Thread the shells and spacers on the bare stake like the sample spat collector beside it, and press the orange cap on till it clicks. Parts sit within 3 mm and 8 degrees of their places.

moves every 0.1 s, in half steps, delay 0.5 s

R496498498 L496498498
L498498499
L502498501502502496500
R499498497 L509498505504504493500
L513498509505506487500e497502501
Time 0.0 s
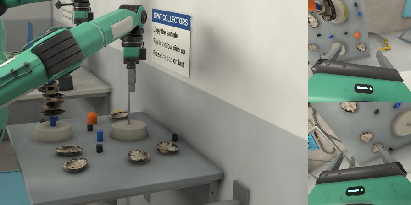C516 R482587610500600500499500600110e441547528 L427569727500600500500500600110e336529739

L521498515507510481500e491504500
L526496520510512476500e489508504
L532492525512516472500e487510507
L538488531516520468500e487512509
L545482534521522463500e485516508
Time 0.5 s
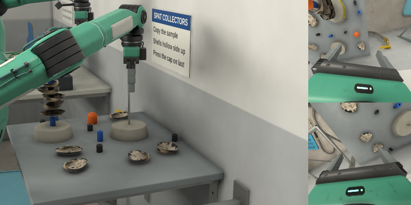C516 R482586610500600500499500600110e441547528 L429569728502600501501499600110e336530739

L549476536524526461500e482518509
L552464535530530459500e479520510
L552454535536532455500e479522510
L551444532541534454500e477524511
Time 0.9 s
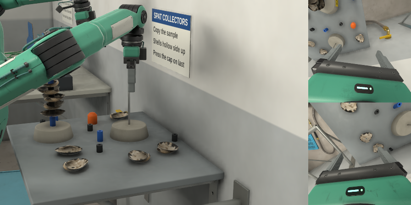C516 R482586610500600500499500600110e441547528 L436569733522597508511490599110e332532740

L549432527547538452500e476526512
L542422519552538450500e476530512
L536414509559538449500e476532512
L526406497565540447500e478534513
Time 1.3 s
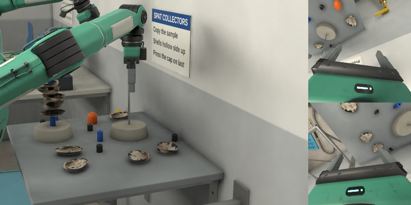C516 R482586610500600500499500600110e441547528 L446564741548586516523470592110e329535742

L516402486568538449500e477536515
L504402475574536448500e481536515
L493410465577534449500e484538514
L481424457579532450500e486540515
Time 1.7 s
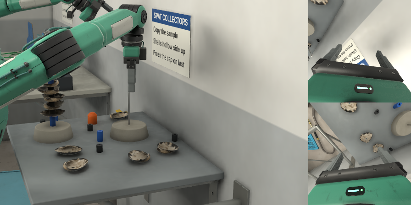C516 R482587610500600500499500600110e441547528 L458548747583551523527427563110e322543745

L475444452580530453500e489542517
L472470445578530456500e495542520
L470498444573530463500e501542521
L469524442571530471500e502540519
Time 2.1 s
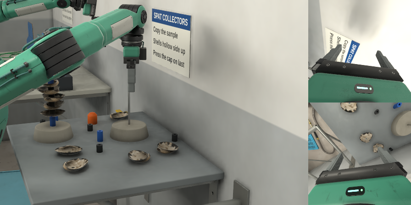C516 R482586610500600500499500600110e441547528 L461528744599505512504401511110e317551747

L471548443569530479500e503536517
L471568443566530484500e506532514
L471584447564532490500e504528513
L468598452562532493500e507526513
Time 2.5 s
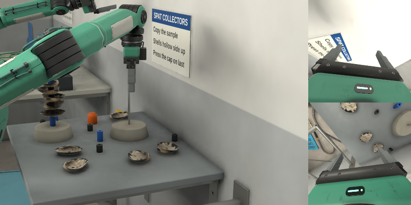C516 R482586610500600500499500600110e441547528 L456519734595473482468416457110e314559750

L466610461562532498500e505524512
L463618468557532502500e508524511
L462618478554532505500e508524511
L460618486552532508500e511520510
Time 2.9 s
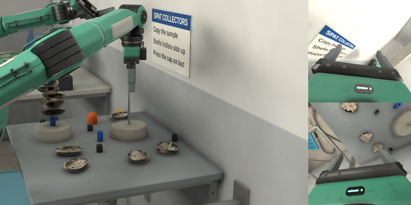C516 R482587610500600500499500600110e441547528 L450531722583477448444451433110e314566753

L460614495548530511500e511518510
L459608502545528514500e509516509
L461598507540524514500e512514508
L461588511537522512500e510516507
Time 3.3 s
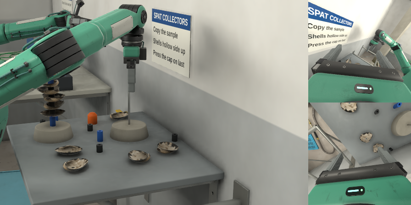C516 R482586610500600500499500600110e441547528 L443555715567504426427483433110e315572756

L464576513530520511500e508514506
L468566515528518512500e510514507
L472554515523514512500e508512506
L475542514518512509500e509506505
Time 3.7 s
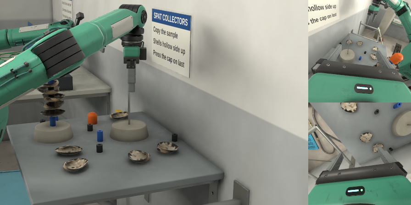C516 R482586610500600500499500600110e441547528 L435580715549535420415498447110e316576757

L479530510514508507500e505504503
L486520506509506505500e507506504
L492508503505504503500
hold
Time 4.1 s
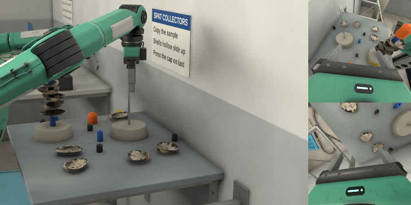C516 R482587610500600500499500600110e441547528 L428595718536554424409501458110e316578758

hold
L499498497
hold
L497498496
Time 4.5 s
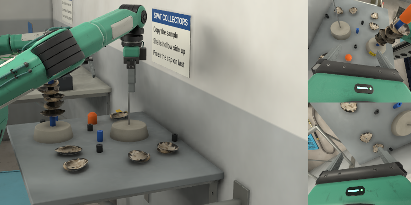C516 R482586610500600500499500600110e441547528 L424603720528563428407500464110e317580758

L496496496
hold
hold
hold
R496498498500510504500 L480516499500490500460
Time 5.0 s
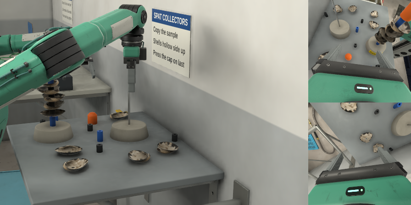C516 R482587610500600500499500600110e441547528 L424603721527564428406500465110e317580758

R495498497502518510500 L461536503500480500460
R493498496501520512500 L444550505500472500460
R494496495501522512500 L434560507500468500468
R497498496503524513500 L431564508501466498500
R496498498504524513500 L431564508500466500500
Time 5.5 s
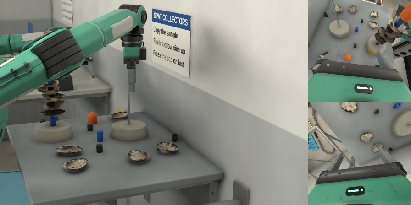C516 R482586610500600500500500600110e441547528 L424603720527564429407500464108e314579757

R495498497504528515500 L433564509502468501500
R495498497505530516500 L436560508502470501500
R496498498506526514500 L453542503500478500500
R496496498505522512500 L470524501500486500500e467530468
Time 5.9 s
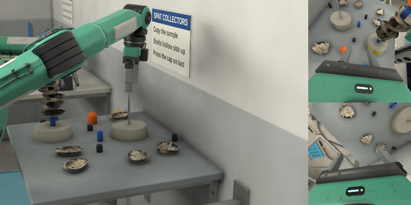C516 R482586609491600501517500599110e442548529 L412615722542564436417500445044e293575744

R497496501504520509500e500500496 L479518503502490501500e465600480
R497498501505524512500 L486512502502494501500e472610488
R495496502509528513500 Le494552499
R496498498511532514500
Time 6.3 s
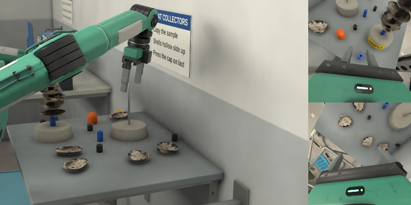C516 R481586609480598508537500593110e443550528 L398629724557564448432500427044e278575728

R499498497511534514500 L499498497
R498494499512532513500
R496494503513532513500
R499494502514532512500 L498498499
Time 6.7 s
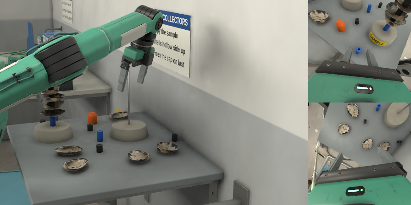C516 R481586610474595516552500585110e443551525 L395632725560563451437501423044e273592725

R499496502514532512500
R500494500517532511500e490506462
R500494500517532511500
R500494500516534508500
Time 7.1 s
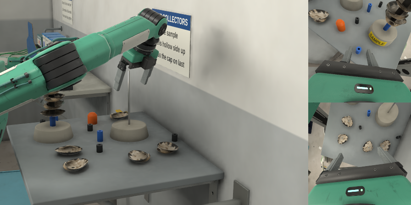C516 R481585610470590531572500570110e443554519 L395633725559564451436500423044e273591725

R502494501517534506500
R502494501518532505500
R502494501517530506500
R503496499513526505500
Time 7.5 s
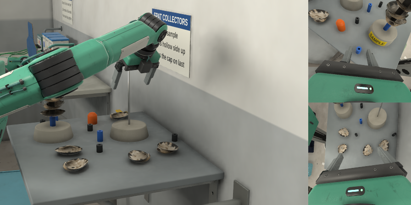C516 R481585611472584545585500553110e442556513 L395633725559564451436500423044e273591725

R503496499513520502500 Le499512502
R503494499511518501500
R501496498511518501500
R501498498511518501500
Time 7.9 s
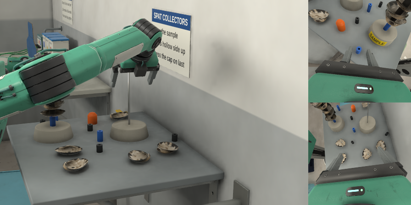C516 R482584612482575563596500528110e438558501 L395633725559564451436500423044e273592725

R501496498511518501500
R501496498507514499500
hold
R499498497500500500500
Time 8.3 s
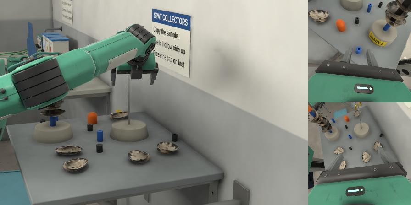C516 R483583612492569572599500512110e436558496 L395633725560564451437500423044e273593725

hold
hold
L507512490
L517530479
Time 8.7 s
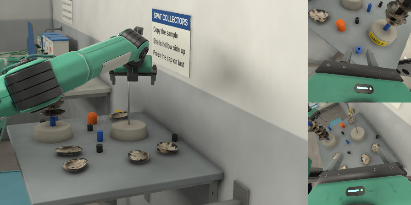C516 R483583612499564576600500501110e434558493 L395633725560564451436500423044e273593725

R498498499 L520538479
L517536484
L511530488
L507524490
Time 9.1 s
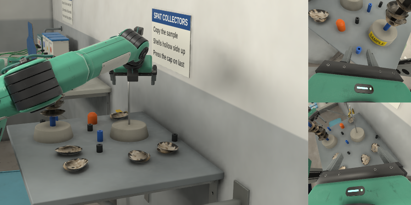C516 R484583612499564576600500501110e434558493 L395633725559564451436500423044e273593725

L503516495
hold
hold
L499498497500500500460
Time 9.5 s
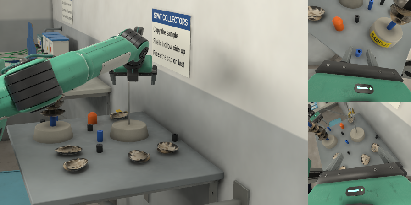C516 R484583612499564576600500501110e434558493 L399640721560564451436500423044e276593729

L499498497500500500460
L498498499500500500460
hold
hold
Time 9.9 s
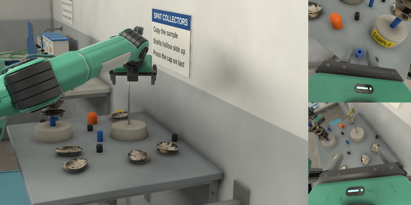C516 R483583612499564576600500501110e434558493 L400644720560564451436500423044e277594731

hold
R509522509500496500488 L499468497
R523546521500492500500e515516514 L503436495501502498500e500492500
R537568530502488501500e542546541 L516416490e510488512
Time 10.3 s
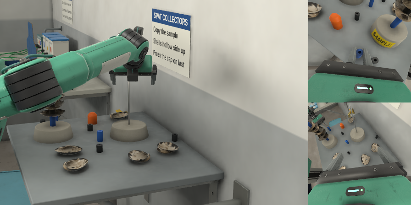C516 R483583612499564576600500501110e434558493 L400644720559564451436500423020e277594731

R543574535500486500500 L531408487500502500500e526484529
R544582538500484500500 L549412478500504500500
R544580538500484500500 L564420472
R542582537500486500500 L574428468498502499500
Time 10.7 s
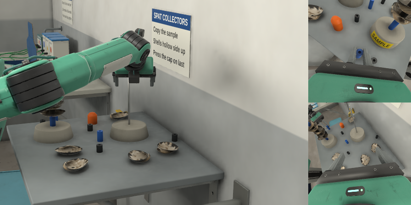C516 R486588614497564576600500504098e437560495 L401638720559564451436501423020e277592730

R542580537501486498500 L578436465498502499500
R542582537501486498500 L581436465499504497500
R543580535500486500500e527556581 L580438466
R543578535500486500500e520552589 L580438466e609498559
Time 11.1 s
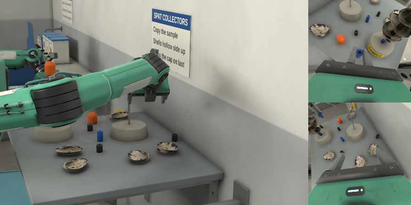C516 R496605623488565575599501516098e447573507 L410619716558565450434501425020e286588740

R541574534501486498500 L579438464500502500500
R531560527501490498500 L581438465
R522542518500492500500 L581438465499502497500
R510518507 L576436465499502497500
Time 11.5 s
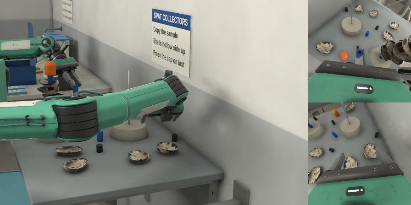C516 R504621630480564574597500525098e452584518 L426608709557564449433501426020e300584751

R499504502 L576438465501502498500
L578438465501502498500
L575442466500502500500
L561452473500502500500
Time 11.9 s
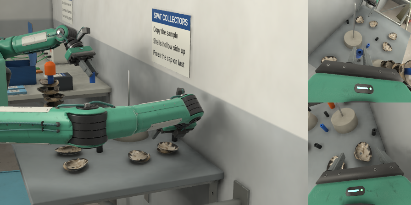C516 R513636637473564572594500534098e456595536 L443595703556565448432500427020e325584762

L541466480
R496496498 L517480488
hold
hold
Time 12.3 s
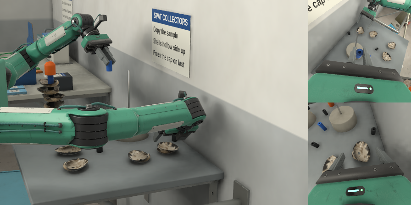C516 R514638637472564571593501536098e456597540 L460581696555564447430501428020e358593767

hold
hold
hold
R497496496
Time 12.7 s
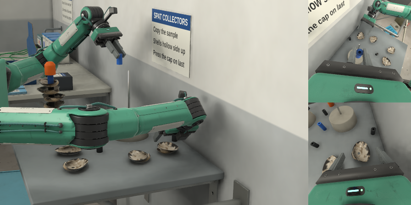C516 R514638637473564571593501535098e456596540 L468575692555564446430501429020e378598764

hold
R497496496
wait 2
L510498485e517498497
L524498470e538502490
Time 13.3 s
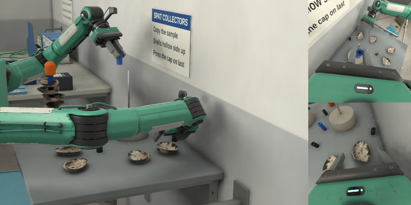C516 R514638637473564571594501535098e456596540 L468576692555564446430501429020e378598764

L536496460
L539500459
R496498498 L528506467
L514510480
L503506490
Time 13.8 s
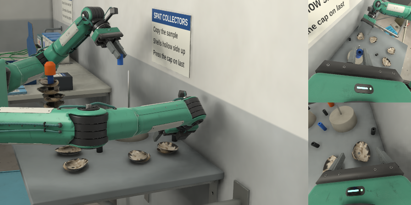C516 R514638637473564571594501535098e456596540 L471576690555564446430501429020e382597763

hold
hold
L498498499
L498500499
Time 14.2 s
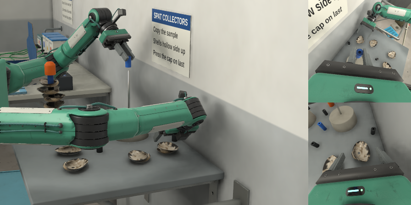C516 R514638637472564571594501535098e456596540 L477577683555564446430501429020e391598760

R496506504 L498506499
R494512508 L496510498
R493516510 L496514498
R493516510 L499518497
R491516509 L499536497
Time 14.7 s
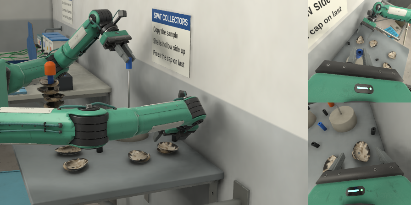C516 R514638637473564571594501535098e456596540 L478577683555564446430501429020e391599760

R492514507 L496554498
R495512506 L496574498
R496512504 L498588499
R496510504 L498596499
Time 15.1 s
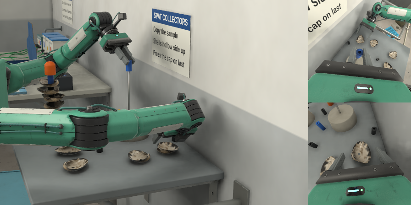C516 R513641639472564571593501535098e456598541 L477580683555564446430501429020e390599761

R496510504 L496594498
R496510503 L496594498
R495510502 L497592496
R496508500 L498590499
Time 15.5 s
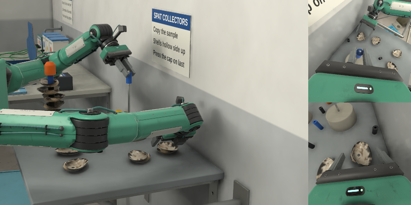C516 R512645641472564571593501536098e456600542 L478597683555564446430501429020e381602763

R497508501 L496582498
R497506501 L496558498
R496506500 L498534499
L498514499
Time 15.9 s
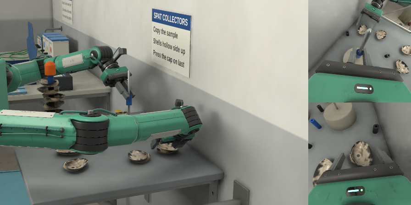C516 R511647643473564571593501535098e456602543 L478618683555564446430500429020e374604765

R496500498
hold
R498498499501500498471 L498498499500500500515
hold
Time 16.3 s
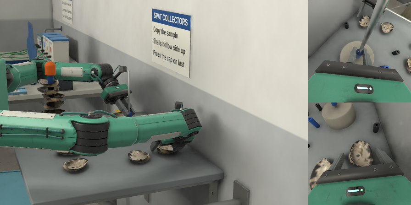C516 R511649643472564571593501536098e456603544 L478631683555564446430500429020e371605765

hold
L497498496
hold
R497498496500500500493
hold
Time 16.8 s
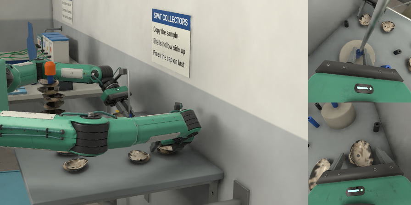C516 R511650643473564571593500536090e456603544 L478632683555564446430500429026e371605765

R496498498500500500504
hold
R498498499
hold
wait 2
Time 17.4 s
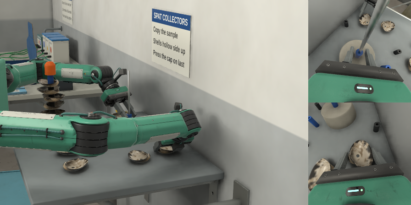C516 R511650643473564571593500536074e456603543 L478632683555564446430500429035e371605765

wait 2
Re497520505
Re496532504
Re495538506
Re494536508
R496496498e495532511
Re497518510
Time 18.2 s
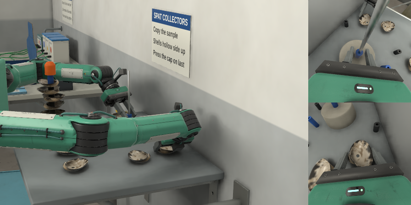C516 R511650643473564571593500536074e456603544 L478632683555564446430500429035e371606765

hold
hold
hold
hold
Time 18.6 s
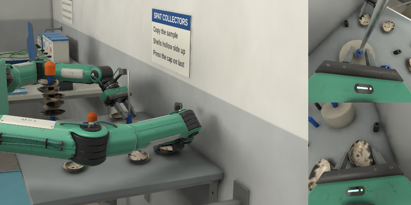C516 R511650643473565571593500535074e455612544 L478632683555564446430500429035e371605765

R498466499500508500500 L479494519
R497432501500516500500 L458488539501502498500
R484404505500518500500 L434482554
R471398512500520500500 L425482561
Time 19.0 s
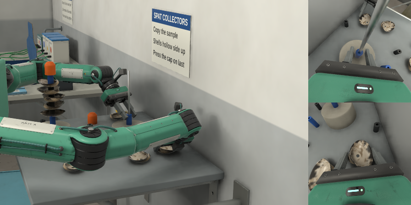C516 R511650643473565571593500536074e454612544 L478632683555564446430500429035e371606765

R461400519500524500500 L419478558500502500500
R453410521500530500500 L415474549500506500500e400428485
R444418523500530500500 L414470542500510500500e403446480
R435416527502526501500 L413468535500510500500e407460476
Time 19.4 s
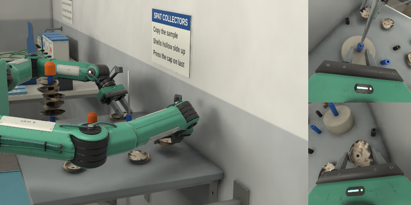C516 R510638644479565573596500527074e455606538 L470631690555564446429501429035e359596767

R431416530502524501500 L429474525499508502500
R434418529500526500500 L450482515499508502500
R434420529500526500500 L474492507
R434418529500524500500
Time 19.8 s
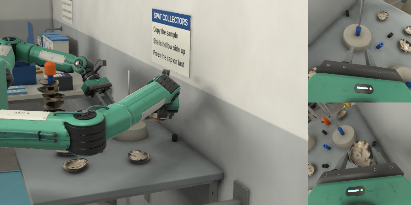C516 R501618649495565576600500506074e455593529 L452626702553564444427501432035e336579764

R432416528500524500500
R434420525500524500500
R445434519500520500500
R461452514499516502500
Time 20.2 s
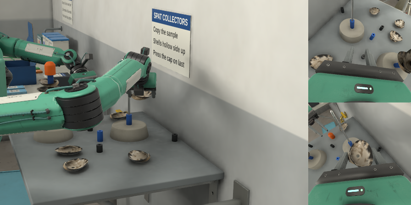C516 R488602655509565576599500489074e453579526 L441622706550564442424501435035e325576761

R481476506e485466512
R493492501502502501500e493486505
Re499500502
hold
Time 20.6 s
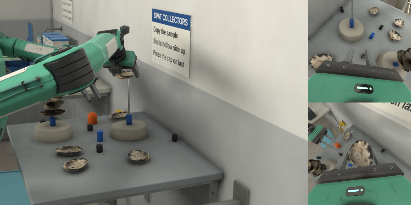C516 R474585662522564573596499472074e447557529 L441622706550564441424501436035e324575760

hold
hold
L498496499
L496496498
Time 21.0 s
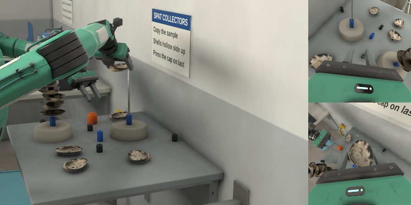C516 R471581663525565572594500467074e443548532 L441622706550564441424501436035e324576760

hold
L498498499
L498498499
hold
R504496513
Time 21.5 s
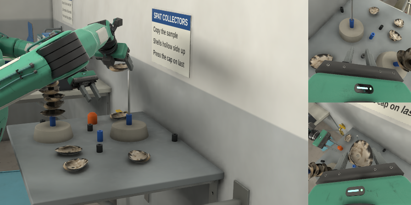C516 R471581663525564572594500467074e443548532 L441622706550564441424501436035e324576760

R515496541
R526498569
R532498588
R529502580
R521508556501502498500
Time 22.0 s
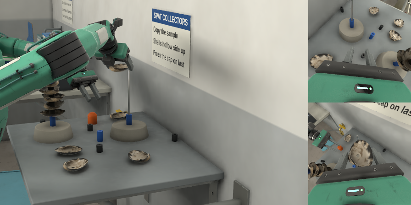C516 R471581664525564572594500467074e444549533 L441622706550564441424501436035e324576760

R511508528
hold
R498498499
hold
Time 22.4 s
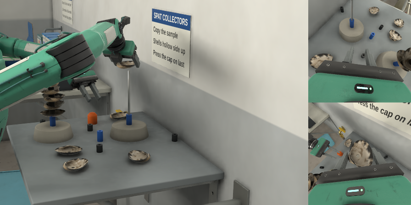C516 R478582681525565572594500467074e446552551 L441622707550564441424501436035e324576760

hold
R498504499
R498512499
R496516498
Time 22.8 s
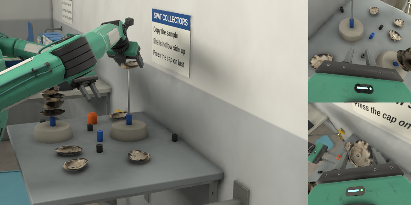C516 R480583685526564572594500466074e446553555 L441622706550564441423501436035e324576760

R497518496
R497534496
R497554496
R498576499
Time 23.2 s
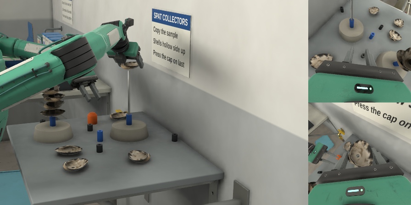C516 R480584686526565572594500466074e446554555 L441622706550564441424501436035e324576760

R498590499
R496594498
R497594496
R497590496e510532512
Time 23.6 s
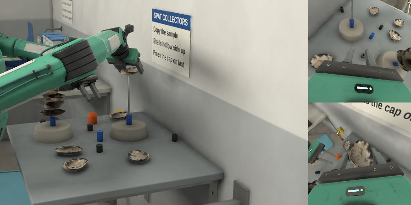C516 R480592686526565572594500466074e447557555 L441622706550564441424501436035e324576760

R496582498
R495562497
R497536496500500500520
R497516496
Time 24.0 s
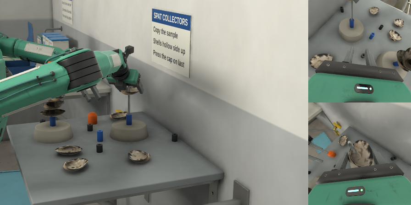C516 R480610686526564572594500466074e449562555 L441622706550564441424501436035e324576760

hold
hold
hold
hold
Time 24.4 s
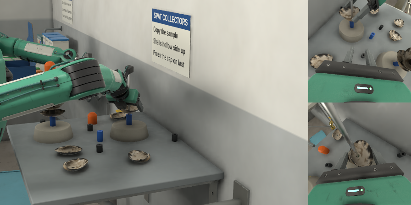C516 R480627686526565572594500466086e451569557 L441622706550564441424501436035e324575760

R488494470
R480488438500500500460
R482480415500502500460e498470425
R493478411500506500461e493470425
R517480439500518500500
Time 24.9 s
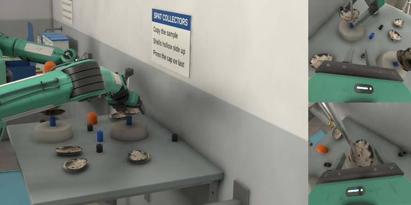C516 R479628685526565572594500466094e451570557 L441622706550564441424501436035e324575760

R543482472500530500500
R564484494500536500500
R573488501500538500500e499498538
R574498504500538500500e501502547
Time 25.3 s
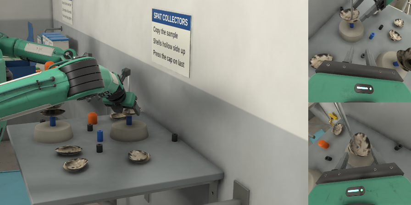C516 R477626675526565572594500466061e451565547 L441622706550564441423501436035e324575760

R572508503498538499500e502512550
R569524501498538499500e502522553
R564534501500538500500e503530555
R563538500501538498500e502534557
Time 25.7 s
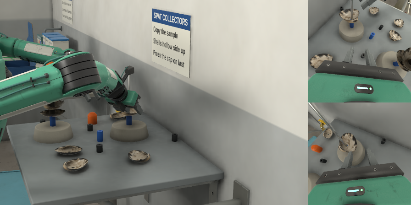C516 R485622667540564566586500448044e450562542 L441622706550564441424501436035e324576760

R561538499501536498500e502536559
R549534500500528500500
R532522498500520500500
R515512496499512497500
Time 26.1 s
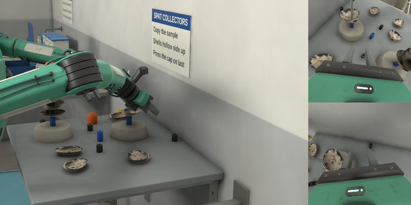C516 R503626667558565550565500424044e450566555 L441622706550564441424501436035e324576760

hold
hold
hold
R512518504
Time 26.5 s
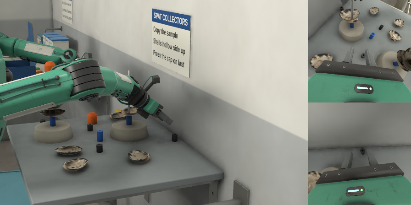C516 R514633668567565536548500412044e451571563 L441622706550564441424501436035e324575760

R524538510
R523542512
R517534506
R510526503
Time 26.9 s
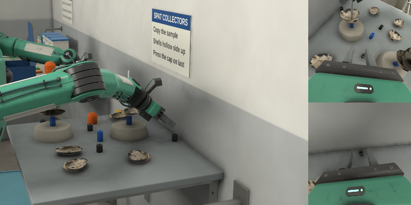C516 R516634668570564532543499410044e450572565 L441622706550564441424501436035e324575760

R504522502
R502512501
hold
hold
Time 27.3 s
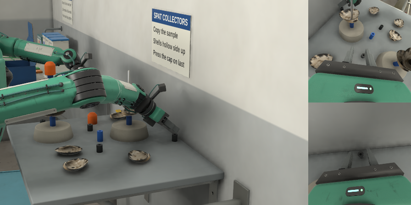C516 R521641670569564532543499410044e451578569 L441622706550564441424501436035e324575760

R497496496500500500460
R499498497500500500460
R499498497502500501460
hold
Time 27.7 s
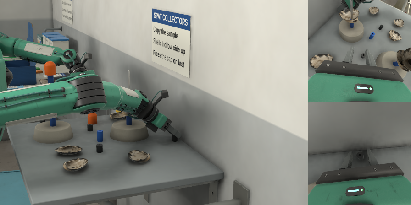C516 R523646671570564532543499410044e451583571 L441622706550564441424501436035e324575760

R496498498500500500500
hold
R498498499
hold
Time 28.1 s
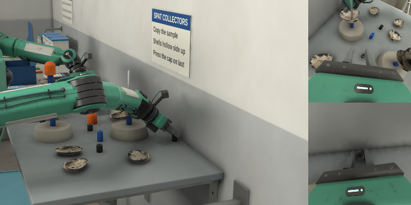C516 R523646670569564532543499410021e451583570 L441622706550564441424501436035e324575760

hold
R496468498500492500500 L511506519500494500540
R492436498500486500500e499464479 L523516543500486500540
R483410498500480500500e497446470 L534526562501482498540
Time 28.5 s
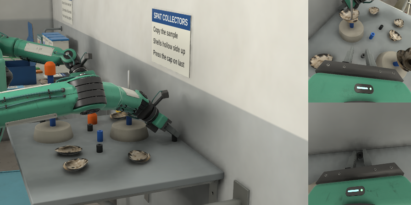C516 R523646670569564532543499410021e451583570 L441622706550564441424501436035e324575760

R470400498500478500500 L540530572501478498540
R456402494500472500500 L542532577500476500531
R444410492502468501500 L542532577502476501500
R433412491502470501500 L543530575502476501500
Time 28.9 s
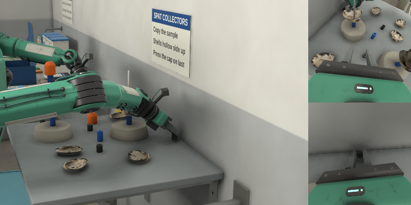C516 R522642670568564535546499411021e451581569 L443623709552564443426500433050e324575760

R428416493500472500500e489452454 L540528572500478500500
R426416501500472500500 L531524558501482498500
R428416510500472500500 L519516539503488499500
R430416523500472500500 L509506518
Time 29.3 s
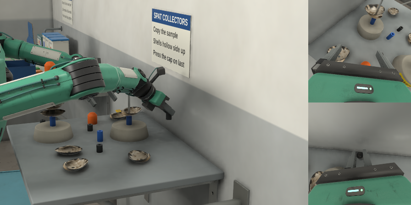C516 R513620670559564549564499423021e450567557 L453631727561564453439501421110e329577762

R435416532500472500500 L503498504500498500500
R440418544502472501500
R443420550502472501500
R449430548500474500500
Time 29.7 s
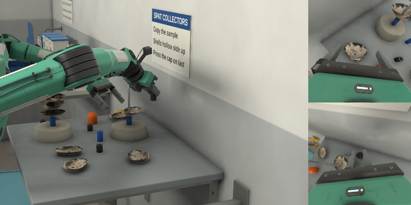C516 R498602671548564560579499438021e448557548 L460636740567564461450501414110e333578763

R458446539500476500500
R470478528
R482508513502496501500
R491514504
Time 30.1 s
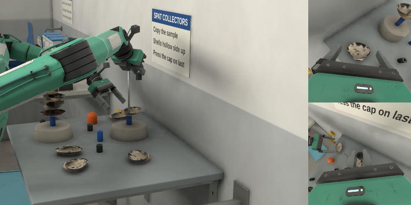C516 R486586678536564568589500454021e447555549 L461637741567564462450500413110e334579764

hold
hold
hold
R496504498 L503506495
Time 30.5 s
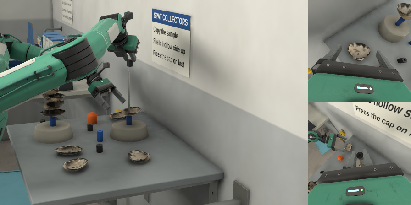C516 R478579687526565572594500466021e446555557 L461637741567564462450500413110e334579764

R496512498 L509514491
R497516496 L512518490
R497520496 L512518490
R497536496 L509516491
R499556497 L508514493
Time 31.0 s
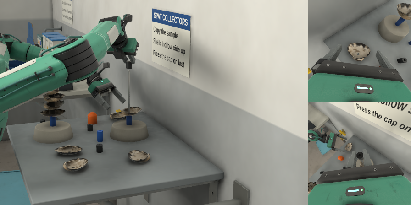C516 R478580687526565572594500466021e447556557 L461637741567564462450500413110e333579764

R498574499 L506514492
R499586497e511530501 L506512492
R496594498 L505512494
R496594498 L504510497
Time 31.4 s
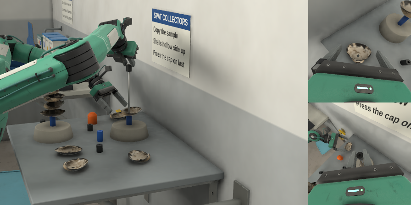C516 R478584687526565572594500466021e448558556 L464641739567564462450500413110e337581765

R496588498 L502510496
R496580498 L500508496
R496560498 L500508496
R497534496 L502508496
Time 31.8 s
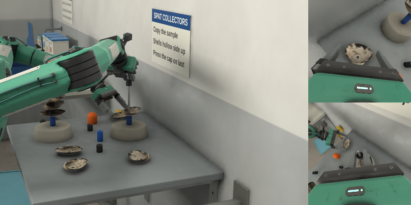C516 R478602687526564572594500466021e450564555 L466644738567563462450500413110e340582765

R497514496
L499500497
hold
R496496498500498500515 L496498498500500500476
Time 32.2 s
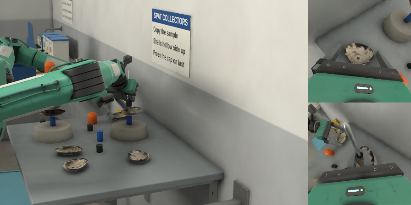C516 R478619687526565572594500466021e452570556 L466647737567563462450500413110e341583766

R498498499
hold
hold
hold
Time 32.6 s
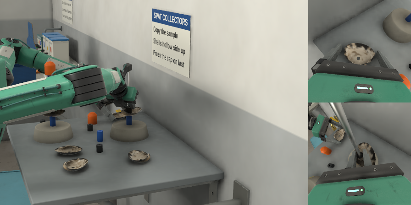C516 R478624687526565572594500466021e452573556 L467648737567563462450500413110e342583766

L499496497501500498491
hold
hold
R487494469 L499468497500502500500
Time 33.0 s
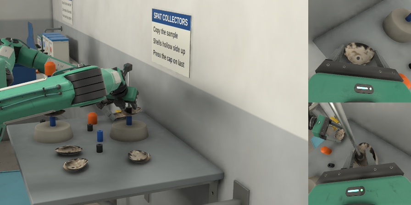C516 R478624687525565572594500467036e452573556 L467648737567564462450500413092e342583766

R477490439 L499436493500504500500
R468486412e498472423 L500412482500506500500
R460492401500500500508 L503402472500508500500
R456502401 L508402462500510500500
R450516408 L512408450500512500500
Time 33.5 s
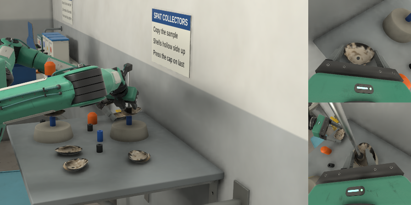C516 R477624685525565572594500467036e452572554 L467646737567563461450501413092e341583766

R447528410e493510420 L515412440500512500500
R444534411e491518424 L514416433500510500500e541534507
R445536414e490526423 L515418431500510500500
R447536419e489532429 L515418431500510500500
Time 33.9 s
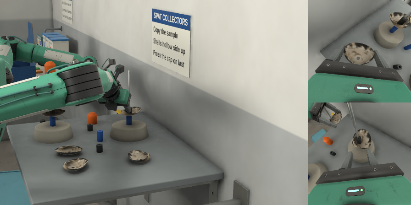C516 R471622668526564572594500467044e452568540 L467629733565563459446501416092e339581765

R457528434e489528443 L515418431500508500500
R468520452e490522462 L515420431498508499500
R483510476e495512484 L516420432498510499500
R493502492e498502499 L516420432500510500500
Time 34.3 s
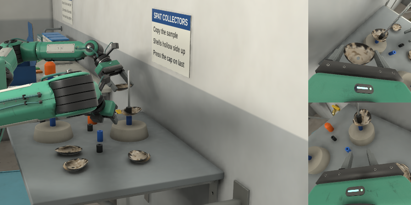C516 R460628649526564572594500467044e450570521 L470611720561564454439501421092e345585766

Re500498500 L518426424501508498500
L517438417501506498500
L517458417
L516480423500502500500
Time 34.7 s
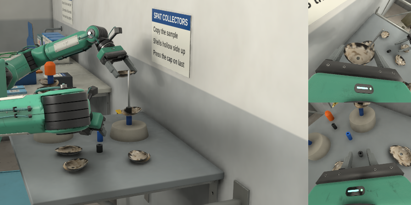C516 R452634636526564572594500467044e448576508 L473594706558564449434500425092e360595767

L510506449
L504524475
L498518490
hold
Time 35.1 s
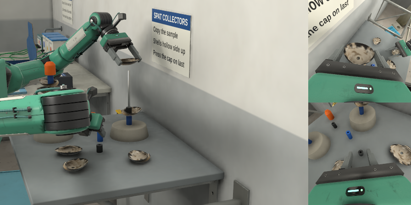C516 R451634636525565572594500467044e448576507 L478579688555564447430501429092e390602761

hold
hold
L498498499
R498500499
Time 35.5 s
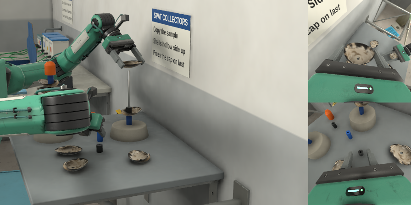C516 R451634636525565572594500467044e448576507 L480582681555564446430501429092e394603759

R500508504 L498504499
R502516510 L497510496
R504520515 L497514496
R502520514 L498514499
R502518510e507514513 L498526499
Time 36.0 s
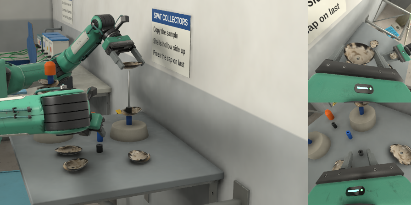C516 R451634636525565572594500467044e448576507 L480582681555564446430501429092e394603759

R503516508e505510516 L497540496
R501516507 L497558496
R501514507 L498576499
R502512505 L496584498
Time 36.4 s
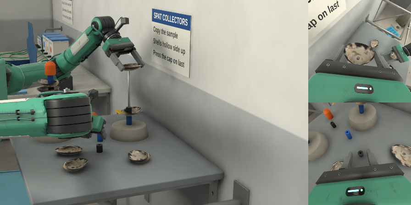C516 R452638639525565572594500467044e450581510 L480585681555564446430501429092e392604759

R500512504 L496582498
R498512504 L496576498
R499510502 L498568499
R499510502 L498550499e485502504
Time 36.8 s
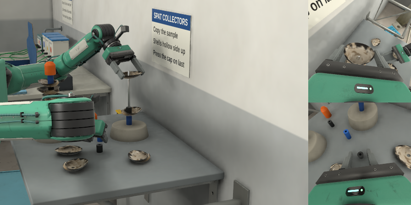C516 R453642641525565572594500467044e451584513 L480595681555564446430501429092e386607761

R499510502501500498460 L496530498500500500518e489498504
R499504502501500498460 L496512498
R498500499500500500465
hold
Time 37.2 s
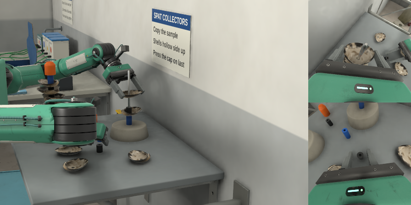C516 R454645642525565572594500467044e451586514 L480611680555564446430501429092e380609763

hold
hold
L499498497
hold
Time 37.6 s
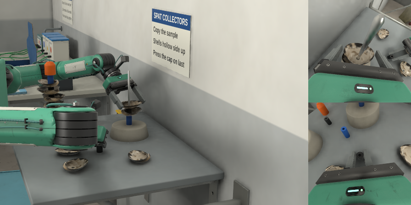C516 R454647643526564572594500467021e452588514 L480619680555564446430501429110e378608764

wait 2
R498468499e497468505 L477492520
R501436503e494438504 L453488544
R503412513e491422509 L434486561
R509402522e488416519 L425492568
R519402534e487416529 L427502573500506500500
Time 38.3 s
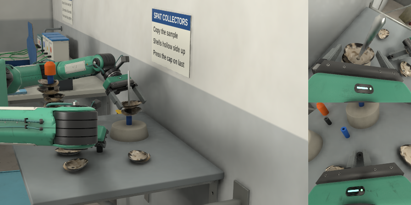C516 R454647643526565572594500467020e452588515 L480620680555564446430501429110e378609764

R527410545e489428544 L433512571500512500500
R532414556e492442552 L448516559500512500500
R532418561e493452555 L462514539500510500500
R534420562e495466558 L479508519
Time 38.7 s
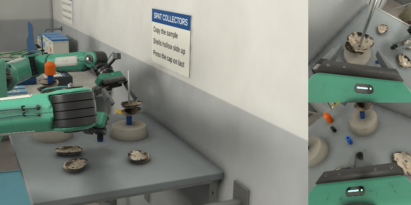C516 R455630646525564572594500467020e450572517 L468618693555564446430501429110e357594767

R534418562 L493502505
R534418562
R533420559 L499498497
R532420561501502498500
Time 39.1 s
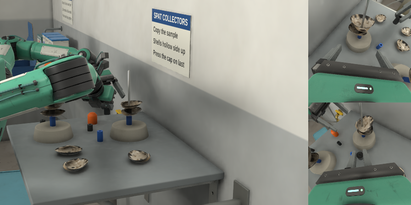C516 R462611657525565572594500467020e448559527 L457621705551564442424501434110e340580765

R532420561
R529426557
R525440548
R519474534
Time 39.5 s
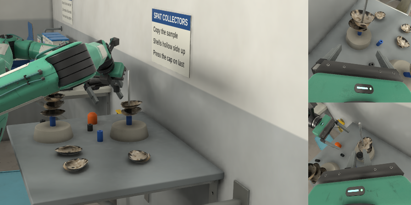C516 R469594671525565572594500467020e447555539 L456622706550564442424501435110e339580765

R511506519
R504512506
hold
R497498496
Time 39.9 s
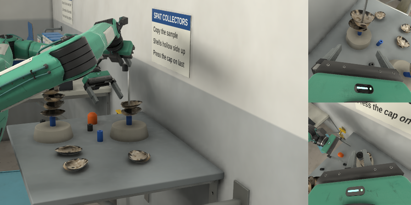C516 R476579684526565572594500466020e446553554 L456622706550564442424501435110e339580765

hold
hold
R496504498
R496510498
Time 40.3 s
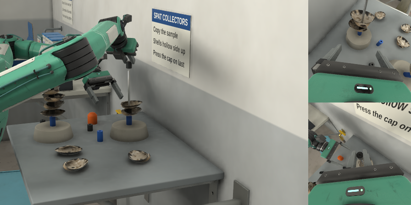C516 R478580687526564572594499466020e446554556 L456622706550564442424501435110e339580765

R497514496
R499516497
R499524497
R496536498
R497554496
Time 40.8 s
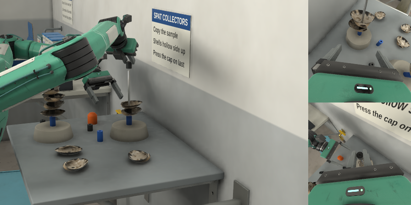C516 R478581687526564572594499466020e446554556 L456622706550564442424501435110e339580765

R497572496
R499582497e510528503
R496584498
R496578498
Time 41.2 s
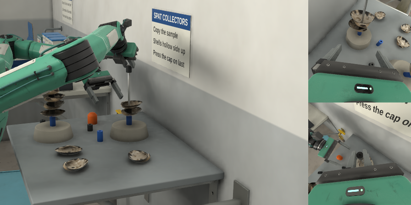C516 R478586687526564572594499466020e447557556 L456622706550564442424501435110e339580765

R496568498
R497548496
R497530496500500500515
R497512496
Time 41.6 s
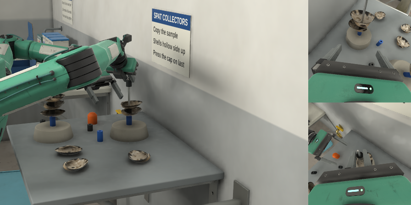C516 R478600687526564572594500466020e449561555 L456622706550564442424501435110e339580765

R498502499
hold
hold
hold
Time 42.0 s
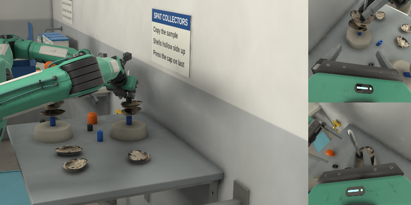C516 R478615687526564572594499466020e450566556 L456622706550564442424501435110e339580765

R488494471
R480490443
R474486418
R474492406500498500540e496480415
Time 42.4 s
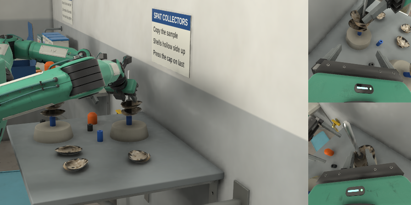C516 R478617687526564572594499466035e451567556 L456622706550564442424501435110e339580765

R486504403500494500540e497496409
R502518403499492502540e499518408
R516532405499488502539e501538409
R525538412500486500500
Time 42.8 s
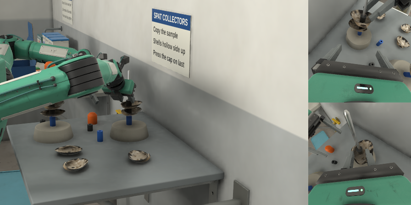C516 R475616679526564572594499466035e451565550 L456622706550564442424501435110e339580765

R528540413500486500500
R528540413500486500500
R529540412500486500500
R528540413500486500500
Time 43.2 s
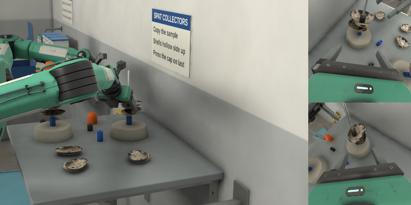C516 R475619656522564573596500472097e450566525 L456622706550564442424501435110e339580765

R528538413500488500500
R525536419500488500500
R522530435500490500500
R514520455500492500500
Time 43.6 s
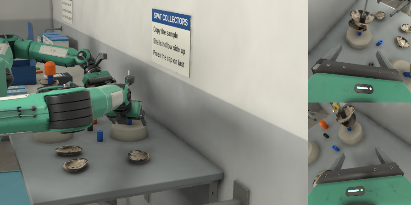C516 R481628637514564575598500482098e448580507 L456622706550564442424501435110e339579765

R508510475
hold
hold
hold
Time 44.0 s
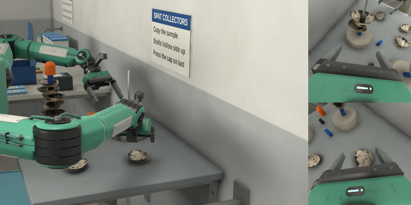C516 R486635622508564576599500490098e445591497 L456622706550564442424501435110e339579765

hold
R497518514
R497538528e515508528
R499542529e516510530
R501534521e510518521
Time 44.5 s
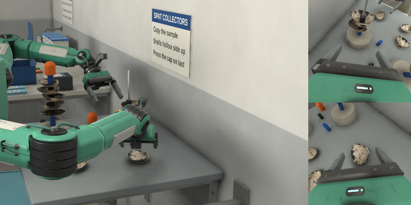C516 R488638617506565576600500492098e443596493 L456622706550564442424501435110e339579765

R498530513
R498524508
R498514504
R497502501
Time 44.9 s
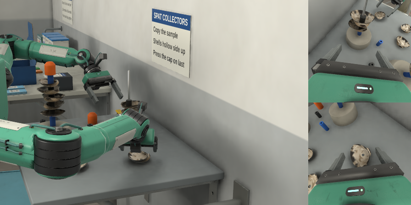C516 R488643621506565576600500492098e444597496 L456622706550564442424501435110e339580765

hold
R499498497500500500471
hold
hold
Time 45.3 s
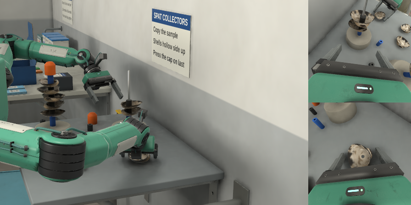C516 R488650624506565576600500492098e446601499 L456622706550564442424501435110e339579765

hold
hold
R496498498500500500492
hold
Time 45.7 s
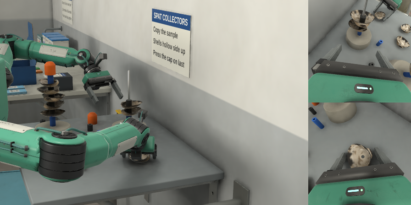C516 R488650624506565576600500492081e446601499 L456622706550564442424501435110e339579765

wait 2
R500468500500502500500 L470512494500500500460
R498434504500506500500 L441528488500500500460
R494406512499506497500 L418536485500500500460
R491398527499506497500 L412542484500500500470
R491402545500510500500 L426538487
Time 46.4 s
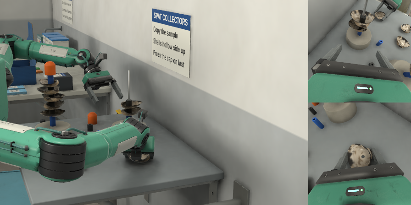C516 R488650624506565576600500492074e446601499 L456622706550564442424501435110e339580765

R489408557502512501500e510420547 L446526491
R487414565500512500500e510424556 L470514494
R485416569500510500500e508430564
R484418572500510500500
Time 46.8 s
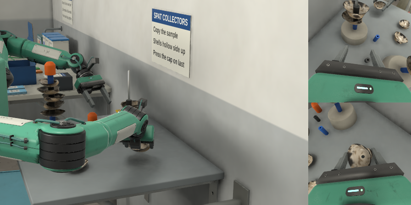C516 R488638626508565576599500489074e446593500 L446627704550564442424501435064e330574762

R484420572501510498500
R485420571501510498500
R483418570501508498500
R483420570500508500500
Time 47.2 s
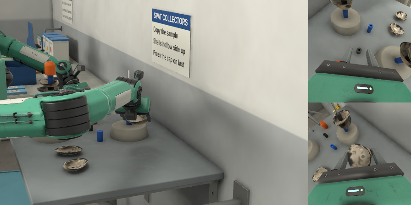C516 R486618638514565575598500481074e448577509 L434634703551564442424501435043e321570758

R484420572502510501500
R483428579501508498500
R480438584501506498500
R480460584
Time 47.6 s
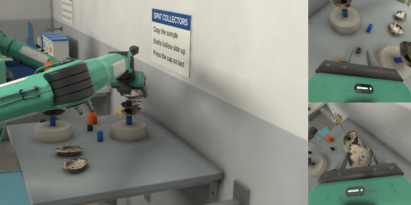C516 R483601654520565573597500474074e448562524 L434634703550564442424501435043e321570758

R481480578
R485506553
R490522524
R496518504
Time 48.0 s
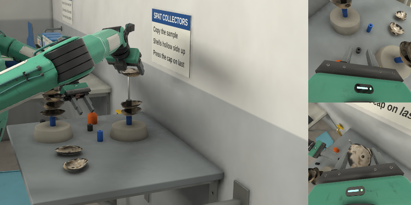C516 R479583673525565572595499468074e445550545 L434634702550564442424501435043e321570758

hold
hold
hold
R498504499e499498506 L504508493
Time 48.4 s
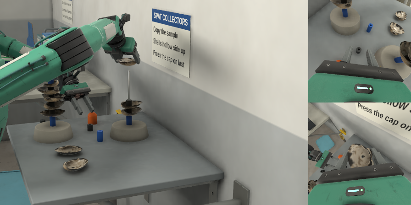C516 R476581688526565572594499467074e443549557 L434634703550564442424500435043e321570758

R500512500 L509518487
R500514500 L510522485
R498516499 L508522484
R495528497 L507518486
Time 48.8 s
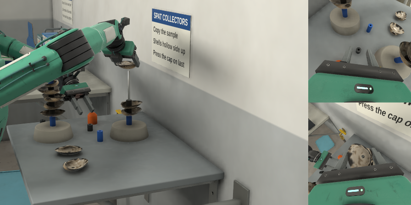C516 R476583688526565572594500467074e443550557 L434634702550564442424501435043e321570758

R496544496 L505514489
R497564496 L505514491
R499580497 L504514493
R498582499 L503514495
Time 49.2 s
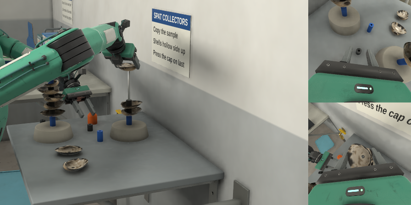C516 R476586688526565572594500467074e444550558 L436638700550564442424500435043e326571760

R496576498 L501512494
R497554496 L501510494
R497532496 L501510494
R497514496
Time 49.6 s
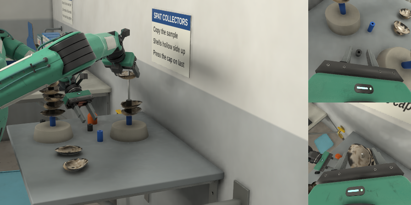C516 R476595688526565572594499467074e445553558 L437641698550564442424500435043e329572761

hold
hold
R497496496500500500520 L496498498500500500460
L498498499500500500460
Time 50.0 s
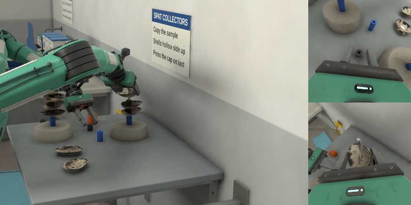C516 R476612688526565572594500467074e447558559 L438645697550564442424500435043e332573762

R498498499 L498498499500502500460
R498500499
hold
L499498497
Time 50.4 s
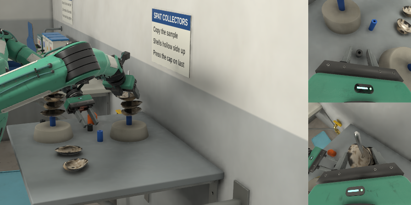C516 R476613688526565572594500467074e447558559 L438645697550564442424500435043e332573762

L499498497500498500476
hold
hold
hold
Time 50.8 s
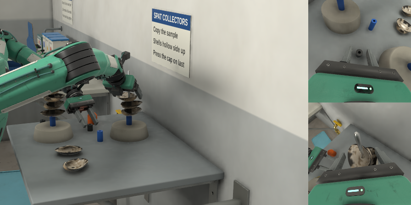C516 R476614688526565572594500467094e447558559 L438645697550564441424500436035e332573762

hold
hold
hold
R488494471 L499470497
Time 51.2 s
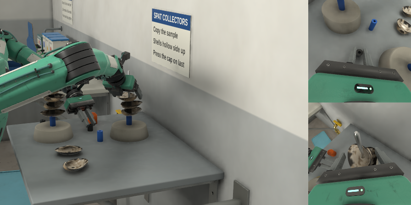C516 R476614688526565572594500467094e447558559 L438645697550564442424500435020e332573762

R478490442e493468452 L501438498501498498500e479492492
R471486416 L505412494
R465488406500500500506 L513402491500496500500
R462500402500494500500 L525400490500496500500
R460514406500488500500 L536404487500496500500
R457526407499484502500e499516408 L542404483498496499500
R456532410499480502500e499524410 L545408482498496499500
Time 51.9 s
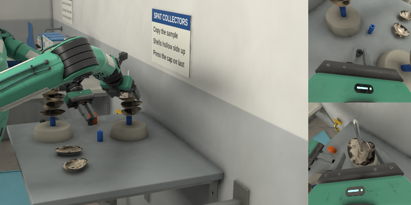C516 R473612680526565572594499467094e446555554 L439637697551564442425501434020e329572761

R454534409500480500500 L547408481500494500500
R457532413500480500500 L546412480
R466524434500486500500 L536436482
R477516457500490500500 L526458488499498497500
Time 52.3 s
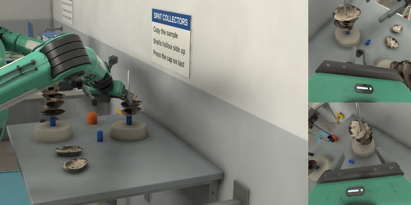C516 R465614660522564573596499472100e445550534 L445616695552564444427501432020e330570761

R481512470 L520470492e565580513
R482512469499494502500 L516470490
R485512468499494502500 L518472491
R483514462500494500500 L526470488e624616480
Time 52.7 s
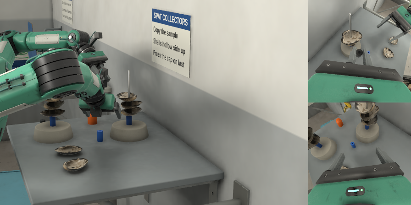C516 R456621640511564576599499486100e443557511 L455597691553565446429500430020e346579765

R474518444 L539456481e646596464
R466524429 L551444474e649554454
R463528418 L557444471e629516453
R461530413 L556450472
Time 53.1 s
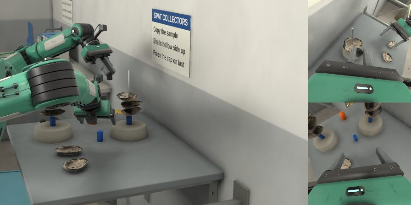C516 R453624634507565576600500490100e442560505 L459591690555564446429501429020e357593767

R459532412 L541476480500498500500
R460534415e446530421 L523508489
R465526428 L509516496
R474518449
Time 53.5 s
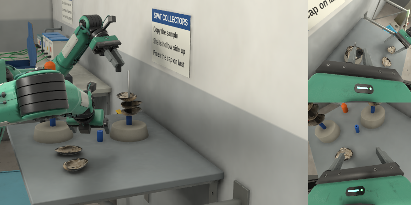C516 R446629620506564576600500492100e435564490 L470580686555564446429501429020e393612758

R485510472
R494504490
hold
hold
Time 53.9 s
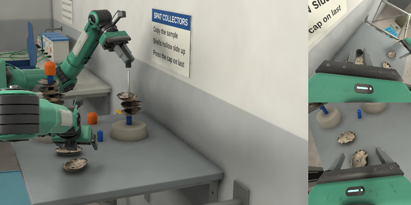C516 R439635603506564576600500492100e427569477 L477579683555564446430500429020e400612754

hold
hold
R499510506 L498504499
R499520515 L497512501
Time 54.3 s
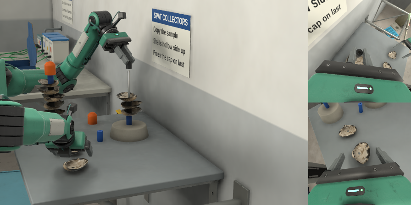C516 R437637598506565576600500492100e421573469 L477579683555564446430500429020e400613754

R499524520 L499516502
R499522520 L497518501
R499520515 L496528498
R498518513e519510516 L498546499
R497518510e516512517 L498564499
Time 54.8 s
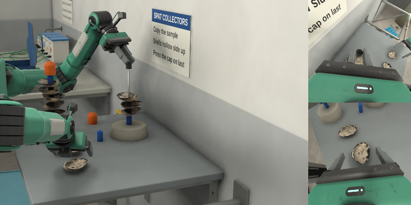C516 R437639599506565576600500492100e423573471 L477580683555564446430500429020e399613755

R497516510 L498578499
R499514506 L498578499
R500514504 L496570498
R498514504 L496552498
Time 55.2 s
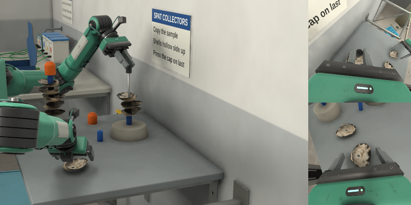C516 R437643603506565576600500492100e427576475 L477584683555564446430500429020e397615756

R496510503500500500470 L498530499500500500515
R497506501 L498512499
L498502499
hold
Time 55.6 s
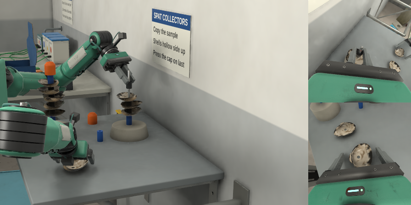C516 R438648605506565576600500492100e430580477 L477602684555564446430500429020e385620759

hold
hold
R498500499500500500490
hold
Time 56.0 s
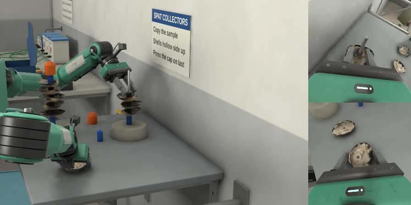C516 R437650606506565576600500492076e431582477 L477608684555564446430500429035e382621760

hold
Le499494502
Le491472509
Le487454513
Le484450514
Le485454512
Le489462508
Le493466505
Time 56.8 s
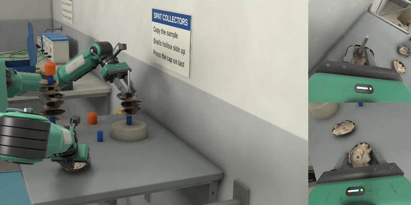C516 R438650606506565576600500492076e431582477 L477608683555564446430500429035e381618761

Le496474503
hold
hold
hold
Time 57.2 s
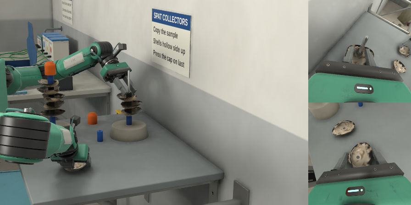C516 R438650606506565576600500492076e431582477 L477608683555564446430500429035e378610763

hold
R500470500500504500500 L477494520
R501438503500506500500e490458502 L455490540
R504414515500506500500e494438512 L434486556
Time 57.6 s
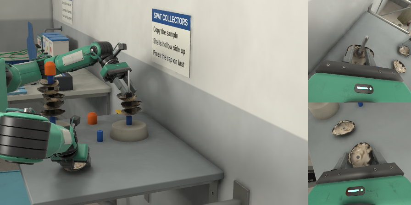C516 R438650606506565576600500492076e431582478 L477608683555564446430500429035e376604764

R512404529501508498500e499432524 L421490563500502500508
R523410543500512500500e511438539 L414500555500508500500
R530418556500514500500e520446553 L409514543500514500500e382428485
R535424565500512500500e527452563 L405526533500516500500e391446476
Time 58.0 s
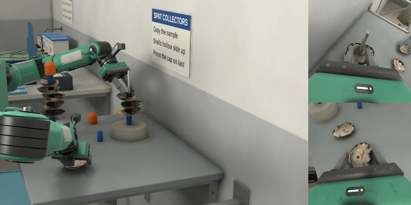C516 R438646606507565576600500490076e430581477 L475608686555564446430500429035e373603765

R537430568501512498500e525454566 L404530526500518500500e401462475
R538430571501512498500e523454570 L402532522502520501500e409474472
R538432571501510498500e520458571 L400534521502520501500
R537434573501510498500e517462573 L402534522500520500500
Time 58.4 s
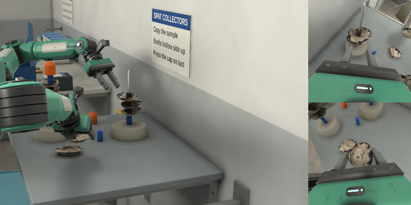C516 R443624615514565575598500482076e432564485 L455608700552564443426500433043e341583765

R537436573500512500500e514464574 L402534522500520500500
R540438576502510501500e514470579 L401534524502520501500
R542442577503508499500 L401532524502520501500
R541448579 L401534524502522501500
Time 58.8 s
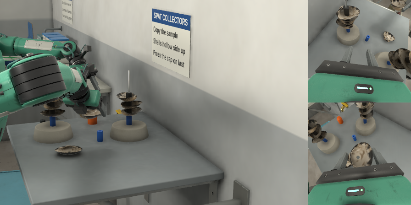C516 R450611629519565573597500475076e436556496 L437615705545564438419501442043e324577761

R540450581 L401534524502522501500
R542454582 L402534525502520501500
R543456584 L406532522502518501500
R542458586 L423526519501516503500
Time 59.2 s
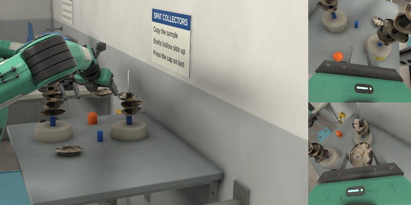C516 R459598646524565572595500468076e439548513 L416623710536564432411501454043e306576752

R541462583 L446518513501512503500
R538468575 L472510506
R533478564 L488502501
R522502540 L496498498502502501500
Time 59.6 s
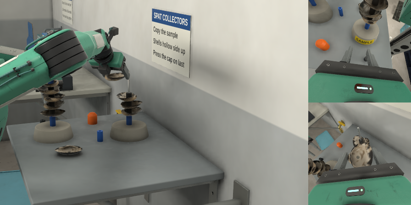C516 R469587664525565572594500467076e443547530 L395630716527564428406502467043e292576743

R510520521
R502516505e498500513
Re497496505
R497498496
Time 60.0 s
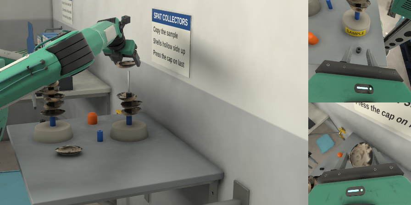C516 R477580682525565572594500467076e445550550 L386634718521564426404501473043e286575738

hold
hold
hold
R496504498 L501510489
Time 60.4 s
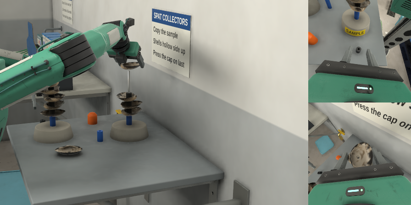C516 R480583686526564572594500466076e445552556 L386634718521565427404501474043e286575738

R496510498 L504522479
R498516499 L505526476
R498520499 L504524479
R496538498 L502522483
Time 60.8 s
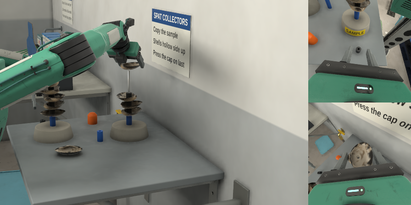C516 R480583686526565572594500466076e445552556 L386634718521565427404501474043e286575738

R496556498 L501520485
R497570496 L502518487
R497570496 L501516489
R499552497 L500516491
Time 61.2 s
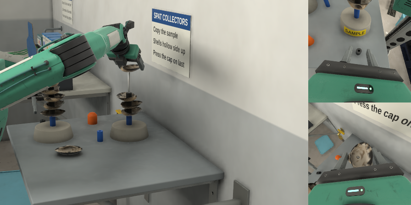C516 R480587687526564572594500466076e445553556 L387639714521565426404501474043e288576739

R496530498 L499514493
R496512498
R497502496
hold
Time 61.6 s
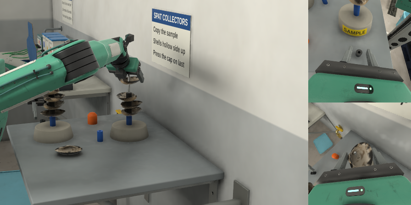C516 R480599687526564572594500466076e447557556 L388643712521565426404501474043e289576741

R499498497500500500520 L499498497500500500460
R498500499 L498500499498500499460
L498500499500500500463
hold
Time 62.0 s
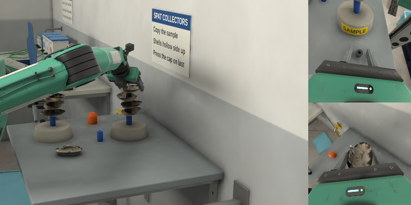C516 R480606687526564572594500467076e448560556 L388646711521565426404501474043e290577742

hold
hold
hold
hold
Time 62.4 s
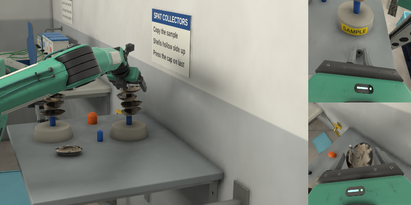C516 R480606687526565572594500467096e448560557 L388646711521564426404501474020e290577742

R488492467 L501468498500494500500e488502489
R475488434 L506438496500490500500
R464488408 L517414488501490498500
R456496401500498500514 L534408486501488498500
R443516409500490500500e490486414 L556416483498482499500
R432536421500482500500 L573426479498478499500
R425550431497480501500 L585436473498480499500
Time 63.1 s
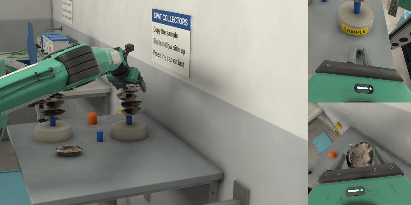C516 R479606683526565572594500466096e448557550 L389642711523564427404501471020e288576739

R423554434499478502500 L589442471498482499500
R421558435500478500500 L589444471498482499500
R422558434500478500500e498528443 L589444471499482497500
R419558434500478500500e496528446 L589444471501484498500
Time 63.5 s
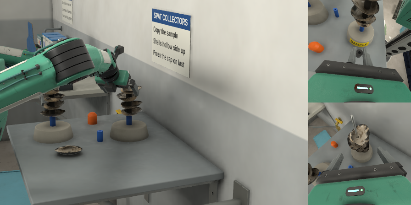C516 R470606665524564573595500469110e446553535 L395626709529565430407501462020e288574739

R421558435500478500500e496532446 L589444471501484498500
R422558436499478502500e496536446 L589444471498482499500
R426554438499480502500e494534450 L588444473499482497500
R438542449500484500500e493526465 L588444473499482497500
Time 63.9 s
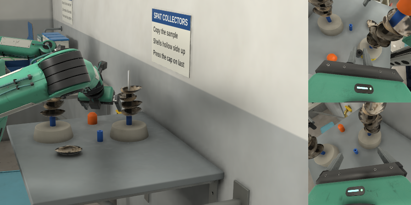C516 R454617651513564575599499484110e446558520 L414613703538565434413500450020e300571748

R455530464500488500500 L583446473499484497500
R474516480 L570456477500488500500e598526527
L554466482500492500500e583534522
L543468486499494497500e567514509
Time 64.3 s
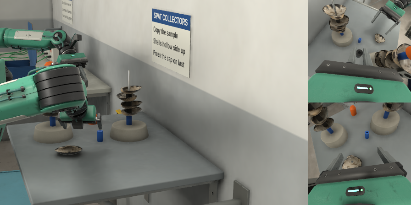C516 R437630637500564577600500500110e444564508 L433601697546565439420500440020e318568757

R496498498500498500500 L543466486499494497500e546462494
L550462481e538408474
L557460475e542396465
L562460475
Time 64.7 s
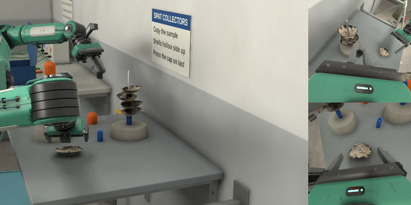C516 R428637629494564576600500509110e443569501 L451590692553565445427500431020e340570763

L564462476
L555476481
L534502486
L515516492
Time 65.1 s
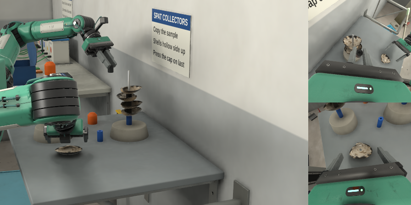C516 R427637629493564576600500510110e443569501 L461583689555564446430500429020e350563762

L502510496
hold
hold
hold
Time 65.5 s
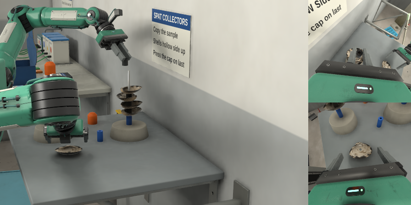C516 R428638629493564576600500510110e443569501 L476577683555564446430500429020e363547754

hold
hold
R497500501
hold
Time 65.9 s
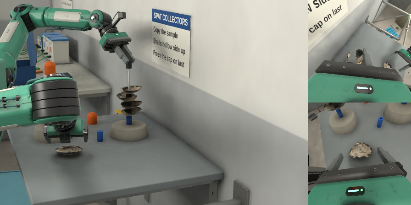C516 R428637629493564576600500510110e443569501 L477579683555564446430501429020e364547754

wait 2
R496512507 L499504497
R496524516 L499512497
R496528521 L499516497
R497524519 L496518498
R495524513 L495532497
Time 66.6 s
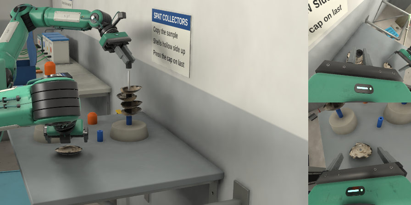C516 R428638629493564576600500510110e443569502 L477579683555564446430501429020e364547754

R497522510 L498552499
R498518508e507520513 L499566497
R496516507e506516514 L496572498
R497516505 L496558498
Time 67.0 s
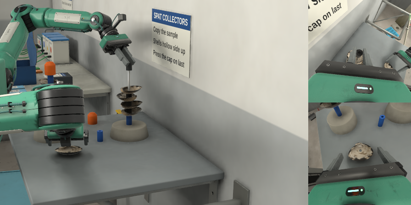C516 R427643633493564576600500510110e447576506 L478582683555563446430500429020e364548755

R498514504500500500477 L496536498500500500515
R497508501 L498516499
L498504499
hold
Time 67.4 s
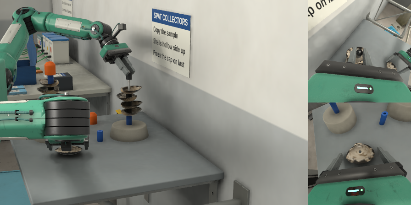C516 R427647635493564576600500510110e449581508 L478592683555564446430500429020e365550756

hold
hold
R498498499500500500490
hold
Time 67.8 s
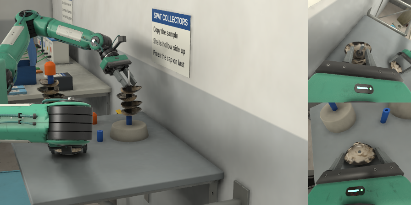C516 R427650636493565576600500510093e450584509 L478601683555563446430500429035e366553757

hold
R501468498501506498500 L478494516
R503438499501512498500e492468494 L461490534
R504428506500512500500e491452500 L452488543e449568530
R507432513500510500500e493452505 L452490541e452574528
R514436512500510500500e492454507 L458494539e455556518
R523434516500514500500e494456512 L457498541502504501500e448522505
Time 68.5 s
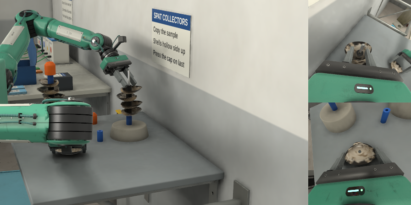C516 R428648636494564576600500508092e449584508 L476601684555564446430500429035e364555758

R530432524500518500500e496458521 L451502545502508501500e443490494
R535428533500520500500e497458528 L452504547502510501500e442486491
R544422542501520498500e495452536 L459508542500510500500e456498494
R551420546501520498500e494452542 L470510532500510500500
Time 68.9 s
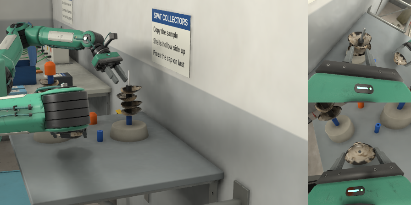C516 R430633638501565576600500499092e448573509 L467600694556563446430500429035e352569764

R555418550500520500500e493448546 L485506517
R555420550500522500500
R557422551501520498500
R561426553503516499500
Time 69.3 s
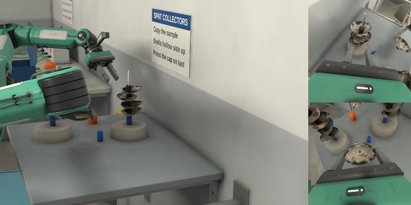C516 R438617645511565575599500485092e446563515 L458601704552563443425501433035e340568762

R561432557503510499500
R561438560 L498498499
R564440564
R564448564
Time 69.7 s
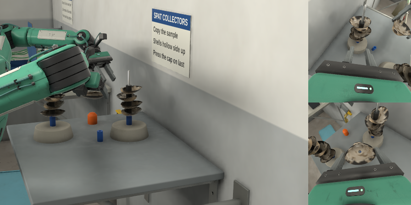C516 R449602655521565573596500472092e445555523 L456602706550564441424501435035e338568762

R560456559
R551468550
R533494532
R516516517
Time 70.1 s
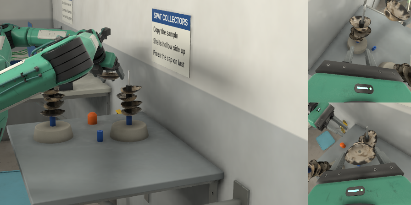C516 R464587670526565572594500466092e446552538 L456602706550564442424501435035e338568762

R504516504
hold
R497498496
hold
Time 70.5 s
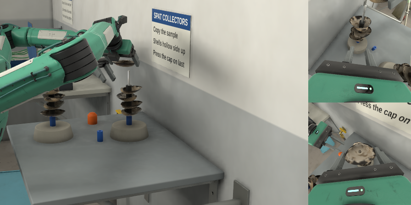C516 R475580681526565572594500466092e447554549 L456602706550564441424501435035e338568762

hold
hold
hold
R497496496
hold
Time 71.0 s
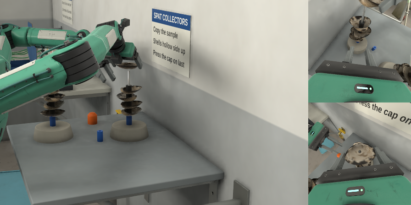C516 R476583682526564572594500466092e447556552 L456602706550564441424501435035e338568762

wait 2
R498504499
R499508502
R499512502e501502507
R498514499
R496520498
R497528496
R497542496
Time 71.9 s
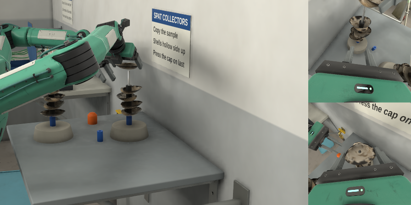C516 R476584683526564572594500466092e447557552 L456602706550564441424501435035e338568762

R497550496
R496542498
R496526498500500500518
R496512498
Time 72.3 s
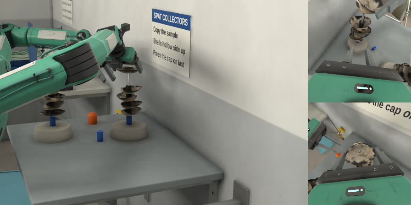C516 R476589683526564572594500466092e448557552 L456602706550564441424501435035e338568762

hold
R499500497
hold
hold
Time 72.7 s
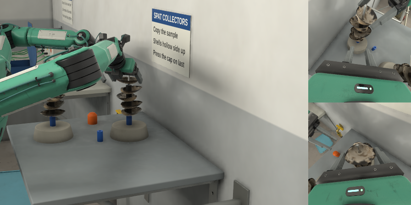C516 R477598683526564572594500466092e449560551 L456602706550564441424501435035e338568762

hold
R487492469
R474490436
R464494412
R455506412500502500460e489478420
R447538440500512500460e487474455
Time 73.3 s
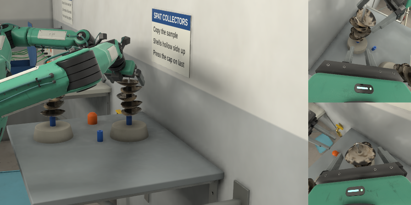C516 R477599683526564572594500466110e449561551 L456602706550564441424501435035e338568762

R443568471498522499460e494486499
R440586494497526501468e506510532
R441590502499526502500e515530546
R443592502500526500500e519546555
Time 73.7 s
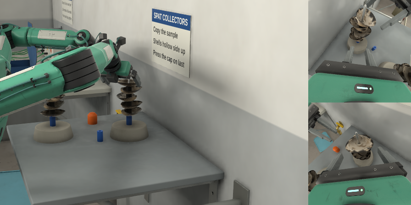C516 R471598669526564572594500466108e448557535 L456602706550564441424501435035e338568762

R445586502500526500500e519552559
R454568502502520501500e513548554
R466546501502514501500e507532539
R481524497500508500500e503520524
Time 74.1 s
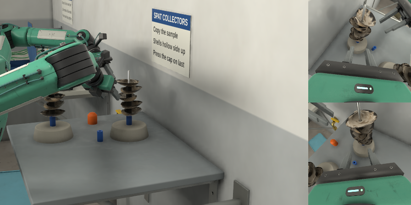C516 R461611664536564567589499454044e448556536 L456602706550564441424501435035e338568762

Re501508512
hold
hold
R498498499
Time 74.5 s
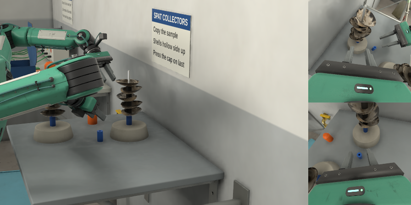C516 R449630665548564560578500438044e452568549 L456602706550564441424501435035e338568762

hold
R498500499
hold
hold
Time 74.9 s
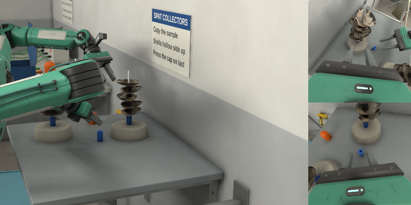C516 R448632665549564559577500436044e452568550 L456602706550564441424501435035e338568762

R498498499
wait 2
R509518509
R517538520
R516544522e504528522
R512536515
R509528509
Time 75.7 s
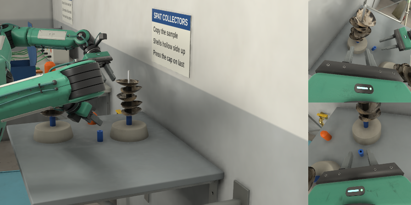C516 R448633665549564559577500436044e452569551 L456602706550564441424501435035e338568762

R504524506
hold
R499502497
hold
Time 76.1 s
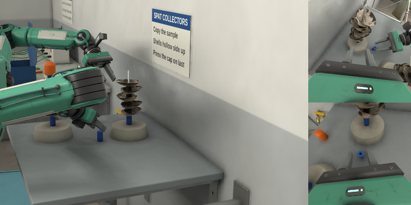C516 R451640669549564559577500436044e453573554 L456602706550564441424501435035e338568762

R499498497500500500460
R498498499500500500460
R498498499500500500465
hold
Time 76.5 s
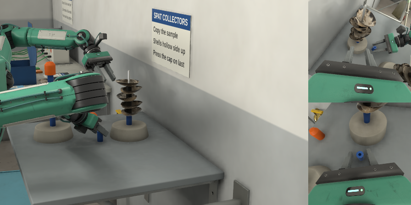C516 R452645670549564559577500436044e453578556 L456602706550564441424501435035e338568762

hold
hold
R498468499500496500500 L484518510500498500527
R498436499500490500500e492454485 L468540524
R496410500500486500500e487428473 L454554533500496500500
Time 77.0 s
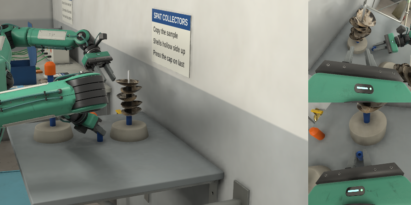C516 R452645670549564559577500436019e453578556 L456602706550564441424501435035e338568762

R494398499500484500500e480422472 L449564539502494501500
R496392500500482500500e478426469 L447572543502494501500
R495392502500480500500e476432468 L447572543500494500500
R497390501500480500500e476438468 L448572541500494500500
R497392501502480501500e477446470 L452566538502494501500
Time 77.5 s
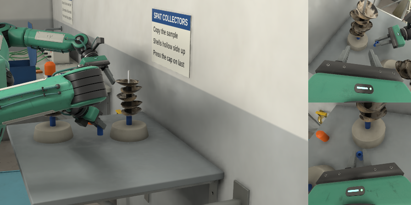C516 R452633670545565562581499441019e452569552 L451610711551563442425500434062e331566760

R505394507503478499500 L460552531502496501500
R518400513501480498500 L471536521
R538408522500486500500 L486518511
R554418532 L495504502
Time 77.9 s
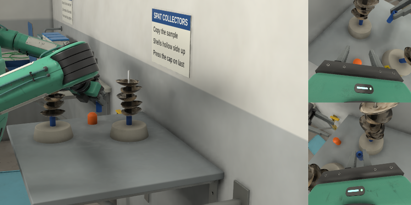C516 R451613671537565566588499452019e448556547 L441624719554563444428500431062e323565757

R568434539
R577446543
R573460541
R563472534
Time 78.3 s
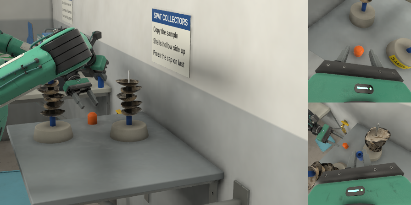C516 R454591673527564571594499465019e444548542 L434634725555564446430501429062e317566755

R542496523
R520520510
R506518501
hold
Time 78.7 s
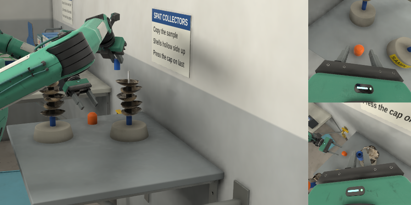C516 R470578682525565572594500467019e445550549 L434635726555564446429501429062e317566755

hold
hold
R498498499 L498498499
hold
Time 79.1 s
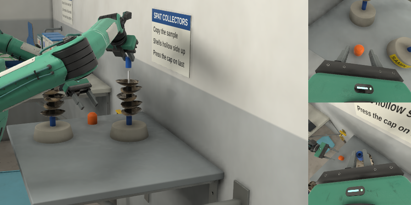C516 R478578687526565572594500466019e446555557 L434634726555564446429501429062e317566755

R497502496 L503506495
R497508496 L510520485
R499514497 L514530480
R498518499 L515530483
R496530498 L512526486
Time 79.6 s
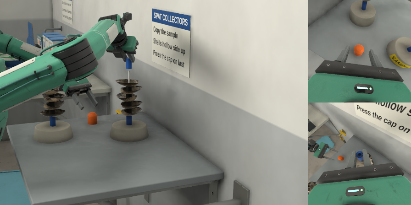C516 R478579687526565572594500466019e446555557 L434634726555564446429501429062e317566755

R496550498 L508524488
R499554497 L505522489
R499542497 L504520493
R497524496500500500515 L503512495500498500460
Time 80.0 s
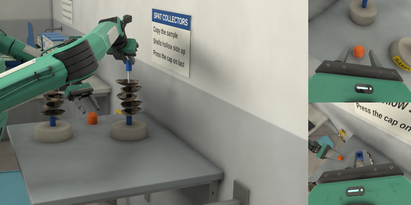C516 R478581687526565572594500466019e447556557 L436639723555564446429500429062e320567757

R496510498 L499504497500498500460
L499500497500500500460
L498498499501500498461
hold
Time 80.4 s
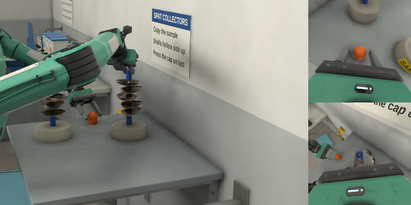C516 R478591687526565572594500466019e448559556 L438645721555564446429501429062e324570759

hold
hold
hold
hold
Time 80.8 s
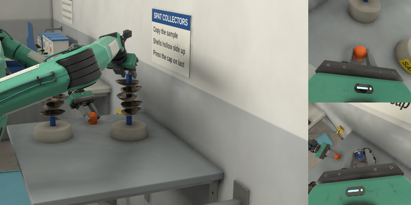C516 R478594687526565572594500466034e449561556 L439646720555564446430501429038e325570760

hold
hold
R497498496
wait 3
R489492472e497488474 L499468497
R480488443 L500436496
R473484417 L503410490
R473488403 L508396488
R485496401 L513394484
R499506399 L519396480
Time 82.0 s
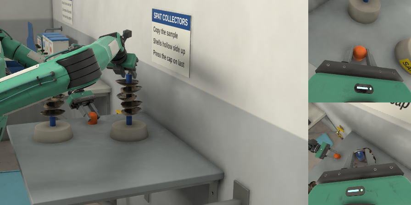C516 R478594686526565572594500466034e449559553 L439646721555564446430501429038e324570759

R514514402e494518410 L524400474
R521518401e491524411 L529400470
R523518402e488530413 L533404465
R525520401e485536414 L540410460
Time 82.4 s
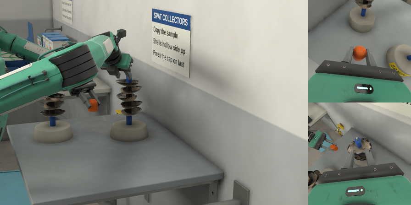C516 R473591671526564572594500466034e448556539 L440629719555564447430501429038e321565756

R525520403e482536419 L548420450
R524518404e479536422 L555428445
R524518404e475538425 L560438439
R525516407e473538430 L565444434e586456494
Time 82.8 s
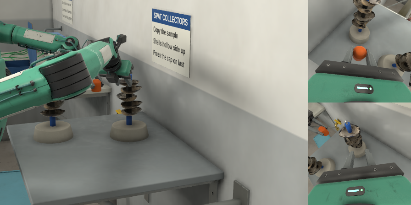C516 R476595647526564572594500466034e445561514 L446605714555564447430501429038e325559756

R517514426e477530448 L566450432e585438478
R511510447e484522465 L567452433
R505504473e494514486 L560462439
Re498506495 L551474447
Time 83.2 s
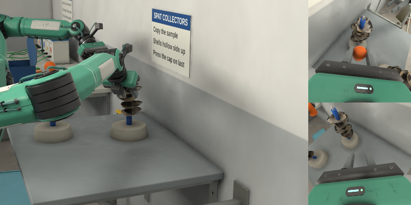C516 R482599626526565572594500466034e440569496 L457589703555564447430501429038e339555757

R498498499 L533498465
L516516481
L504516493
hold
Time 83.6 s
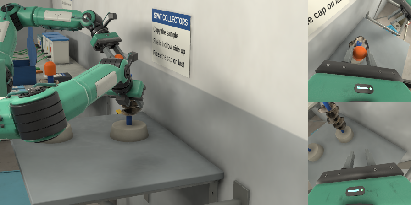C516 R485602612526565572594500466034e436574487 L471579689555564446430500429038e356541751

L496498498
hold
hold
L498504499
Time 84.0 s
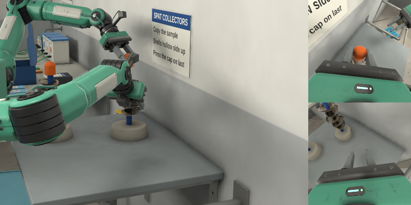C516 R486602612526565572594500466034e436574487 L478579682555564446430500429038e362538749

L498510499
L498512499
L496512498
L497514496
L497516496
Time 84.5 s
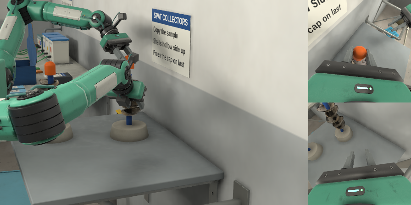C516 R485602612526565572594500466034e436574487 L478580682555564446430501429038e362538749

L498516499
L498516499
L498522499
L498528499
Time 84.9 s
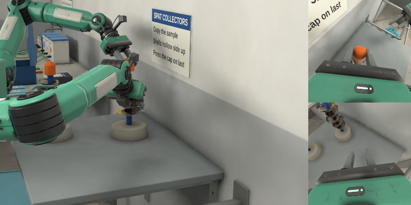C516 R485602612526565572594500466034e436574487 L478583682555564446430501429038e363539749

hold
hold
hold
hold
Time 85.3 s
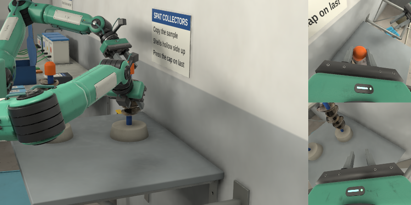C516 R485602612526565572594500466034e436574487 L478585682556563446430501429038e363540750

L499510497
L499496497502502505514
L499492497
hold
hold
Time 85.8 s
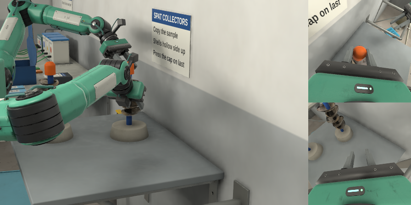C516 R485602611526565572594500466034e436574487 L478585682556562446430501429038e363541750

L493494501501500498518
L478492518
L459486537
L442476553
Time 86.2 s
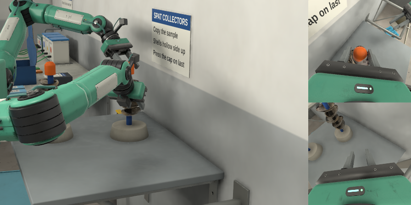C516 R486603612526565572594500466034e436574487 L478585682554564446429500429052e364540750

L433470562
L429468565
L434468561e432536510
L447474547e447522502
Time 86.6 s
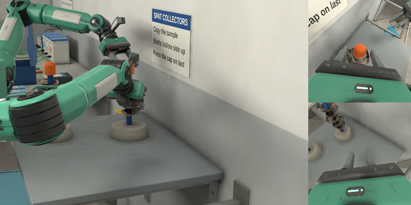C516 R486602612526565572594500466034e436574487 L474583686555564446429501429070e358543752

L461480532e466514501
L478488516e485506499
Le498500499
hold
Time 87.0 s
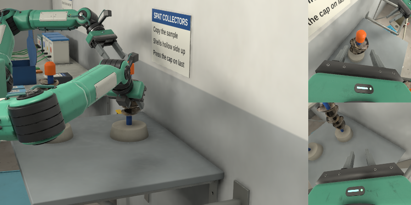C516 R485602612526565572594500466034e436574487 L461578699555563446429501429070e345552757

hold
hold
hold
hold
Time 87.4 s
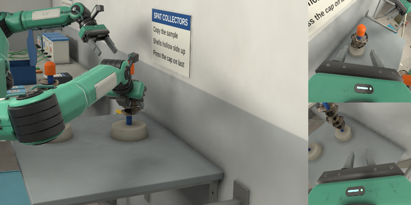C516 R485602612526565572594500466034e436574487 L455575705555564446429501429070e336556757

hold
hold
hold
hold
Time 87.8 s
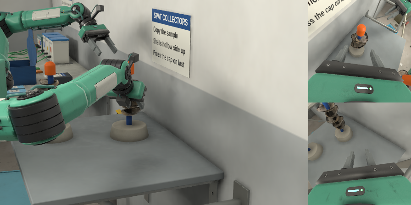C516 R485602612526565572594500466034e436574487 L455575705555564446429501429070e336556757

hold
hold
hold
hold
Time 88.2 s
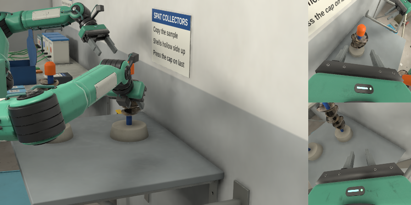C516 R485602612526565572594500466034e436574487 L455575705555564446429501429070e336556757

done
